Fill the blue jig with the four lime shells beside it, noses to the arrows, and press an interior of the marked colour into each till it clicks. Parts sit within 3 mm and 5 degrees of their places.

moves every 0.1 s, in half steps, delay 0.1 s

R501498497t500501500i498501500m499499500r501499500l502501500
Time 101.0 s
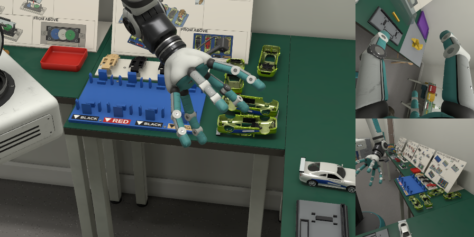C538 R517672472559550436447464423158t500410647i585472647m553573647r447573647l415472647e455546487

Rt500504500i494502501m497495501r503495501l506502501
Rt500505501i483506505m489485505r511485505l517506505
Rt500506502i482506505m489485505r511485505l518506505
Rt500507502i484505504m489485504r511485504l518506504
Rt500506501i490503501m489485502r511485502l518506502
Rt500504500i494502500m489485501r511485501l518506501
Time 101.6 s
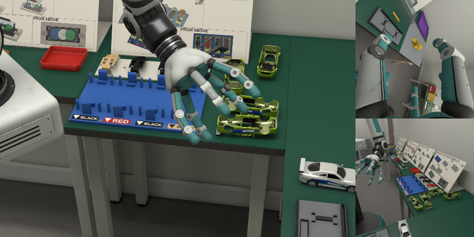C538 R517672472559550436447464423134t500417648i568478651m542558651r458558651l433478652e455546487

Rt500505500i495502499m489485500r511485500l518506500
Rt500506500i495502499m489485499r511485499l518506499
Rt500508500i495502499m489485498r511485498l517506498
Rt500510499i495502499m489485497r511485497l517505497
R498500497t500511499i495501499m490486496r510486496l517505496
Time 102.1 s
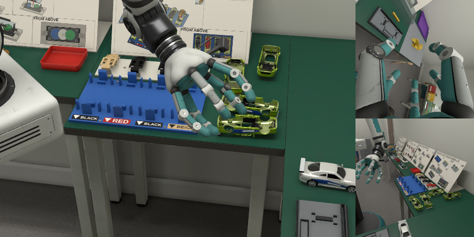C538 R517672472559550436447464423092t500427649i558481651m526536652r474536652l459487652e455546487

Rt500509498i495501498m492488496r508488496l516505495
Ri495501498l516505494
R501498497i495502498l515505493
Ri495502498l515505492
R501496494l514505491
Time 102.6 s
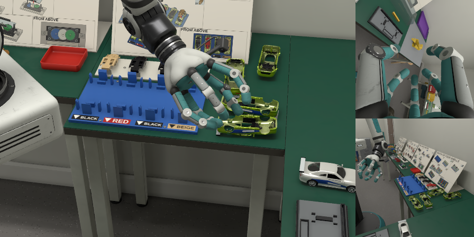C538 R517673472559550436447464423058t500439647i551483648m515520647r485520647l482494644e455546487

Rl514505490
Rl513504490
Rl512504489
Rl512504488
Rl511503488
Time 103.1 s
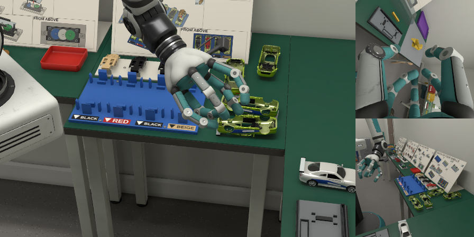C538 R517672472559550436447464423058t500439647i547485647m515520647r485520647l502501630e455546486

Rl510503487 B507500500
Rl509503487 B517500500
Rl508503486 B528500500
Rl506502487 B536500500
Rl504501490 B542500500
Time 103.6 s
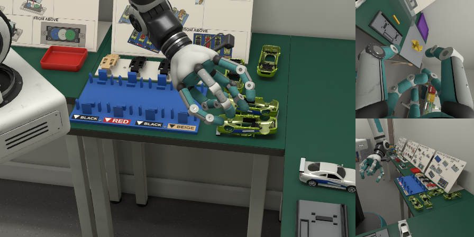C538 R523672477559550436447464423058t500439647i547485647m515520647r485520647l518506610e463546493

Rl502501492 B545500500
Rl501500493 B543500500
Rl500500494 B538500500
Rl499500494 B531499500
Rl499500495 B522499500
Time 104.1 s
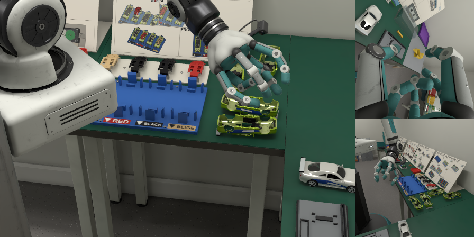C538 R540672490559550436447464423058t500439647i547485647m515520647r485520647l521507598e477546504

R497498495 B510500500
hold
hold
hold
hold
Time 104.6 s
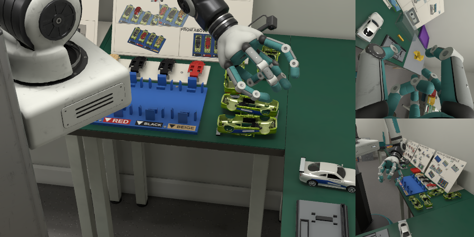C538 R543672493559550436447464423058t500439647i547485647m515520647r485520647l520507593e482545507

hold
hold
hold
Ri494502500
Ri493502503
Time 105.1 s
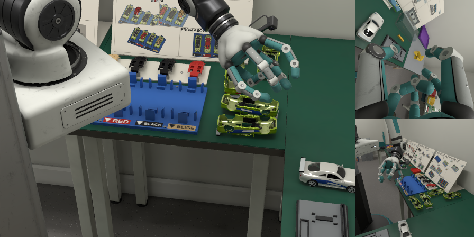C538 R544672493559550436447464423058t500439647i547485647m515520647r485520647l520507593e482546508

Ri493502502
Ri484505496
Ri484505496
Ri484505495
Ri485505494
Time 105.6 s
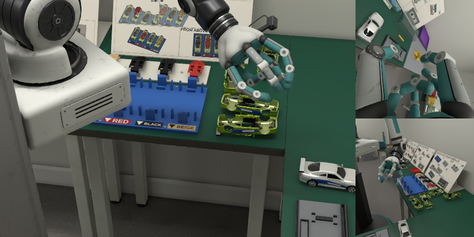C538 R544672493559550436447464423058t500439647i528491645m515520647r485520647l520507593e482546508

Ri485505493
Ri486505492
Ri486504491
Ri487504490
Ri488504490
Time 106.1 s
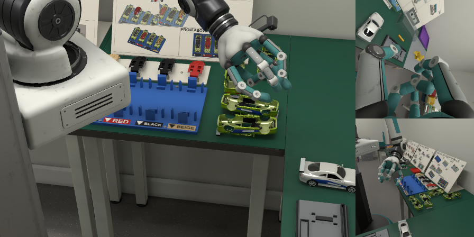C538 R544672493559550436447464423058t500439647i509497635m515520647r485520647l520507593e482546508

R500500500i489504489
R498508518510504501500i489504489
R493516540523508499500i490503488
R491526566535512499500i491503488
R490536586544516497500i491503487
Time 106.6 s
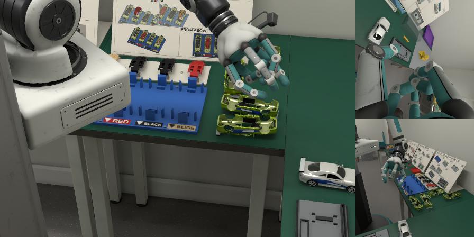C538 R543675499556556440444473422058t500439647i493502620m515520647r485520647l520507593e481546508

R489540596548518500500i492503487
R488540599549520501500i492502487
R487540597550522503500i493502487
R487542597548524504500i493502487
R489540596548526507500i493502486
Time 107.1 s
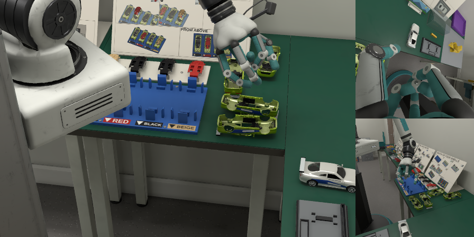C538 R540687526547579460430506429058t500439647i489504614m515520647r485520647l521507589e479548513

R487540597549526509500
R488540599547528510500i493502486
R489542596544528512500
R489542596542530513500
R489542596543530515500i493501486
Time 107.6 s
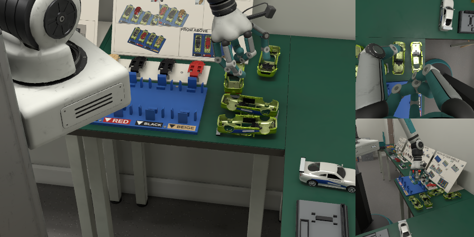C538 R536699554532593485413523456058t500439647i487505612m515520647r485520647l521507588e481554519

R489542596543530517500
R489542593541530519500
R490540590539530520500
R490538586535528520500
R491540580532526520500
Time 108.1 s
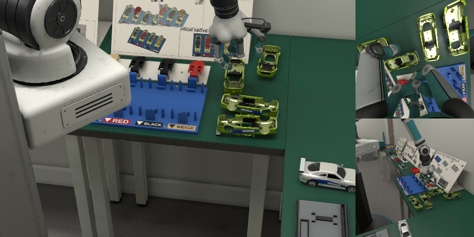C538 R532711583515598514401516493058t500439647i487505612m515520647r485520647l521507587e486567527

R490542576530524521500
R491542566526522521500
R494540549520516516500
R497534528513508508500
R497520509508504504500
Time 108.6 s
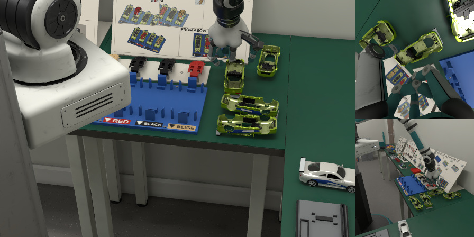C538 R530722600505595531401501512058t500439647i487505612m515520647r485520647l521507587e490581532

R497508499
R499502496
hold
hold
hold
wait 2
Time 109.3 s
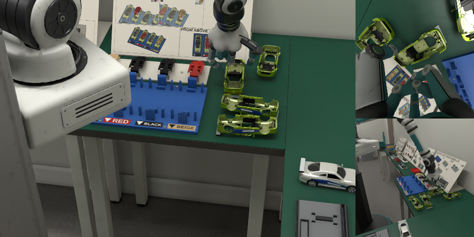C538 R530724600504594533401500513058t500439647i487505612m515520647r485520647l521507587e491582532

Re498504501
Re497504499
Re496506498
R499496498e496506498
Re495506496
Re495506496
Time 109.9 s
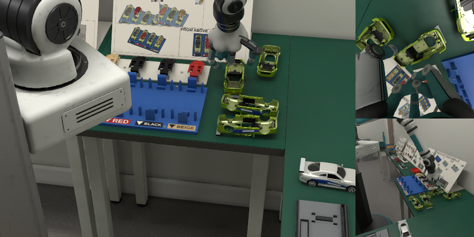C538 R530723600504594533401500513058t500439647i487505612m515520647r485520647l521507587e490583531

Re494510494
R501496497e493510493
Re493510493
Re493510493
Re492512491
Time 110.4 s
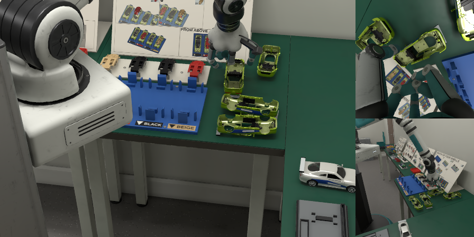C538 R530723600504594533401500513058t500439647i487505612m515520647r485520647l521507587e488585529

Re491514489
Re491516489
Re491516489
Re491516489
Re491516489
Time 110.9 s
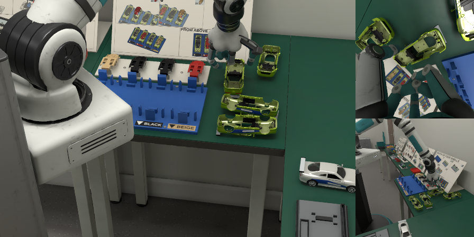C538 R530723600504594533401500513058t500439647i487505612m515520647r485520647l521507587e486588526

Re491518489
Re490518488
Re490520488
Re490520488
Re490520488
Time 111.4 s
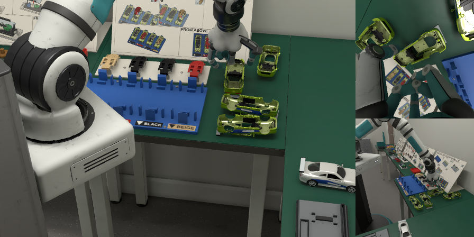C538 R530724600504594533401500513058t500439647i487505612m515520647r485520647l521507587e484592523

Re490520488
Re490522488
Re490522488
Re490522488
Re490522488
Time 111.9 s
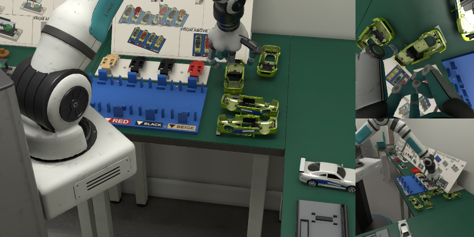C538 R530723600504594533401500513058t500439647i487505612m515520647r485520647l521507587e480598518

Re490524488
Re490526488
Re490526488
Re490526488
Re491526489
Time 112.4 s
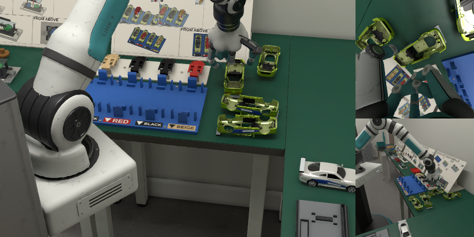C538 R530723600504594533401500513058t500439647i487505612m515520647r485520647l521507587e477604514

Re492522491
Re494518494
Re495516496
R501500497
Re499512498
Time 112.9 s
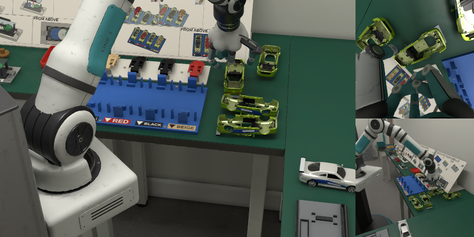C538 R530723600504594533401500513058t500439647i487505612m515520647r485520647l521507587e475608512

hold
Re497510499
R499498498
hold
hold
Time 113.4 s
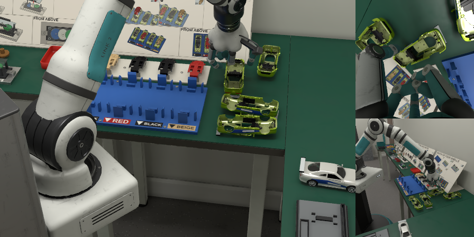C538 R530724600504594532401500513058t500439647i487505612m515520647r485520647l521507587e475609512

hold
R500520493
R499540491
R500550493
R499544496499500498500
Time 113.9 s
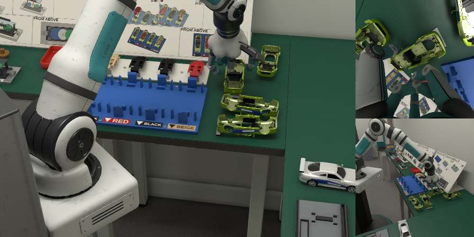C538 R530729599504595532401500513058t500439647i487505612m515520647r485520647l521507587e476611513

R501526497
R499508498
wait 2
R501498497
hold
Rt500512500m495494500r505494500
hold
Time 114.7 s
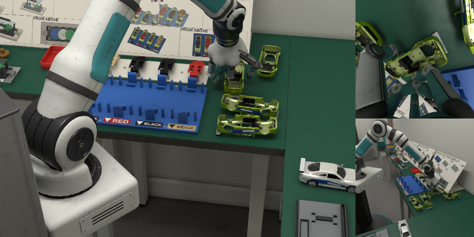C538 R530734599505595532401500513055t500441647i487505612m514519647r486519647l521507587e478613515

Rm495494500r505494500
Rt500505500m495494500r505494500
Rt500506499m495494499r505494499
Rt500508498m496494499r505494499
Rt500510498m496493499r504494499
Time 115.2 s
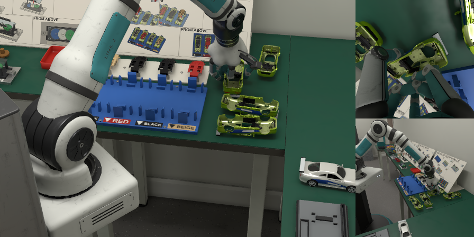C538 R530734599505595532401500513038t500450647i487505612m509513648r491513649l521507587e477613515

Rt500512497r504493499
Rt500513496m496491497r504491497
Rt500514496m496488495r505489496
Rt500514497r505489495
hold
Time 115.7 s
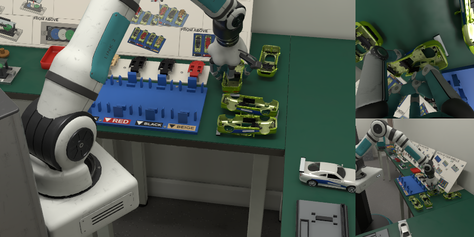C538 R530734599505595532401500513037t500452646i487505612m508514650r491513651l521507587e477613515

hold
R498478497499504503500
R491456494499512506500
R477438491495530511500
R461436488491548515500
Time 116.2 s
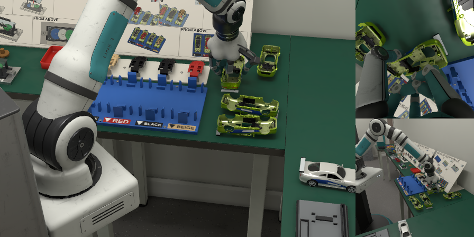C538 R528727598504595530403496523037t500451646i487505612m509513650r492513651l521507587e475610512

R453446488490558518500
R454462485489562519500
R455476486488562518500
R455480486488562515500
R454484485487564513500
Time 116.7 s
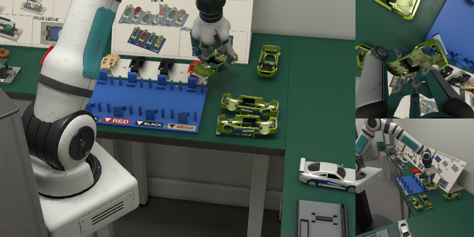C538 R516718595502598518432488572037t500451646i487505612m508513650r492513651l521507587e467604509

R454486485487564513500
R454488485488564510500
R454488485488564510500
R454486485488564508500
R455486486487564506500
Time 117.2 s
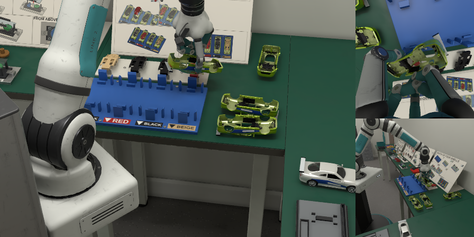C538 R503715591500600506485494599037t500451646i487505612m508513650r492513651l521507587e462602508

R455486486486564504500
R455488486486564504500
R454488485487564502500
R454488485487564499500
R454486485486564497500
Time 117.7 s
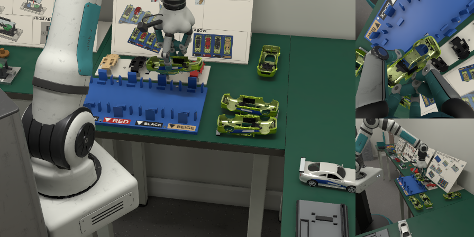C538 R492712588499600495538505592036t500451646i487505612m507513650r493513650l521507587e458601508

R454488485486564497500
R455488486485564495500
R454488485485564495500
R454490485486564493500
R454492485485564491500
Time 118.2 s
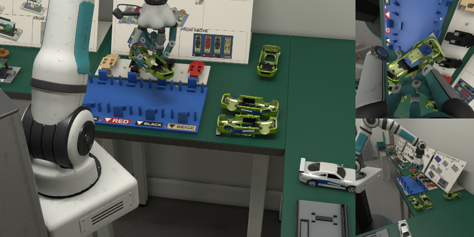C538 R480709584497599483583512554036t500451646i487505612m507513650r493513650l521507587e454600509

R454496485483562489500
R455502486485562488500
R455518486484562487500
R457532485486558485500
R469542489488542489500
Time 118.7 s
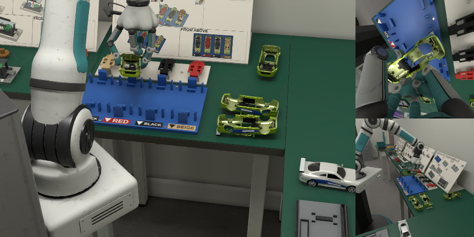C538 R467713580495595470600503493036t500451646i487505612m507513650r493513650l521507587e450602512

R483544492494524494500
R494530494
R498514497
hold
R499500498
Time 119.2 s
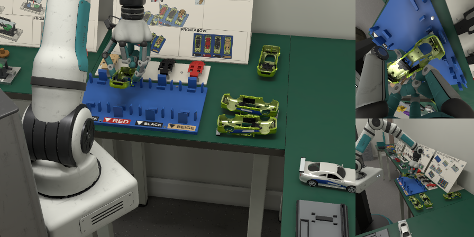C538 R464720579494595468598500483036t500451646i487505612m507513650r493513650l521507587e450604516

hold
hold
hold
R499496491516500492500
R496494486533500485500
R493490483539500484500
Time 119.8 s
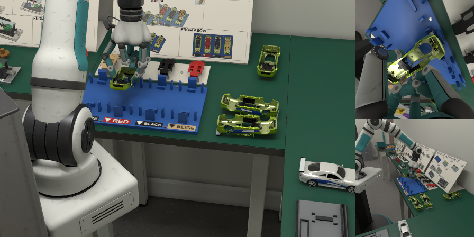C538 R464720579499598479598497483036t500451646i487505612m507513650r493513650l521507587e448600509

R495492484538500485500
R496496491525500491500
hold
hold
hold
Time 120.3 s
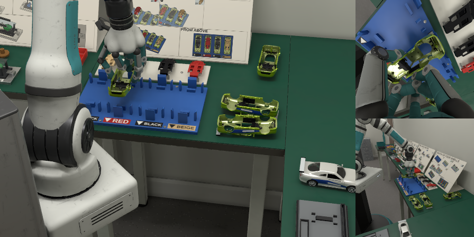C538 R463720577506600497598493482036t500451646i487505612m507513650r493513650l521507587e445595499

R502514499
R502532499499500498500
R502542499
R500538500
R500530500
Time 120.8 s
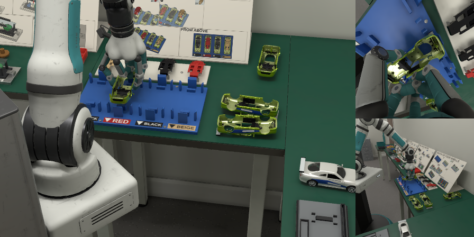C538 R464728578507600496598493482036t500451646i487505612m507513650r493513650l521507587e446597505

R501520497
R501508497
R501500497
hold
hold
Rt500481500m505506501r495506501
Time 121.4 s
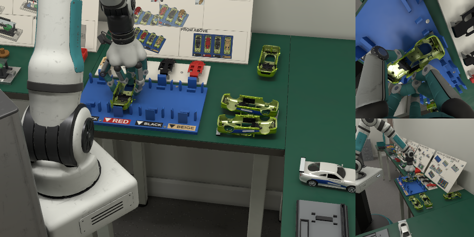C538 R464730578507600497598493482036t500451646i487505612m507513650r493513650l521507587e447598507

Rt500472498
Rt500470498r494505501
Rt500490499m505506500r495506500
Rt500508501m505506500r495505500
Rt500514501
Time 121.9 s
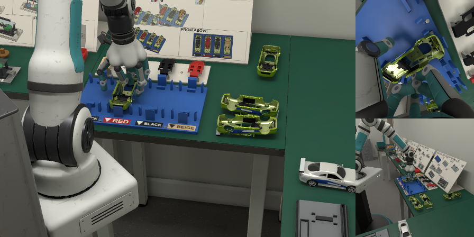C538 R464730578507600497598493482064t500427645i487505612m514520650r487520650l521507587e447598507

Rt500511501m502502499r498502499
Rm500500498r499501498
Rm499499498r500500498
Rt500501500m499498497r501499497
Rr501498498
hold
R499496498
R502478499
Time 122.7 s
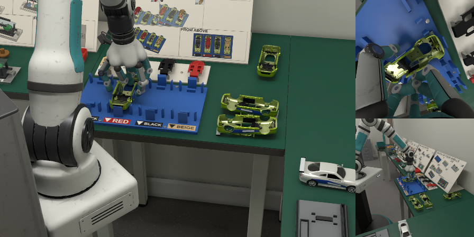C538 R464730578507600497598493482058t500438646i487505612m514520646r486520647l521507587e447598507

R509458496502496499500
R533440492499482496500
R558434490496468493500
R582452489493456493500
R596478489490446492500
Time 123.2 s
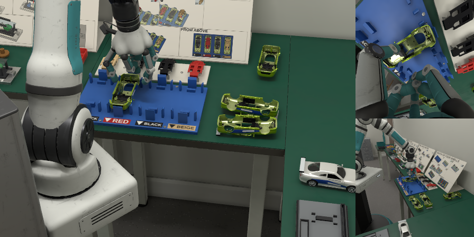C538 R471719577510599497599490494057t500438646i487505612m514520646r486520647l521507587e447595500

R604496487489444491500
R607500487488442489500
R605504486486442490500
R604504487485444488500
R604504487483444489500
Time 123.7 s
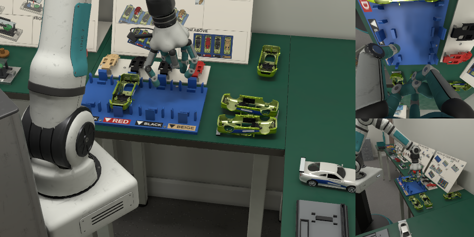C538 R501717574521598494585485550057t500438646i487505612m514520646r486520647l521507587e456597502

R605502488483444489500
R605504486482444490500
R605506486480444492500
R602508488480446492500
R595512488480450492500
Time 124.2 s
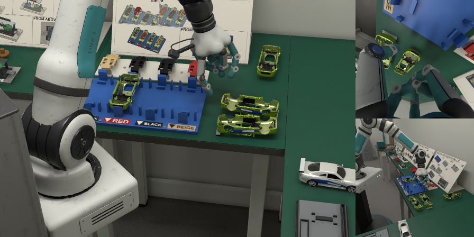C538 R527719571530595491552491585057t500438646i487505612m514520646r486520647l521507587e464601505

R573520490486462493500
R546524494489476495500
R521518496495488496500
R506510498
hold
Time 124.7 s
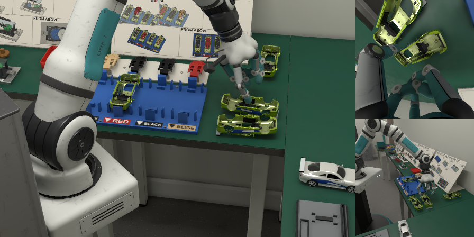C538 R544724569537592490524501597057t500438646i487505612m514520646r486520647l521507587e471606509

R499500498
hold
hold
hold
R499520496
R501540494
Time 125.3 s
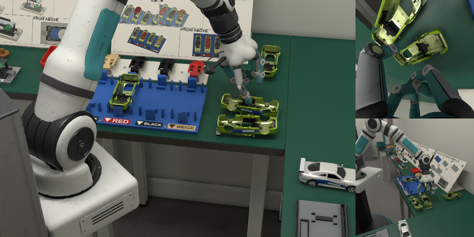C538 R544724570538592490524500597057t500438646i487505612m514520646r486520647l521507587e472607510

R501548494
R501540497
R498524497
hold
hold
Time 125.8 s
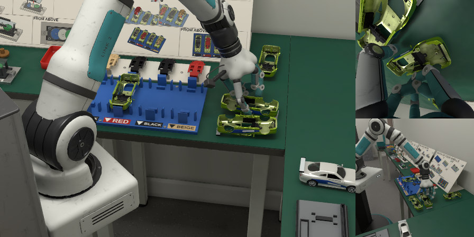C538 R544734569538592490525500597057t500438646i487505612m514520646r486520647l521507587e474610513

R501498497
Rt500510500m496494500r504494500
Rt500513500
Rm496494500r504494500
Rm495494500r505494500
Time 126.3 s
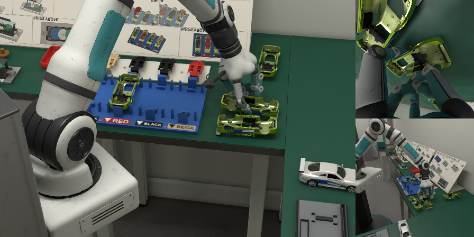C538 R544734569538592490524500597044t500448646i487505612m511515647r489516647l521507587e474610513

Rt500505500m495494500r505494500
Rt500508499m496494499r505494499
Rt500510499m496493499r504493499
Rt500513498m497493499r504492498
Rt500514497m497492498r505490496
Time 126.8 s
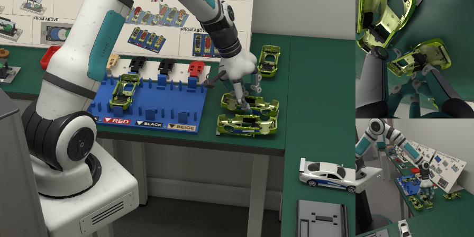C538 R544734569538592490524500597037t500450647i487505612m508513650r492513650l521507587e474610513

Rt500515496m495488495r507485492
Rt500515495m494486493
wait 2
R498478497t500501500
R495452496500498500500t500502501
R481424500501492502500t500504501
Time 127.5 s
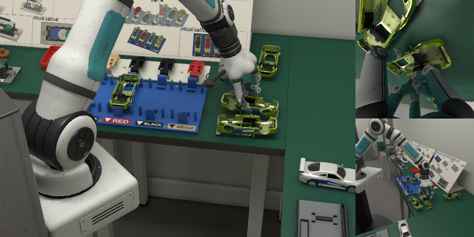C538 R544732569538592490524500597035t500447647i487505612m508509649r493509649l521507587e473608511

R463412503499484506500t500512500r505491494
R435424507498474508500t500520498
R413448509497464509500t500526495
R400472511497456509500
R393486513499454510500
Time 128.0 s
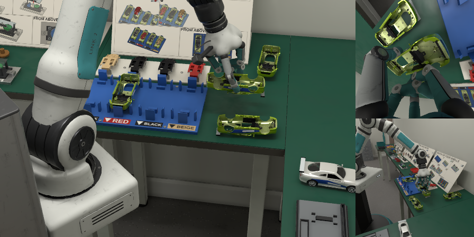C538 R528714571534594497502502600034t500447648i487505612m507509649r493509648l521507587e460598500

R391494512499454510500t500504498
R392494511501454509500t500506496
R391496509500452507500t500509495
R390496510502452506500t500514495
R391496512503452505500t500520494
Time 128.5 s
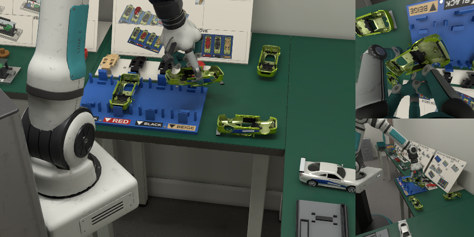C538 R499713575526596510459502591034t500445646i487505612m507507648r493507648l521507587e450592492

R392494511502452503500t500525495
R392494511504452502500
R390496510506452501500
R391496512506452501500
R391496512506454498500
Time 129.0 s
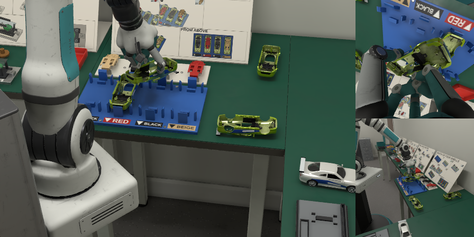C538 R472712578519596522427499568035t500450645i487505612m507511650r493511649l521507587e444590485

R392496511508454497500
R392498511508454497500
R398506512509456496500
R407518511508458494500
R432530506507470496500
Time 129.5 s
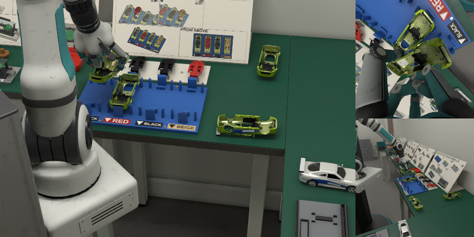C538 R443713582510593534405499532035t500450646i487505612m507512650r493511649l521507587e439589482

R461538502504484499500
R484528501
R496514501501498502500
hold
R502500499
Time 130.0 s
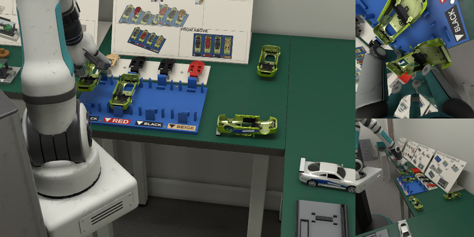C538 R433720583507592538402500517035t500450646i487505612m507512650r493512649l521507587e437591487

hold
hold
hold
R504516495501498504500
R504534492503498508500
R504544495503498508500
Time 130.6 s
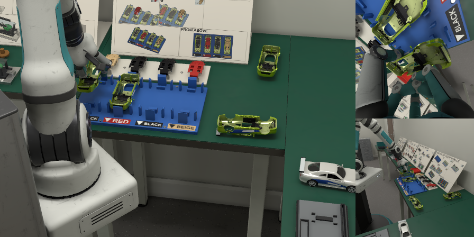C538 R433721583505592539401498517035t500450646i487505612m507512650r493512649l521507587e437591488

R502542499
R502534499
R502522499
R501508497
hold
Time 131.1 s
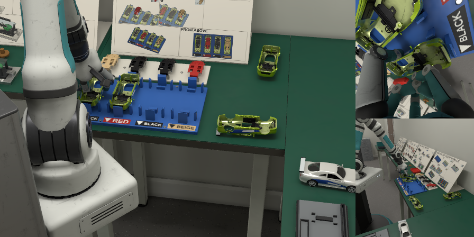C538 R434732583502592540401495516035t500450645i487505612m507512650r493512649l521507587e437593496

hold
hold
Rt500486500m505506501r495506501
Rt500478499
Rt500472498
R502500499t500488500m505506500r495506500
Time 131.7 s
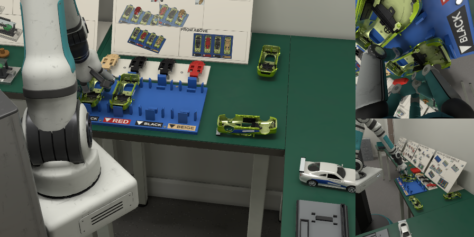C538 R434732583502592540401495516046t500441646i487505612m509514650r491514649l521507587e437593496

Rt500505501m504505500r495506500
Rt500518502m502502499r497503499
Rt500520501m500500498r499501499
Rt500507501m500499498r500499498
Rt500497500m500500498
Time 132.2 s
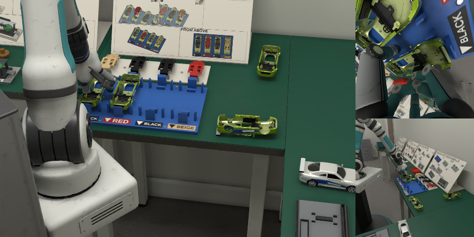C538 R434732583502592540401495516052t500446647i487505612m513519649r486520649l521507587e437593496

Rt500493500
Rt500495500m501501499
hold
R501494497
R501476497r500500499
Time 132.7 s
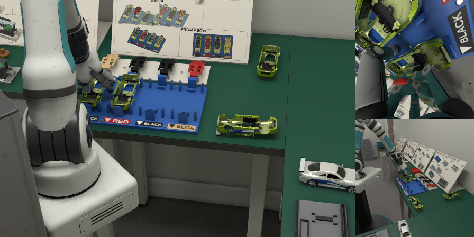C538 R434732583502592540401495516056t500439647i487505612m514520647r486519647l521507587e437593496

R503454498500502500500
R520430494498508504500
R537418487497514509500
R565430479495522518500
R587456472491530523500
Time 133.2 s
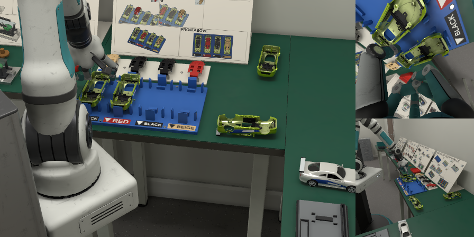C538 R439717581500592538403490523056t500439647i487505612m514520647r486519646l521507587e440589481

R599484468488534525500
R602500466488536525500
R605506467487538523500
R607506466487540523500
R606508464484540523500
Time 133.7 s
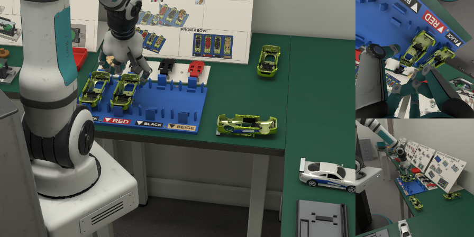C538 R463714574490595531418475551056t500439647i487505612m514520647r486519646l521507587e444589480

R604508465483538521500
R604508465483538521500
R604506465482538519500
R604506465480538518500
R604506465480538518500
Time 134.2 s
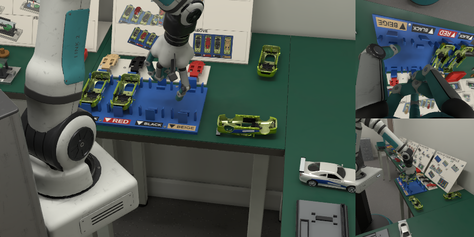C538 R493716564479595521451471582057t500439647i487505612m514520647r486519646l521507587e459593489

R602506466479538519500
R601506465478538517500
R601508465477538515500
R603508463478538514500
R599510466478536514500
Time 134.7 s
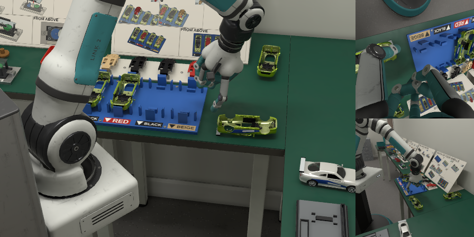C538 R518718556469594512484483597057t500439647i487505612m514520647r486519646l521507587e474600495

R592514468477534513500
R570522475482526509500
R547526484489516505500
R521518491
R505508497498502501500
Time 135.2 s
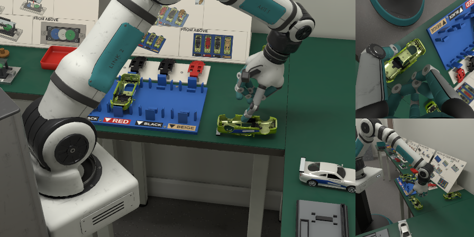C538 R540723549461592505512500599057t500439647i487505612m514520647r486519646l521507587e491612499

R499502498500500500500
R499502498
hold
hold
hold
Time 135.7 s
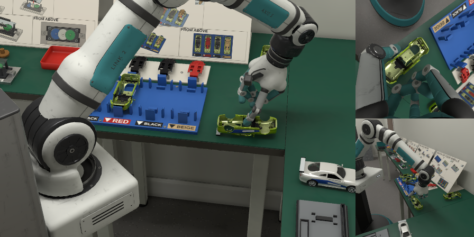C538 R540724549461592505512500599057t500439647i487505612m514520647r486519646l521507587e491613499

hold
hold
R497498499
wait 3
R499518498
R499538498
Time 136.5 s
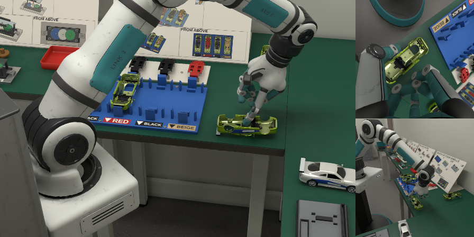C538 R539725549461592505512500599057t500439647i487505612m514520647r486519646l521507587e491613499

R499546498
R499540498
R499524498
hold
hold
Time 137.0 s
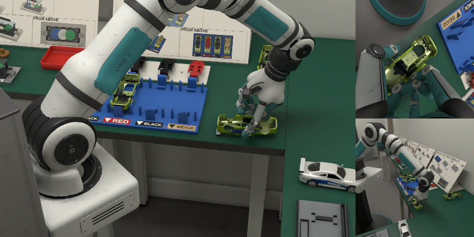C538 R539734549461592505512500599057t500439647i487505612m514520647r486519646l521507587e494617501

hold
Rt500512500m496494500r505494500
hold
Rm496494500r504494500
Rt500506499m496494500r504494500
Rt500507498m495494500r504494500
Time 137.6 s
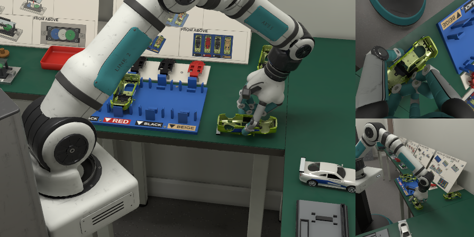C538 R539734549461592505512500599041t500449647i487505612m510514648r490514647l521507587e494617501

Rt500509497m495494499r504493499
Rt500511496m496494499r503493499
Rt500512496m496492498r502492499
Rt500513496m496491497r503490497
Rt500513497
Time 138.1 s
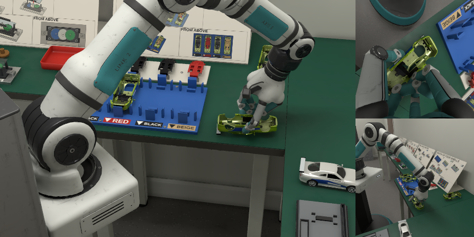C538 R539734549461592505512500599038t500452645i487505612m508514650r491514651l521507587e494617501

hold
hold
R498478497500502500500
R494452499499504498500
R480422506497516495500
R462410515496530493500
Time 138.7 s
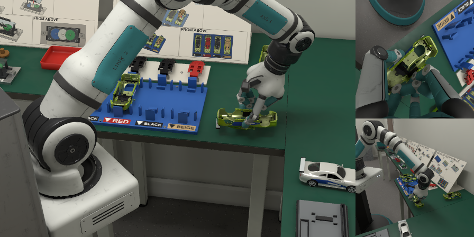C538 R539728549462592505515500599038t500452645i487505612m508514650r491514651l521507587e492614500

R443424523494546492500
R432450528493556490500
R427472531494562492500
R425484532497562492500
R424492531498562494500
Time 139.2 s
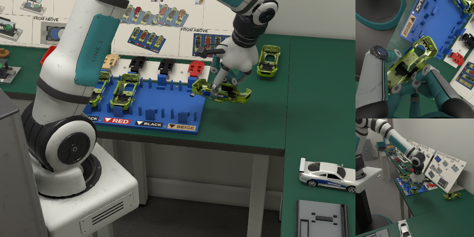C538 R522714557475596516559502581038t500452645i487505612m508514650r491514651l521507587e474600493

R426494530501564494500
R426494530505564497500
R426492530506564498500
R426494530508564502500
R427496531511562502500
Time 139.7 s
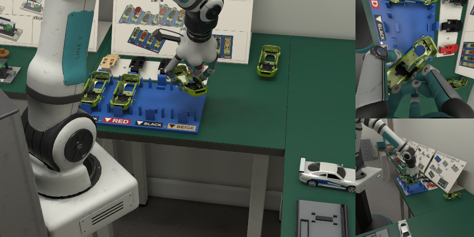C538 R503712566492596527594498535038t500452645i487505612m508514650r491514651l521507587e457592486

R427504531512562504500
R429514527514560503500
R446528519512544504500
R466534510509528503500
R486526504
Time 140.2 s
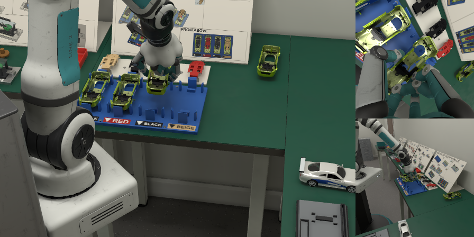C538 R486718574507592538599499484038t500452645i487505612m508514650r491514651l521507587e448590484

R496514501501504502500
hold
R501500497
hold
hold
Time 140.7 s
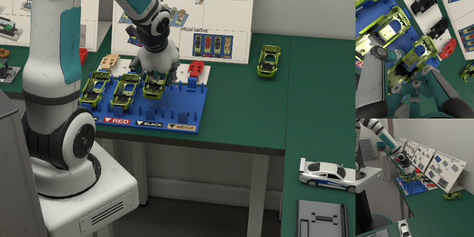C538 R485720574507592538598500482038t500452645i487505612m508514650r491514651l521507587e449591485

hold
R498510497497502492500
R495520496493504486500
R492526498493504486500
R496532501
R497538499501502497500
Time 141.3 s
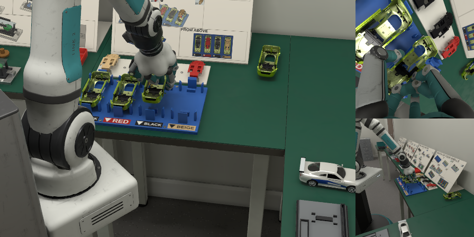C538 R485725574516593534598491480038t500452645i487505612m508514650r491514651l521507587e449592490

R501532497
R499520498
R501508497
hold
hold
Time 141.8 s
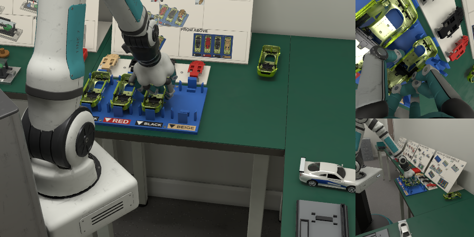C538 R485731574516593534597490480038t500452645i487505612m508514650r491514651l521507587e451593494

hold
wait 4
Rt500487501m505506501r497503500
Rt500477499r495506500
Rt500471498m505506500
R501500497t500487499m504505500r496505500
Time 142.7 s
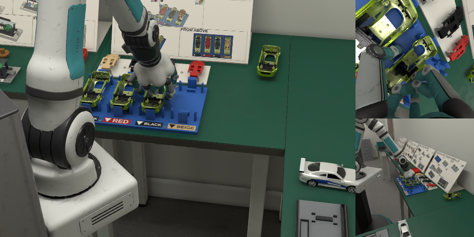C538 R485731574516593534597490479054t500437646i487505612m511518651r488517650l521507587e451593494

Rt500503501m502502499r499501499
Rt500513502m500499499r501499499
Rt500521501
Rt500510501m500499498r500499499
Rt500498500m501500498r499500498
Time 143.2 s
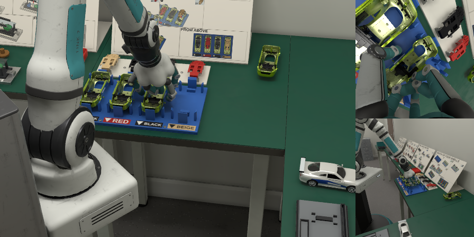C538 R485732574516593534597490479048t500448647i487505612m513519649r487518649l521507587e451593494

Rt500491500m502501498r498502498
Rr499502498
Rm501501499
R502494499
R503476501t500499500
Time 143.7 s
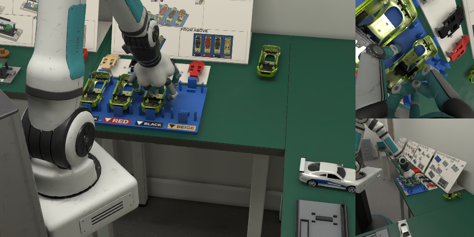C538 R485731574516593534597490479056t500440647i487505612m514520647r486520647l521507587e451593494

R508456502
R529440512
R554434524501500502500
R575452537
R589476544502502503500
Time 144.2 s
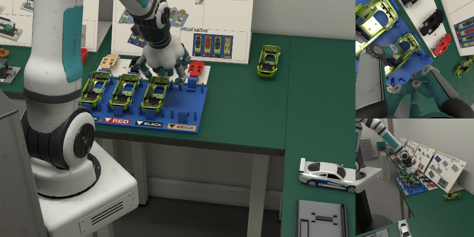C538 R493719578516592535597491479057t500439647i487505612m514520647r486520647l521507587e450592489

R596494547504502502500
R597500546504502502500
R596502547
R596500547504500502500
R595500545504502502500
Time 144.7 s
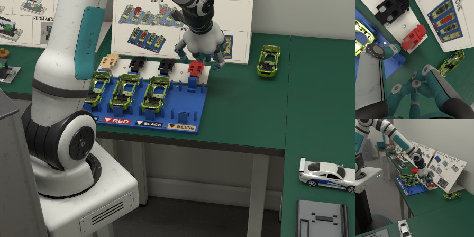C538 R521718593513592537597495478057t500439647i487505612m514520647r486520647l521507587e465600503

R596500544504502502500
R595502545
R595502545504502499500
R595502545506502501500
R595502545
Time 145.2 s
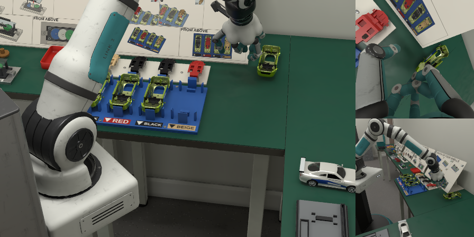C538 R546719607511591539597498477057t500439647i487505612m514520647r486520647l521507587e480614513

R595504545504502502500
R585510542504502502500
R566518531
R542520520
R520514508
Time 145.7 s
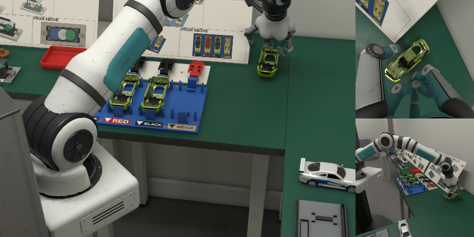C538 R566723617510591540597500476057t500439647i487505612m514520647r486520647l521507587e493633521

R506508501
R501502497
hold
hold
R499520498503500501500
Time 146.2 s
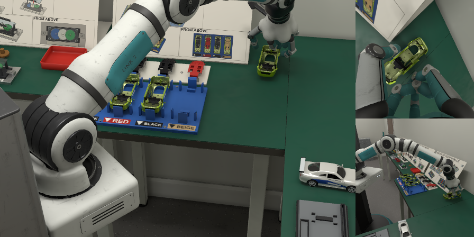C538 R567724617510591541597500476057t500439647i487505612m514520647r486520647l521507587e493634522

R500540500
R501550497
R501540497
R498524497
R499506498
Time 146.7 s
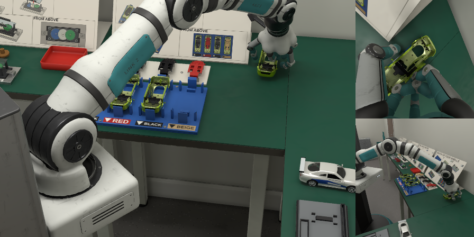C538 R567735617510590541597500476057t500439647i487505612m514520647r486520647l521507587e495638523

hold
hold
Rt500512500m496494500r504494500
hold
Rm496494500r504494500
Rt500505500m495494500r504494500
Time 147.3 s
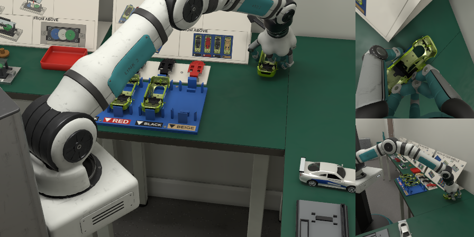C538 R567735618510590541597500476042t500449647i487505612m511515647r489515647l521507587e495639523

Rt500507499m495494500r504494500
Rt500509498m496494499r504494499
Rt500512497m496493499r504493499
Rt500513496m497492499r503493499
Rt500514495m497491497r503491498
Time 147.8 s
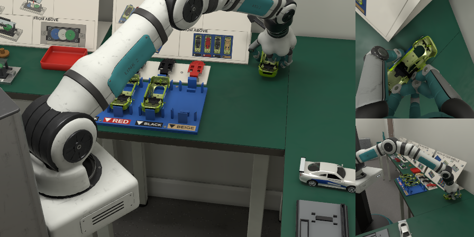C538 R567735617510590542597500476038t500451646i487505612m508514650r491514650l521507587e495639523

Rm495487494r503489496
Rt500513497
hold
R499496498
R499480498
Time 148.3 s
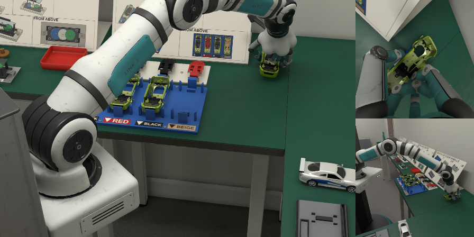C538 R567735617510590541597500476037t500452645i487505612m508513650r491514651l521507587e495638523

R498458497
R496426493
R487408487
R468410473
R448428458
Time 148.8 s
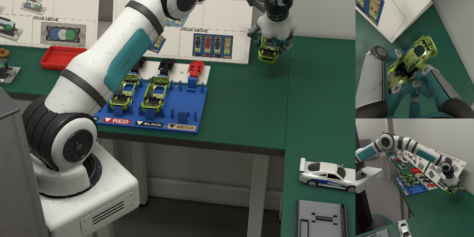C538 R564717615510590542597500476037t500452646i487505612m508513650r491514651l521507587e490627519

R433454446498498501500
R423476438498496501500
R419492436
R419496436501496502500
R418498437
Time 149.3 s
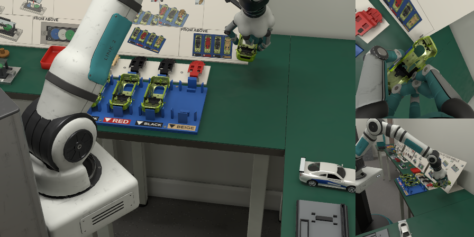C538 R546711601510590542597500478037t500452646i487505612m508513650r491514651l521507587e479610509

R418498434498498501500
R418500434498498501500
R419500436498496501500
R419500436
R419502436
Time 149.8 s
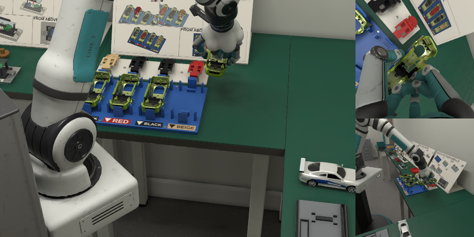C538 R522712582508590542598500480037t500452646i487505612m508513650r491514651l521507587e463595493

R423510438500498500500
R432522444500496500500
R453532461
R477536479
R492526491
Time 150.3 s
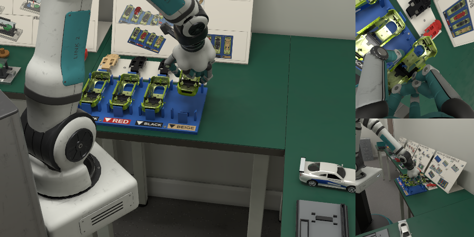C538 R507717571508590542598500482037t500452646i487505612m508513650r491513651l521507587e455592486

R498512497
hold
R499500496
hold
hold
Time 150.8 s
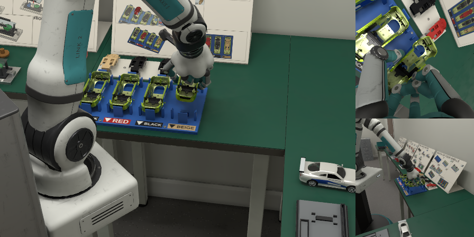C538 R507720571508591542598500482037t500452646i487505612m508513650r491513651l521507587e456592487

hold
R495512496496502491500
R492526496492506481500
R492532498493506483500
R497536502
R500536500
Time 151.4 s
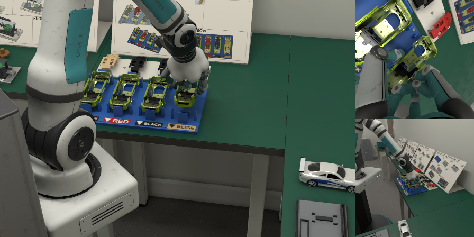C538 R506726570518591537597489479037t500451646i487505612m508513650r491513651l521507587e457594492

R501528497
R499516496
hold
hold
R499498498
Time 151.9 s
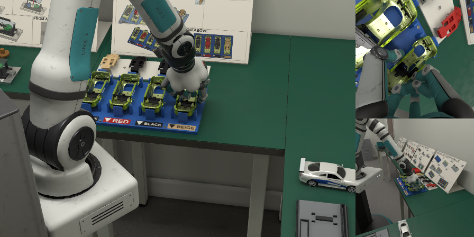C538 R506732571518591537597489479037t500451646i487505612m508513650r491513651l521507587e459595495

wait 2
Rt500494500m504505500r496506500
Rt500490500m505506500r495506500
Rt500487500
Rt500492500m505505500r496505500
Rt500501501m502502499r499502499
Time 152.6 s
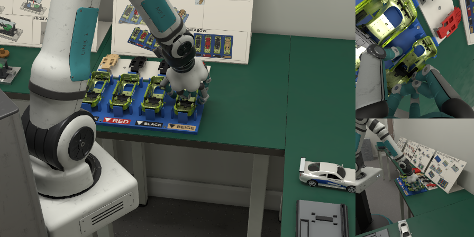C538 R506732571518591537597489479053t500441646i487505612m512518650r487519650l521507587e459595495

Rt500505501m502502499r499502499
Rm501501498r499501498
Rm501500498r499500498
Rr500499498
hold
Rr500500499
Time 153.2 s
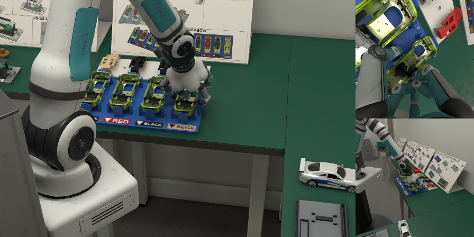C538 R506732571518591537597489479053t500445647i487505612m514519647r486519647l521507587e459595495

hold
R501496497
R501482497
R501462502
R501440516496500501500
R502430532489500505500
R508444559482498509500
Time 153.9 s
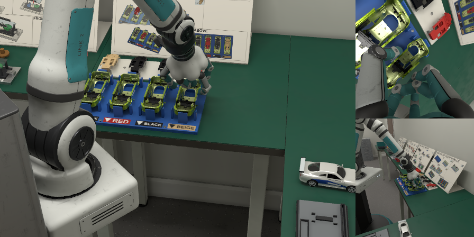C538 R506721574517592534597490480053t500445647i487505612m514519647r486520647l521507587e455593491

R512470581474498512500
R514498591471500514500
R513516592471500514500
R512524588474500515500
R511526582477500513500
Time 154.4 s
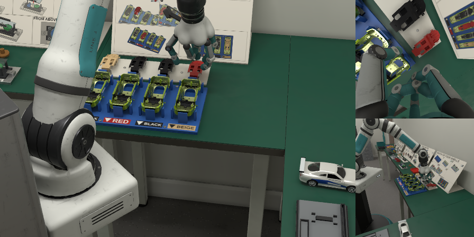C538 R509721597505599510598497482053t500445647i487505612m514519647r486520647l521507587e465606513

R507524562484500508500
R504522538489498505500
R501514516
R501506504
R502500499
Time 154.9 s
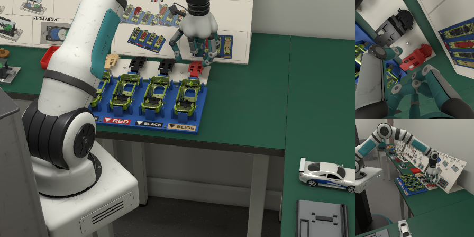C538 R510726607500600500599500483053t500445647i487505612m514519647r486520647l521507587e469617525

R501500497
hold
hold
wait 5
Rt500515500m504505500r496505500
hold
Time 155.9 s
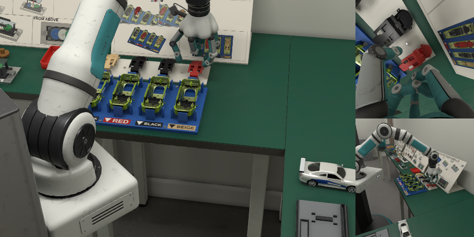C538 R510726607500600500599500483053t500445647i487505612m514519647r486520647l521507587e469617525

Rt500512500
Rr499502500
hold
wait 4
R498510497i497500496l499499504
R498524497
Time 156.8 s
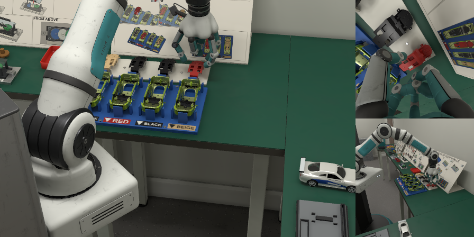C538 R510727607500600500599500483051t500459647i487505612m518524647r482524647l521507587e469618525

R498530497
R499524496i498500497l499500504
R499512496
hold
hold
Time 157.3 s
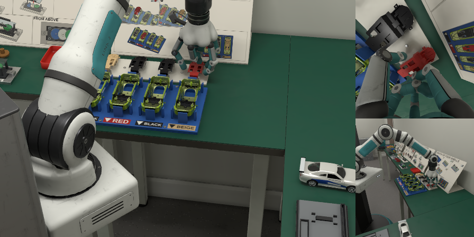C538 R510733606500600500599500483051t500459647i487504614m518524647r482524647l521507588e470620527

R499498498
Rt500504500m499499500r501498500
hold
Rt500504500
Rt500504500m499499500r501498500
Rm499499500
Rm499499500r501499500
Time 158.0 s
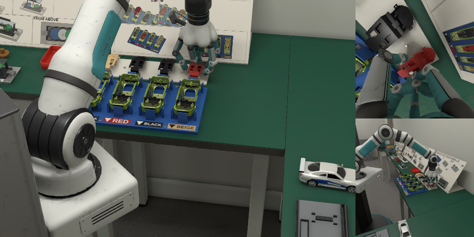C538 R510733607500600500599500483045t500465647i487504614m517523647r483522647l521507588e470620527

Rm499498500r501499500
Rr501499500
Rm499498500
Rm499499500r501499500
Rm499499500r501499500
Rm499499500
Rt500500499r501498500
Rm499499500
Rm499498500
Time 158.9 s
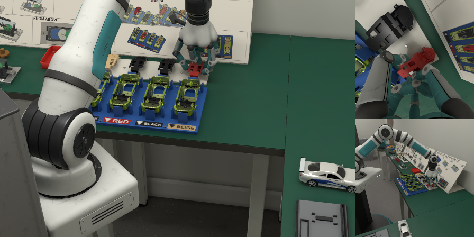C538 R510733607500600500599500483041t500465646i487504614m515520647r485520647l521507588e470620527

R501494497t500501499r501499500
R501490497t500502499m498498500r502499500
R498478497t500504499
R494464494t500505499m498498499
R476444485m497497499
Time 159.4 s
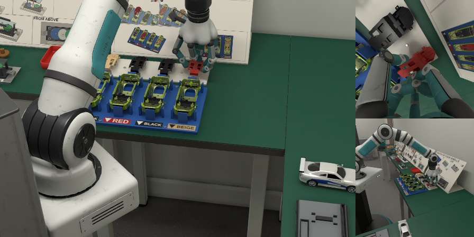C538 R509729606500600501599500483039t500467646i487504614m514520648r486520648l521507588e469618525

R456432474t500503500m497496498r501498500
R433442460m498496498r500497500
R418466451500502500500t500502500m499495498
R410486447501502497500m499495498r500495499
R409494445
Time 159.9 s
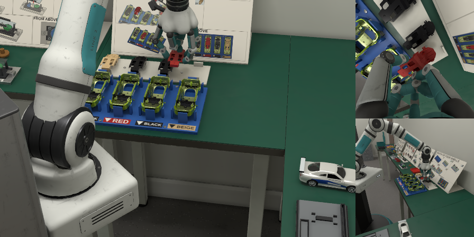C538 R491718596502600501598499482038t500466647i487504614m514519647r485519648l521507588e458604513

R406496445
R407496446500500500500
R410498447501500497500
R415502448
R433508460
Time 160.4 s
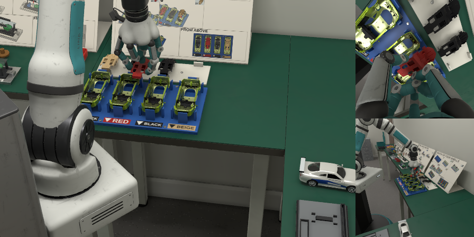C538 R467718582504600502598496482038t500465647i487504614m513518647r485518648l521507588e447595500

R455512472
R477510484
R493506493
R499504498
R502502499
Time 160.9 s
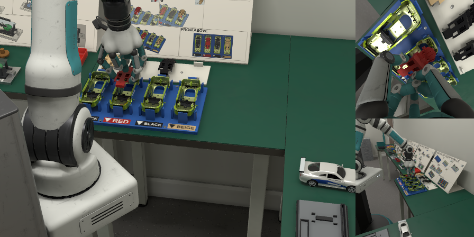C538 R461720579504600501598497482038t500465647i487504614m513518647r485518648l521507588e445594499

hold
hold
hold
R501510497495498503500
R501520497489498505500
R502524499491498504500
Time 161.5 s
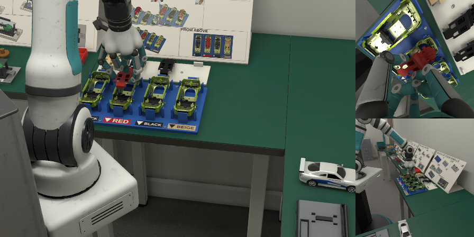C538 R461721578503600500598497483038t500465647i487504614m513518647r485518648l521507588e446595500

R500522500
R501516497
R499510496
hold
hold
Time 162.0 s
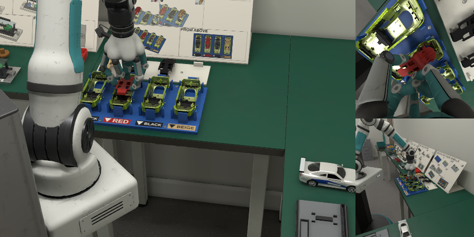C538 R461727579501600496599498484038t500465647i487504614m513518647r485518648l521507588e447597505

hold
Rt500497499m501502500r499502500
hold
hold
R499500498t500496500m501502500r499502500
Rr499502500
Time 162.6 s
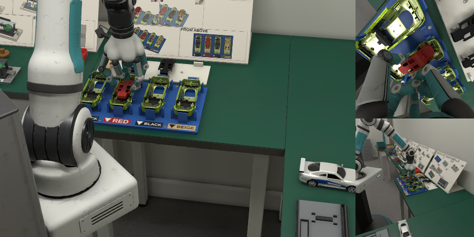C538 R461727578501600496599498484042t500462646i487504614m514520647r484520648l521507588e447597505

Rm501501500
R501498497m502501500r499502500
Rr499502500
hold
Rm501502500r499502500
hold
Rm501502500
R502496499m501502500
R510484508m501502500r499501500
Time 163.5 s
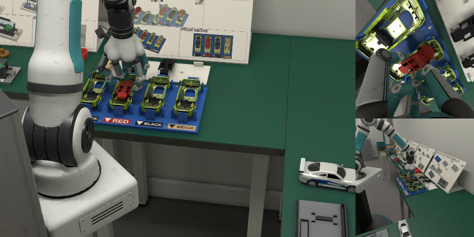C538 R461727579501600496599498484049t500459646i487504614m516522647r482524648l521507588e447597505

R520472520m501502500r499502500
R540472543501502502500
R558482567503502501500
R571492578504500499500r500501499
R571500578504500499500r500500499
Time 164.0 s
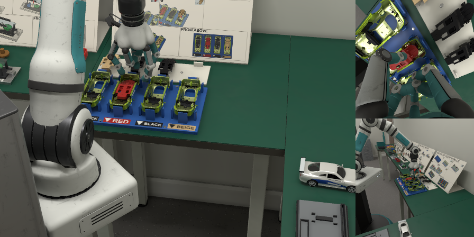C538 R469722588500600497598499483052t500459646i487504614m518525647r481525648l521507588e450600509

R569504576
R566506571504500499500r501499499
R551510555
R533512536504500499500
R517510518
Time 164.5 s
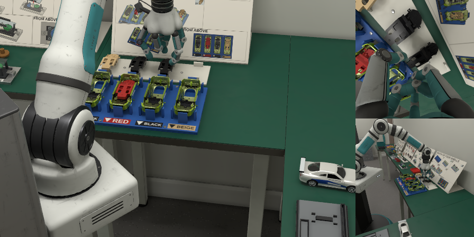C538 R487724609500600499599500483052t500459646i487504614m518525647r482525647l521507588e459613525

R505506504
R499504498
hold
hold
hold
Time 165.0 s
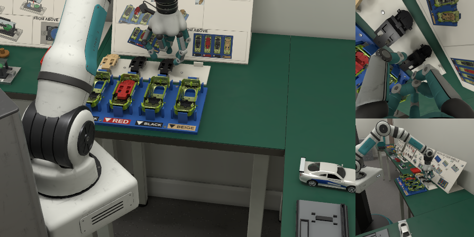C538 R489726611500600500599500483052t500459646i487504614m518525647r482525646l521507588e460614525

R499512496
R499526496
R499532496
R499526498
R498514497
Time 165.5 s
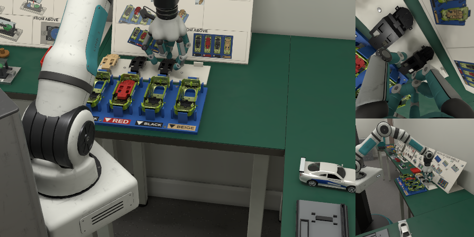C538 R489732610500600500599500483052t500459646i487504614m518525647r482525646l521507588e461616527

hold
R501498497
R501498497
Rt500503500m499498500r501498500
hold
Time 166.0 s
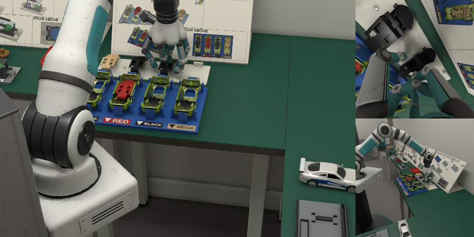C538 R489733610500600500599500483052t500459646i487504614m518525647r482525646l521507588e461617528

Rt500503500
Rt500504500m499498500r501499500
Rr501499500
Rm499498500r501499500
Rr501498500
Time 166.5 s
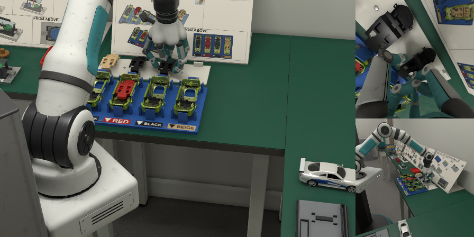C538 R489733610500600500599500483045t500464646i487504614m516522647r483523646l521507588e461616528

Rm499499500
Rm499499500r501498500
Rm499499500r501499500
Rr501499500
Rm499498500r501499500
hold
Rr501499500
R501494497t500502499m499499500r501499500
R501490497t500503499m498499500
R501482497t500505499r501498500
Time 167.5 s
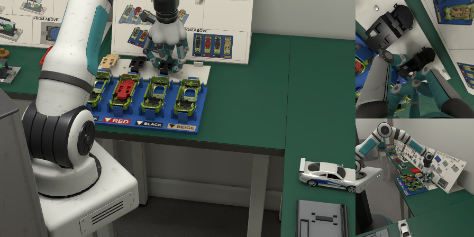C538 R489732610500600500599500483040t500466646i487504614m514520647r485520647l521507588e461616527

R498472494t500505499
R495450482m499498500
R494434466r501499500
R490434442t500502499m500496499
R486448421501500497500t500501499m500495498
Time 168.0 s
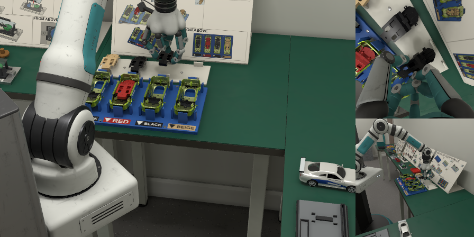C538 R487720603500600501599500483039t500468646i487504614m514521648r485521648l521507588e458607518

R483464408t500500499m500494498r501498500
R483480406501502497500
R484494407501502497500t500499501m497498499r501497499
R483504413499500496500t500500501m495498499r502496499
R489516436t500502501r502495498
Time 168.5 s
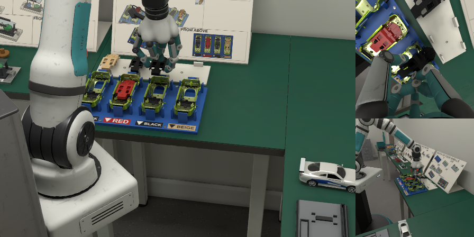C538 R484716582503600502598497482039t500465647i487504614m514518647r486519648l521507588e453597502

R494524461t500504499m496498498
R499520484t500506498m497497498r502496498
R498510494m499496498r503497498
R499504498
hold
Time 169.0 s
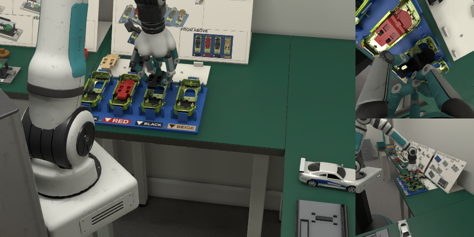C538 R482720575504600502598496482035t500465647i487504614m511518647r488517647l521507588e452595498

hold
hold
R503510498501494504500
R505520497503488508500
R503524498502492506500
R502520499501496502500
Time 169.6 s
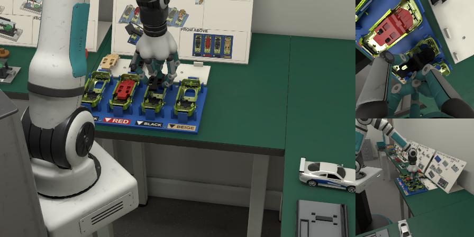C538 R483723575501600502599499487035t500465647i487504614m512518647r488517647l521507588e453596500

R499516498
R498510497
R499504498
R501500497
hold
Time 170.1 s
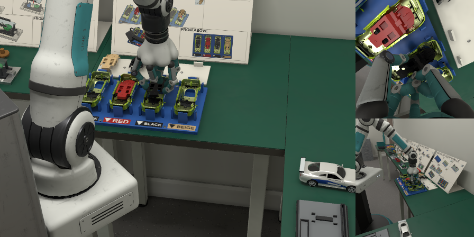C538 R483727575500600502599500488035t500465647i487504614m512518647r488517647l521507588e454597502

hold
Rt500496500m501502500r499502500
hold
Rt500497499
Rt500497500m501501500r499501500
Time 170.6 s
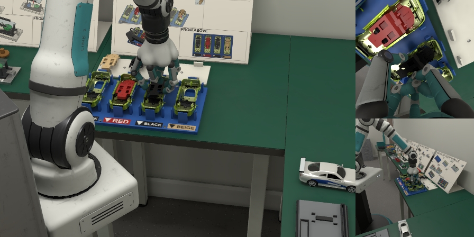C538 R483727575500600502599500488040t500462647i487504614m513519647r487519647l521507588e454597502

Rm502501500r498501500
hold
Rm502501500r498501500
Rr499502500
Rm501501500r499502500
Rm501502500
Rr499501500
Rm501502500r499501500
R498496501m501501500r499501500
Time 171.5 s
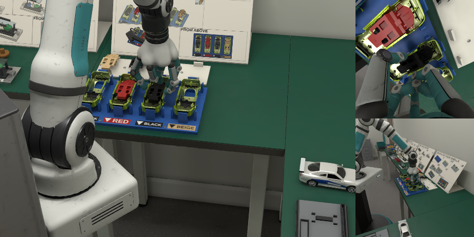C538 R483727575500600502599500488047t500460647i487504614m516522647r484522647l521507588e454597502

R495484511m501501500r499502500
R489472527500502500500m501501500r499502500
R477472556498502501500m501501500r498502500
R467484581498504501500m501501500
R463494596m501501500
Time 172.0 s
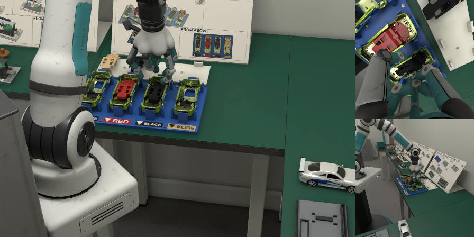C538 R478722587500600501599500487050t500460647i487504614m517524647r483524647l521507588e453599507

R461500597500504500500
R462504595500504500500
R463506589500504500500
R471510569
R480514546501502502500
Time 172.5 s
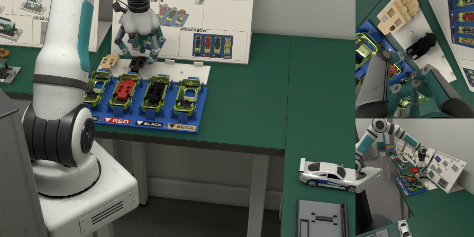C538 R469724611500600500599500483051t500460647i487504614m517524647r482524647l521507588e451610524

R491512523
R496506505
R501502497
R501500497
hold
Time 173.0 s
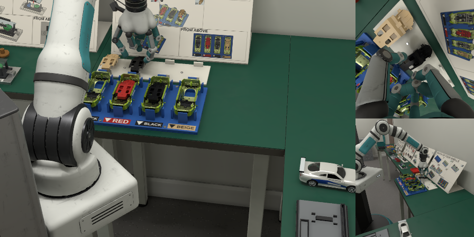C538 R468726614500600500598500483051t500460647i487504614m518524647r482524647l521507588e451613527

hold
hold
R499512496
R499524496499500498500
R501530497
R499526498
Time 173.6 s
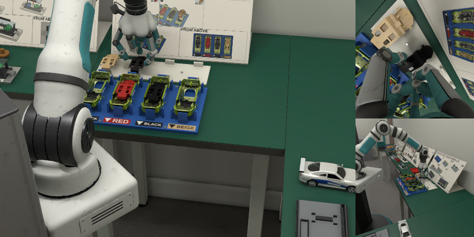C538 R468730614500600500599500483051t500460647i487504614m518524647r482524647l521507588e451615528

R501514497
hold
hold
hold
Rt500505500m499498500r501499500
hold
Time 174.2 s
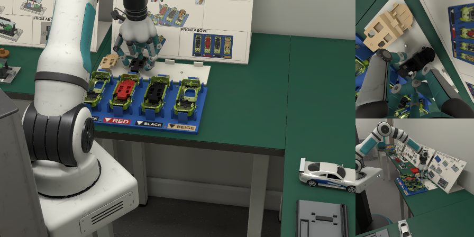C538 R468733614500600500598500483051t500460647i487504614m518524647r482524647l521507588e452616529

hold
Rt500502500r501498501
Rm499498500r501498500
hold
Rr501499500
Rm499499500r501499500
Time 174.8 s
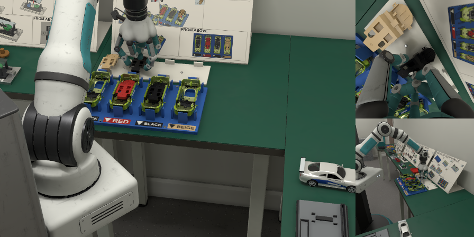C538 R468733614500600500598500483042t500465647i487504614m515520647r485521647l521507588e452616529

Rm499499500r501499500
Rm499499500r501499500
Rm499499500r501499500
Rm499499500r501499500
Rm499498500r501498500
R499494498
R499490498t500501499m499498500r501498500
R498476497t500502499
R497460495m498499500r502498500
R490436485t500503499
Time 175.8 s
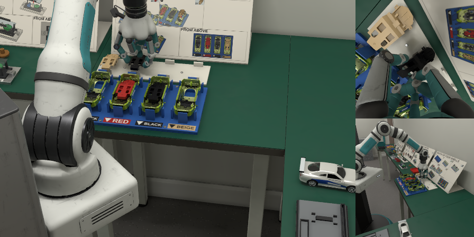C538 R467728614500600500599500483039t500465647i487504614m514519648r486519647l521507588e451614527

R479420471t500504499r502499500
R457430449502500499500t500505498m498498499r502498499
R440456431501500497500m498497499r502497499
R431482421501500497500m498496498r502496498
R430500419501500497500m499495498
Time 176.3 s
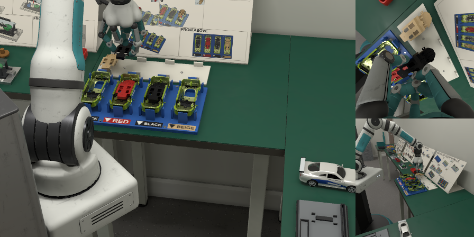C538 R455715600502600501598498483038t500467646i487504614m513520648r487520648l521507588e445601512

R432510418501500497500
R435512423
R448514439499500498500
R465518458
R484516479500500500500
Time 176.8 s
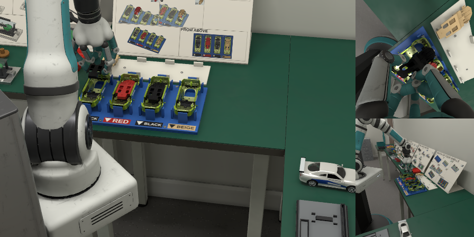C538 R441718584505600502598496483037t500466646i487504614m514519647r487519647l521507588e439595501

R494508492
R501502497
hold
R502500499
hold
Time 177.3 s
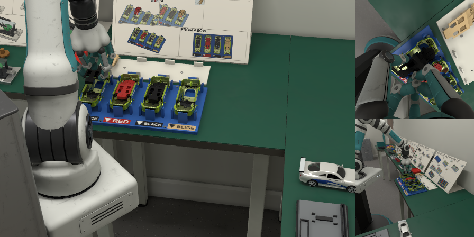C538 R440720582504600502598496483037t500466646i487504614m514519647r487519647l521507588e439595501

hold
hold
R499508498497502495500
R499518498496504491500
R499524498497502492500
R501520497498500497500
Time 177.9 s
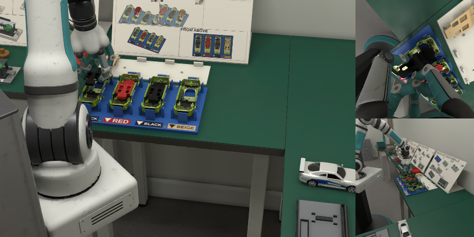C538 R440723582508600500598492481037t500466646i487504614m514519647r487519647l521507588e438596504

R501516497
R501510497
R501504497
hold
hold
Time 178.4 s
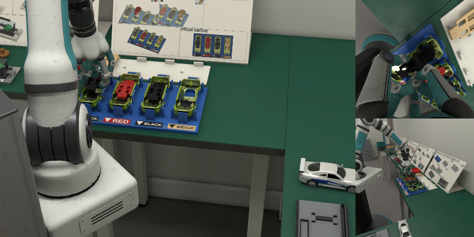C538 R440727582509600499598491481037t500466646i487504614m514519647r487519647l521507588e438597506

Rt500496500m501502500r499502500
hold
Rt500497499
Rt500497500m501502500r499501500
Rr498501500
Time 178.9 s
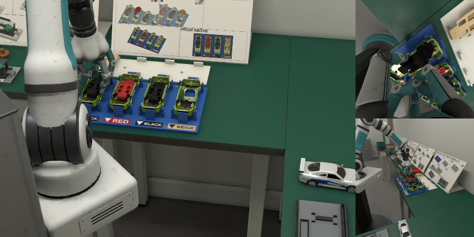C538 R440727582509600499598491481042t500462645i487504614m515520647r486521647l521507588e438597506

Rt500498501m501502500
Rt500498501m501501500r498501500
Rm501501500r499502500
Rm501501500r499502500
Rm501501500
Rm501501500r499501500
Rm501501500r499501500
R500496500m501502500r499501500
R501486509r499501500
R504476521501500502500m501502500r499501500
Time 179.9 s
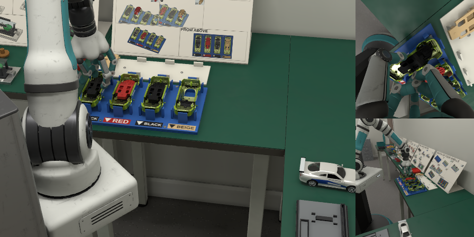C538 R440726583509600499598491481050t500460647i487504614m517524647r483524647l521507588e438597506

R510476548501500504500
R515482574502500506500
R519492591502498506500m500500499r500500499
R518498593502498506500
R518504589502500506500
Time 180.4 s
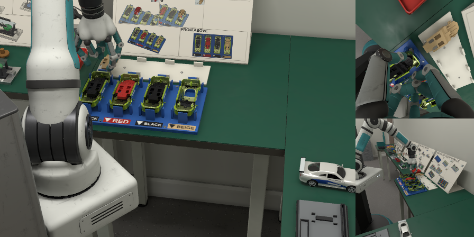C538 R444722603504600499598496482051t500460647i487504614m518525647r482524647l521507588e440604517

R516508583502500506500
R513512563502498506500
R508514541
R504510517
R499506503
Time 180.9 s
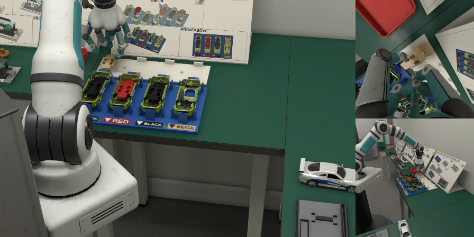C538 R446726618500600499599500483051t500460647i487504614m518525646r482524646l521507588e442614528

R501502497
R501502497
hold
hold
hold
R499510496
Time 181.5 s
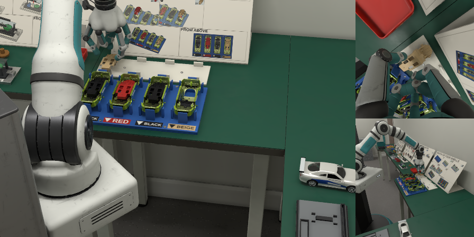C538 R447727618500600500599500483051t500460647i487504614m518525646r482524646l521507588e442614529

R499524496
R501530497501502502500
R499524498
R499512496
hold
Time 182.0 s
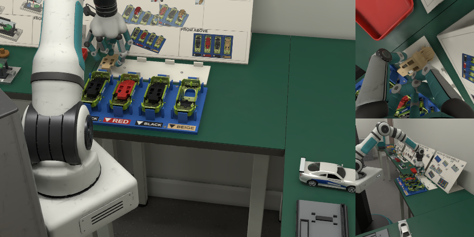C538 R446733618500600500598500482051t500460647i487504614m518525646r482524646l521507588e443616531

R501498497
hold
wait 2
Rt500504500m499498500r501498500
hold
hold
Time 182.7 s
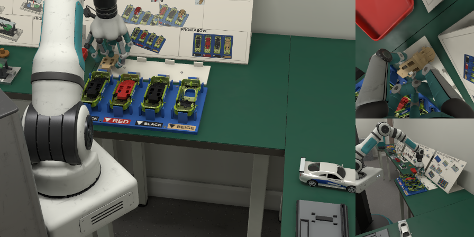C538 R447733618500600500598500482048t500462647i487504614m517524646r483523646l521507588e443616531

Rt500503500m499498500r501498500
hold
Rm499498500r501499500
Rr501499500
Rm499498500r501499500
Rr501499500
Rm499499500r501499500
Rm499499500r501499500
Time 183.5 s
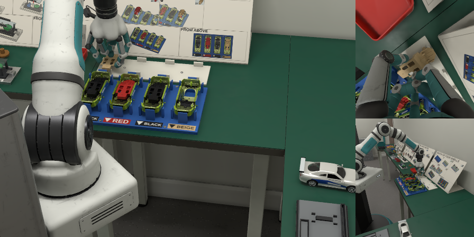C538 R447733618500600500598500482041t500465647i487504614m515520647r485520647l521507588e443616531

Rm499499500r501498500
hold
R499494498t500501500m499498500
R499488498t500503499r501499500
R502474496t500504499r502499500
R506458491m499499500
R527440475t500504499m498499500
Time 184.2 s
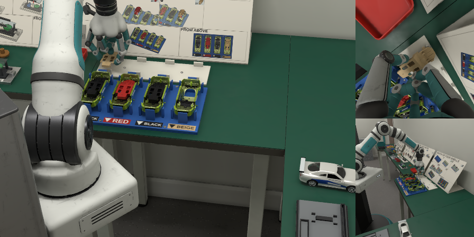C538 R447728617500600500598500482039t500466646i487504614m515520647r486520647l521507588e443614529

R546432458499500498500t500503499r501498500
R568448443501500497500t500502499r500498500
R580472433t500501499m499498500r499497500
R586488427t500500499m500497500r499496500
R588494426501500497500
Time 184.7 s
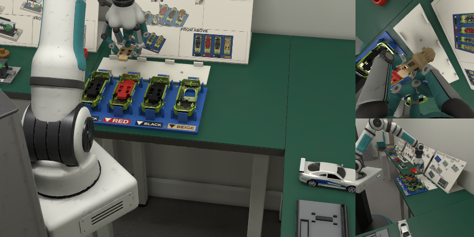C538 R465718603501600501598500482039t500466646i487504614m514520648r485520648l521507588e449603515

R588496426
R586496427501500497500
R585496425
R585496425499500496500
R586498427
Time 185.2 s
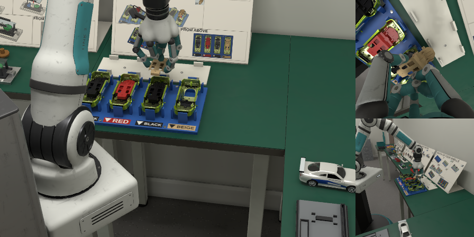C538 R489717583502600502598498482039t500465646i487504614m514519648r485518648l521507588e455598504

R582502432
R565508445
R543512460501500497500
R522510478
R506506491
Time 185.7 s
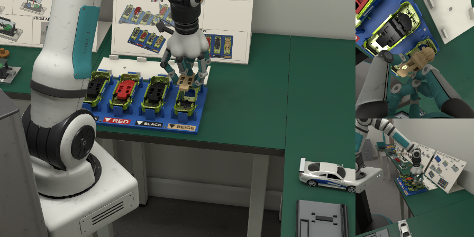C538 R503719571504600502598497482039t500465646i487504614m514519648r485518648l521507588e459597499

R499504498
hold
hold
hold
R500508500496498498500
R500520500495496496500
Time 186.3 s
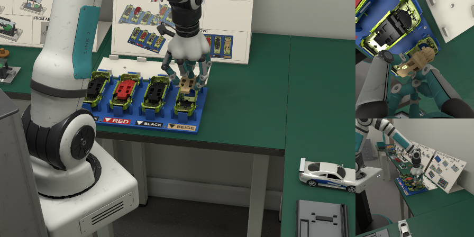C538 R504721571504600502598496482039t500465646i487504614m514519648r485518648l521507588e459597500

R499524498
R499522496499498498500
R501516497
R501510497
R499504498
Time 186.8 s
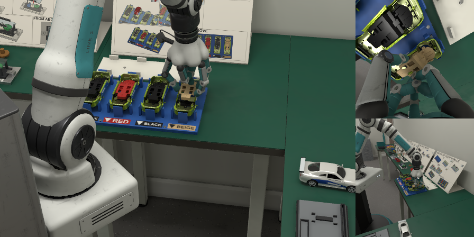C538 R504726571506600499599494484039t500465646i487504614m514519648r485518648l521507588e461599503

hold
hold
R501498497
Rt500496500m501502500r499502500
hold
Rt500497499
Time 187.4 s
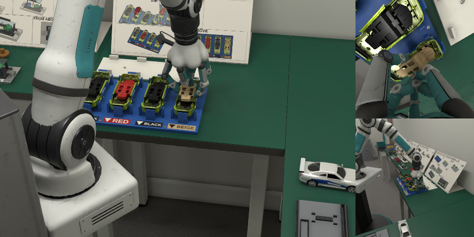C538 R504727571506600499599494484041t500463646i487504614m514519648r484519648l521507588e461599503

Rt500497500m501502500r499502500
Rr500502500
Rm501502500r500502500
Rr500502500
Rt500500501m501501500r499502500
Rm501501500
Rm501501500r499502500
Rm501501500
Rm501501500r499502500
Rm501501500
R501494497500502500500i493502486m501501498r500501498l499500505
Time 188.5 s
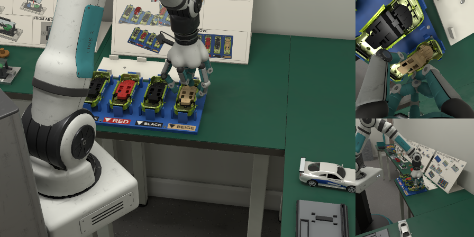C538 R504727571506600499599494484051t500459647i487504614m517524648r482525648l521507588e461599503

R499476498502506499500
R498460497506514498500m501501499r500500499
R495464496515534497500i493502486
R495478496521554496500
R495486496524562496500
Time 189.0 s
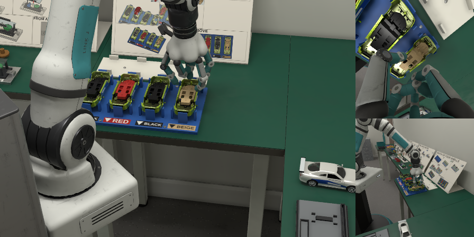C538 R503720571509599507592494460052t500459647i486505612m518525647r482525647l522507587e457596497

R495488496525562498500
R495490496527562501500
R493490497528562503500
R493488497528562506500
R493488497528558506500
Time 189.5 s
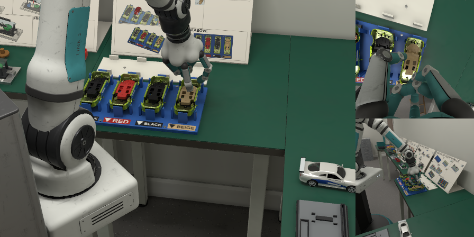C538 R502718572516596523555511417052t500459647i486506612m518525647r482525647l522507587e453592489

R495490496525550505500
R498492497520538506500
R499496498512520504500
hold
hold
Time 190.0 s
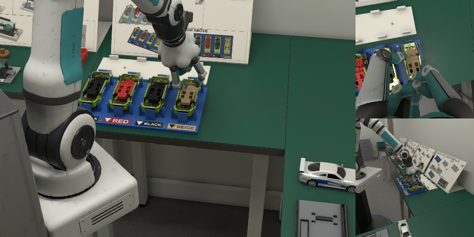C538 R501716572521593532529525408052t500459647i486506612m518525647r482525647l522507587e451591486

R501498497500500500500
Ri495501491l499499504
Rt500510501i497500499m499499502r501499502l498500516
Rt500527501i505499520m498498505r499503506l489498541
Rt500547494i524495536m497497508r504497507l470494560
Rt500554484i533493535m499500507r506497506l456490557
Ri527495520m497496503r506495503l458490537
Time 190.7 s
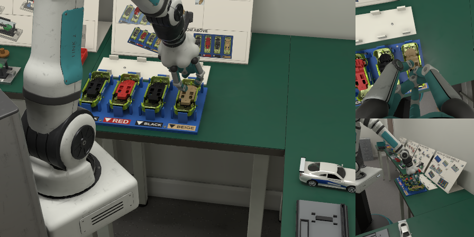C538 R501716572521593532529525408030t500491650i499502642m517525655r483526655l507513635e451591486

Rt500531483i521496512m497496500l469488520
Rt500523486i516493508m498497500r501498500l493492505
Rt500516490i520487508m498497497r503496496l503499496
Rt500506496i518486498m497496486r503494485l504497486
Rt500500499i521483481m498497467r500497467l496491470
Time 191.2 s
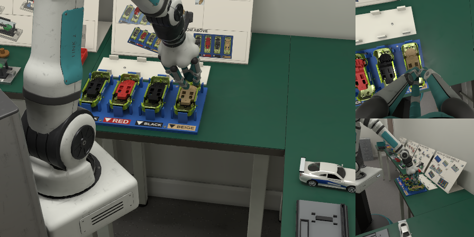C538 R501716572521593532529525408015t500503646i504512640m513519652r490518651l486503648e451591486

Rt500498500i520484470m502503458r496501459l489490463
Rt500496501i517485474m502503465r493506470l488492470
Ri510492485m503504484l491494484
Rt500496502m503504497l496497495
Rt500499501i503497498m502502497r498503497l498498498
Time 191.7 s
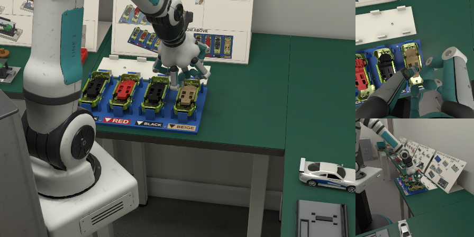C538 R501716572521593532529525408017t500500647i525494610m514520611r486520611l476493610e451591486

R501502497t500501500r499502497
R498520497t500501499l499500499
R498540497t500501499i499499500
R499548498
R502546499i499500500
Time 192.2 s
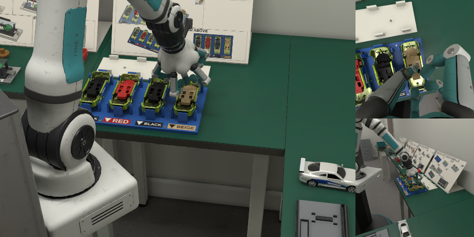C538 R501722572521593531529525408020t500500646i526492608m516522608r484522608l474492608e452592488

R502534499
R502524499500500500500
R501522497
R502528496
R502528496
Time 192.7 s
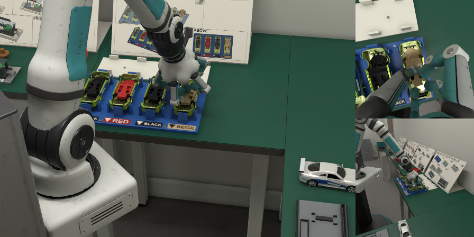C538 R501728573521592533529526408022t500503644i526492608m516522608r484522608l474492608e455594494

Rt500498502
hold
Rt500496503
R503524491t500493504
R502510489t500492505
R498492489t500491505
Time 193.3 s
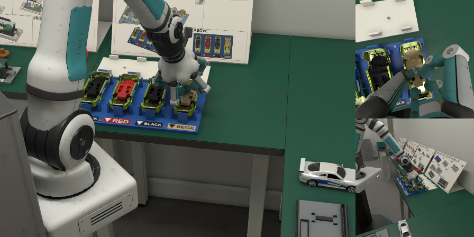C538 R501728573521592533529526408022t500503645i526492608m516522608r484522608l474492608e455594494

R485468495498496501500
R468450502500492500500t500497501
R440460506500488500500t500503499
R418486511500484500500t500504498
R419510512500484500500
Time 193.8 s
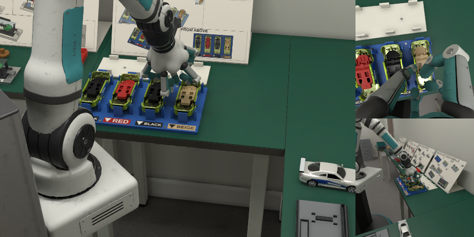C538 R492721573518593533535525410022t500497648i526492608m516522608r484522608l474492608e450591487

R434522510500486500500
R463530505
R485530503501496502500
R497526499
R500520500
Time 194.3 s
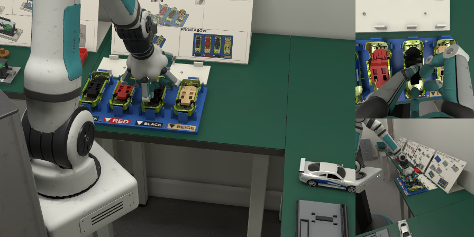C538 R480727576516593534542525413020t500500647i526492608m516522608r484522608l474492608e448592491

R502522499
R502528496
hold
R503526493t500496502
Rt500495503
Rt500494503
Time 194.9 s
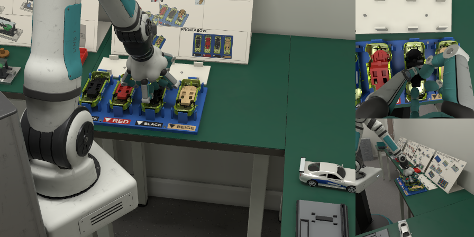C538 R480728577516592536543526414023t500504644i526492608m516522608r484522608l474492608e449593493

R503522491t500493504
R502510489t500492504
R500492488
R487468494498498501500t500493504
R468450502500492500500t500498502
R441460508500486500500t500503499
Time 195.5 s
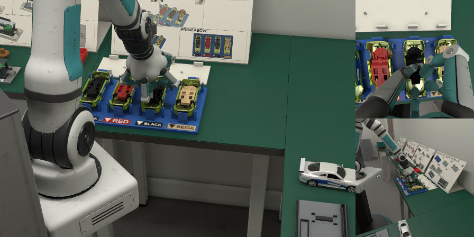C538 R478724576515593535544525414023t500495649i526492608m516522608r484522608l474492608e446591487

R421486511498482501500
R421510514500482500500t500504498
R433524511500484500500
R461530506
R487530502
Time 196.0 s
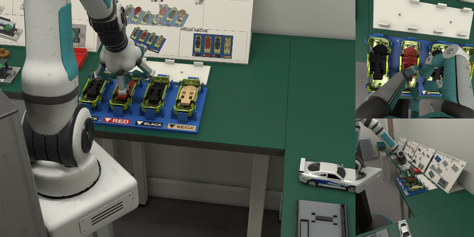C538 R460724579510593536556524421020t500500647i526492608m516522608r484522608l474492608e443591489

R498526501
R500520500
R501522497
R503528498t500498501
hold
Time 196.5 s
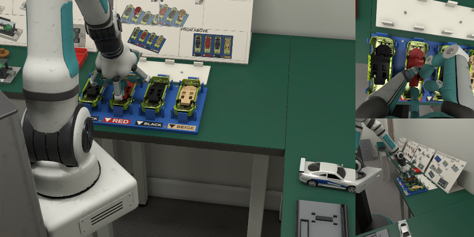C538 R459728580510592537556526421023t500504645i526492608m516522608r484522608l474492608e443592493

R506526494
Rt500495502
Rt500494503
R506522491t500492504
R505508489t500493504
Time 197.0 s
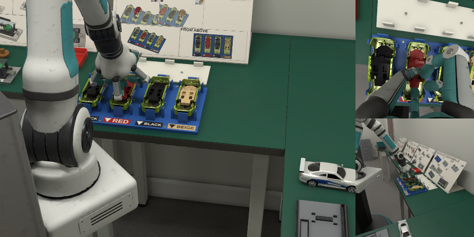C538 R458728581510592537556526421023t500504644i526492608m516522608r484522608l474492608e443592493

R502490489t500493504
R488468493498496501500t500494503
R469450501500492500500t500497502
R442462507500486500500t500502500
R421486511500482500500t500503499
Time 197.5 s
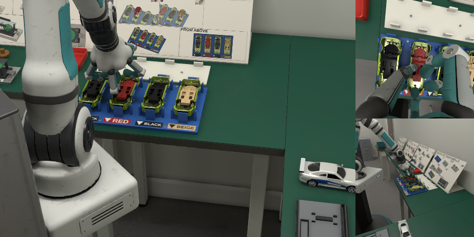C538 R452721580508593537560525424023t500497648i526492608m516522608r484522608l474492608e441590486

R422510513500482500500
R437524510501484502500
R463532505501490502500
R486530500
R497526499
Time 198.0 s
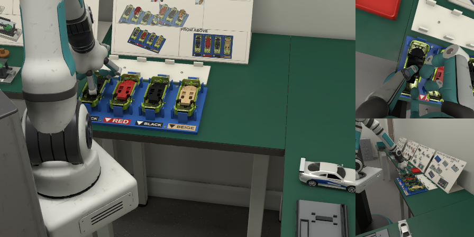C538 R438727583504593537568525431021t500500647i526492608m516522608r484522608l474492608e438592492

R500520500
R502522499
R503526498
R505526497
Rt500496502
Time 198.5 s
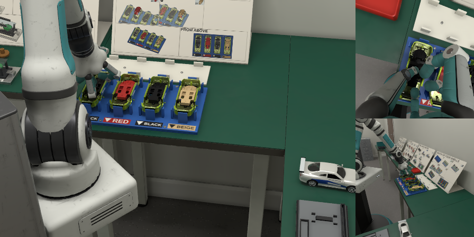C538 R437728584503592539569526432022t500503645i526492608m516522608r484522608l474492608e438592494

Rt500495503
hold
R507522493
R508508490t500494504
R507486488t500493504
R504452488t500494504
R501418487t500499501
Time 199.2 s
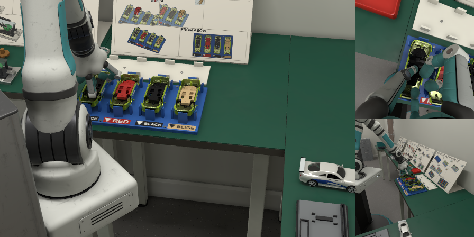C538 R438726583503593537568525432022t500498648i526492608m516522608r484522608l474492608e439591489

R498402472t500502498
R497402456t500504497
R496408443
R493418435
R496436443
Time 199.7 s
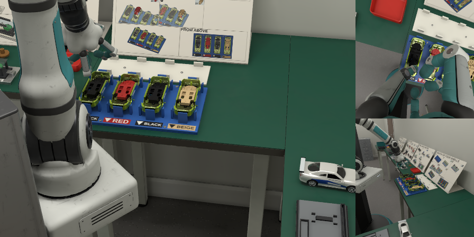C538 R437702572503592538568526432020t500500646i526492608m516522608r484522608l474492608e440588460

R499456458
R500478478
hold
R501500497
hold
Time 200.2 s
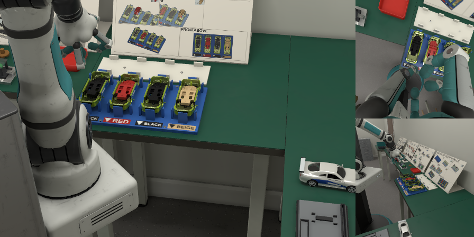C538 R437694565503593538568525432020t500500646i526492608m516522608r484522608l474492608e440589451

Rt500499501m500500501l500500501
R502498499t500487505i503499511m502502511r498503511l497499511
Rt500458510i519494531m511516531r488516531l481494531
Rt500434506i544486538m527537538r473537538l456485538
Rt500426496i554482527m533545527r467545527l446482527
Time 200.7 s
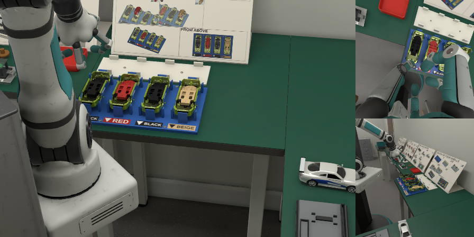C538 R437694565503593537568525432049t500475655i534489629m521529629r479529629l466489629e440589451

Rt500449491i540487510m524533510r475533510l461487510
Rt500472491i523492499m514519499r486519499l478493499
hold
Rr497504499
hold
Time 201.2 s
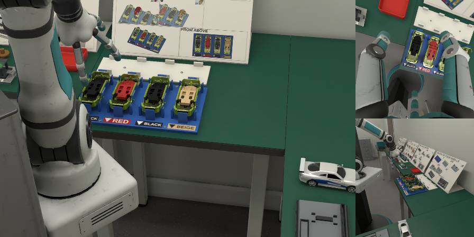C538 R437694565503593537568525432158t500410646i586472647m553572647r448572647l416472647e440589451

hold
hold
hold
hold
hold
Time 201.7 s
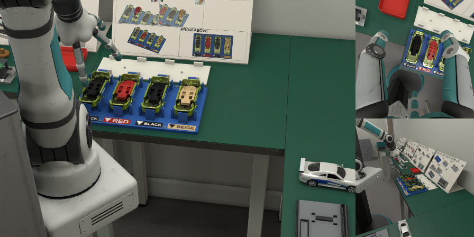C538 R437694565503593537568525432158t500410646i586472647m553572647r447573647l415472647e440589451

hold
hold
hold
hold
hold
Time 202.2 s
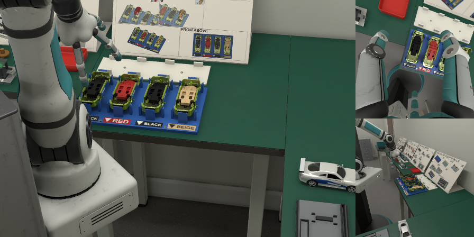C538 R437694565503593537568525432158t500410646i586472647m553572647r447573647l415472647e440589451

done
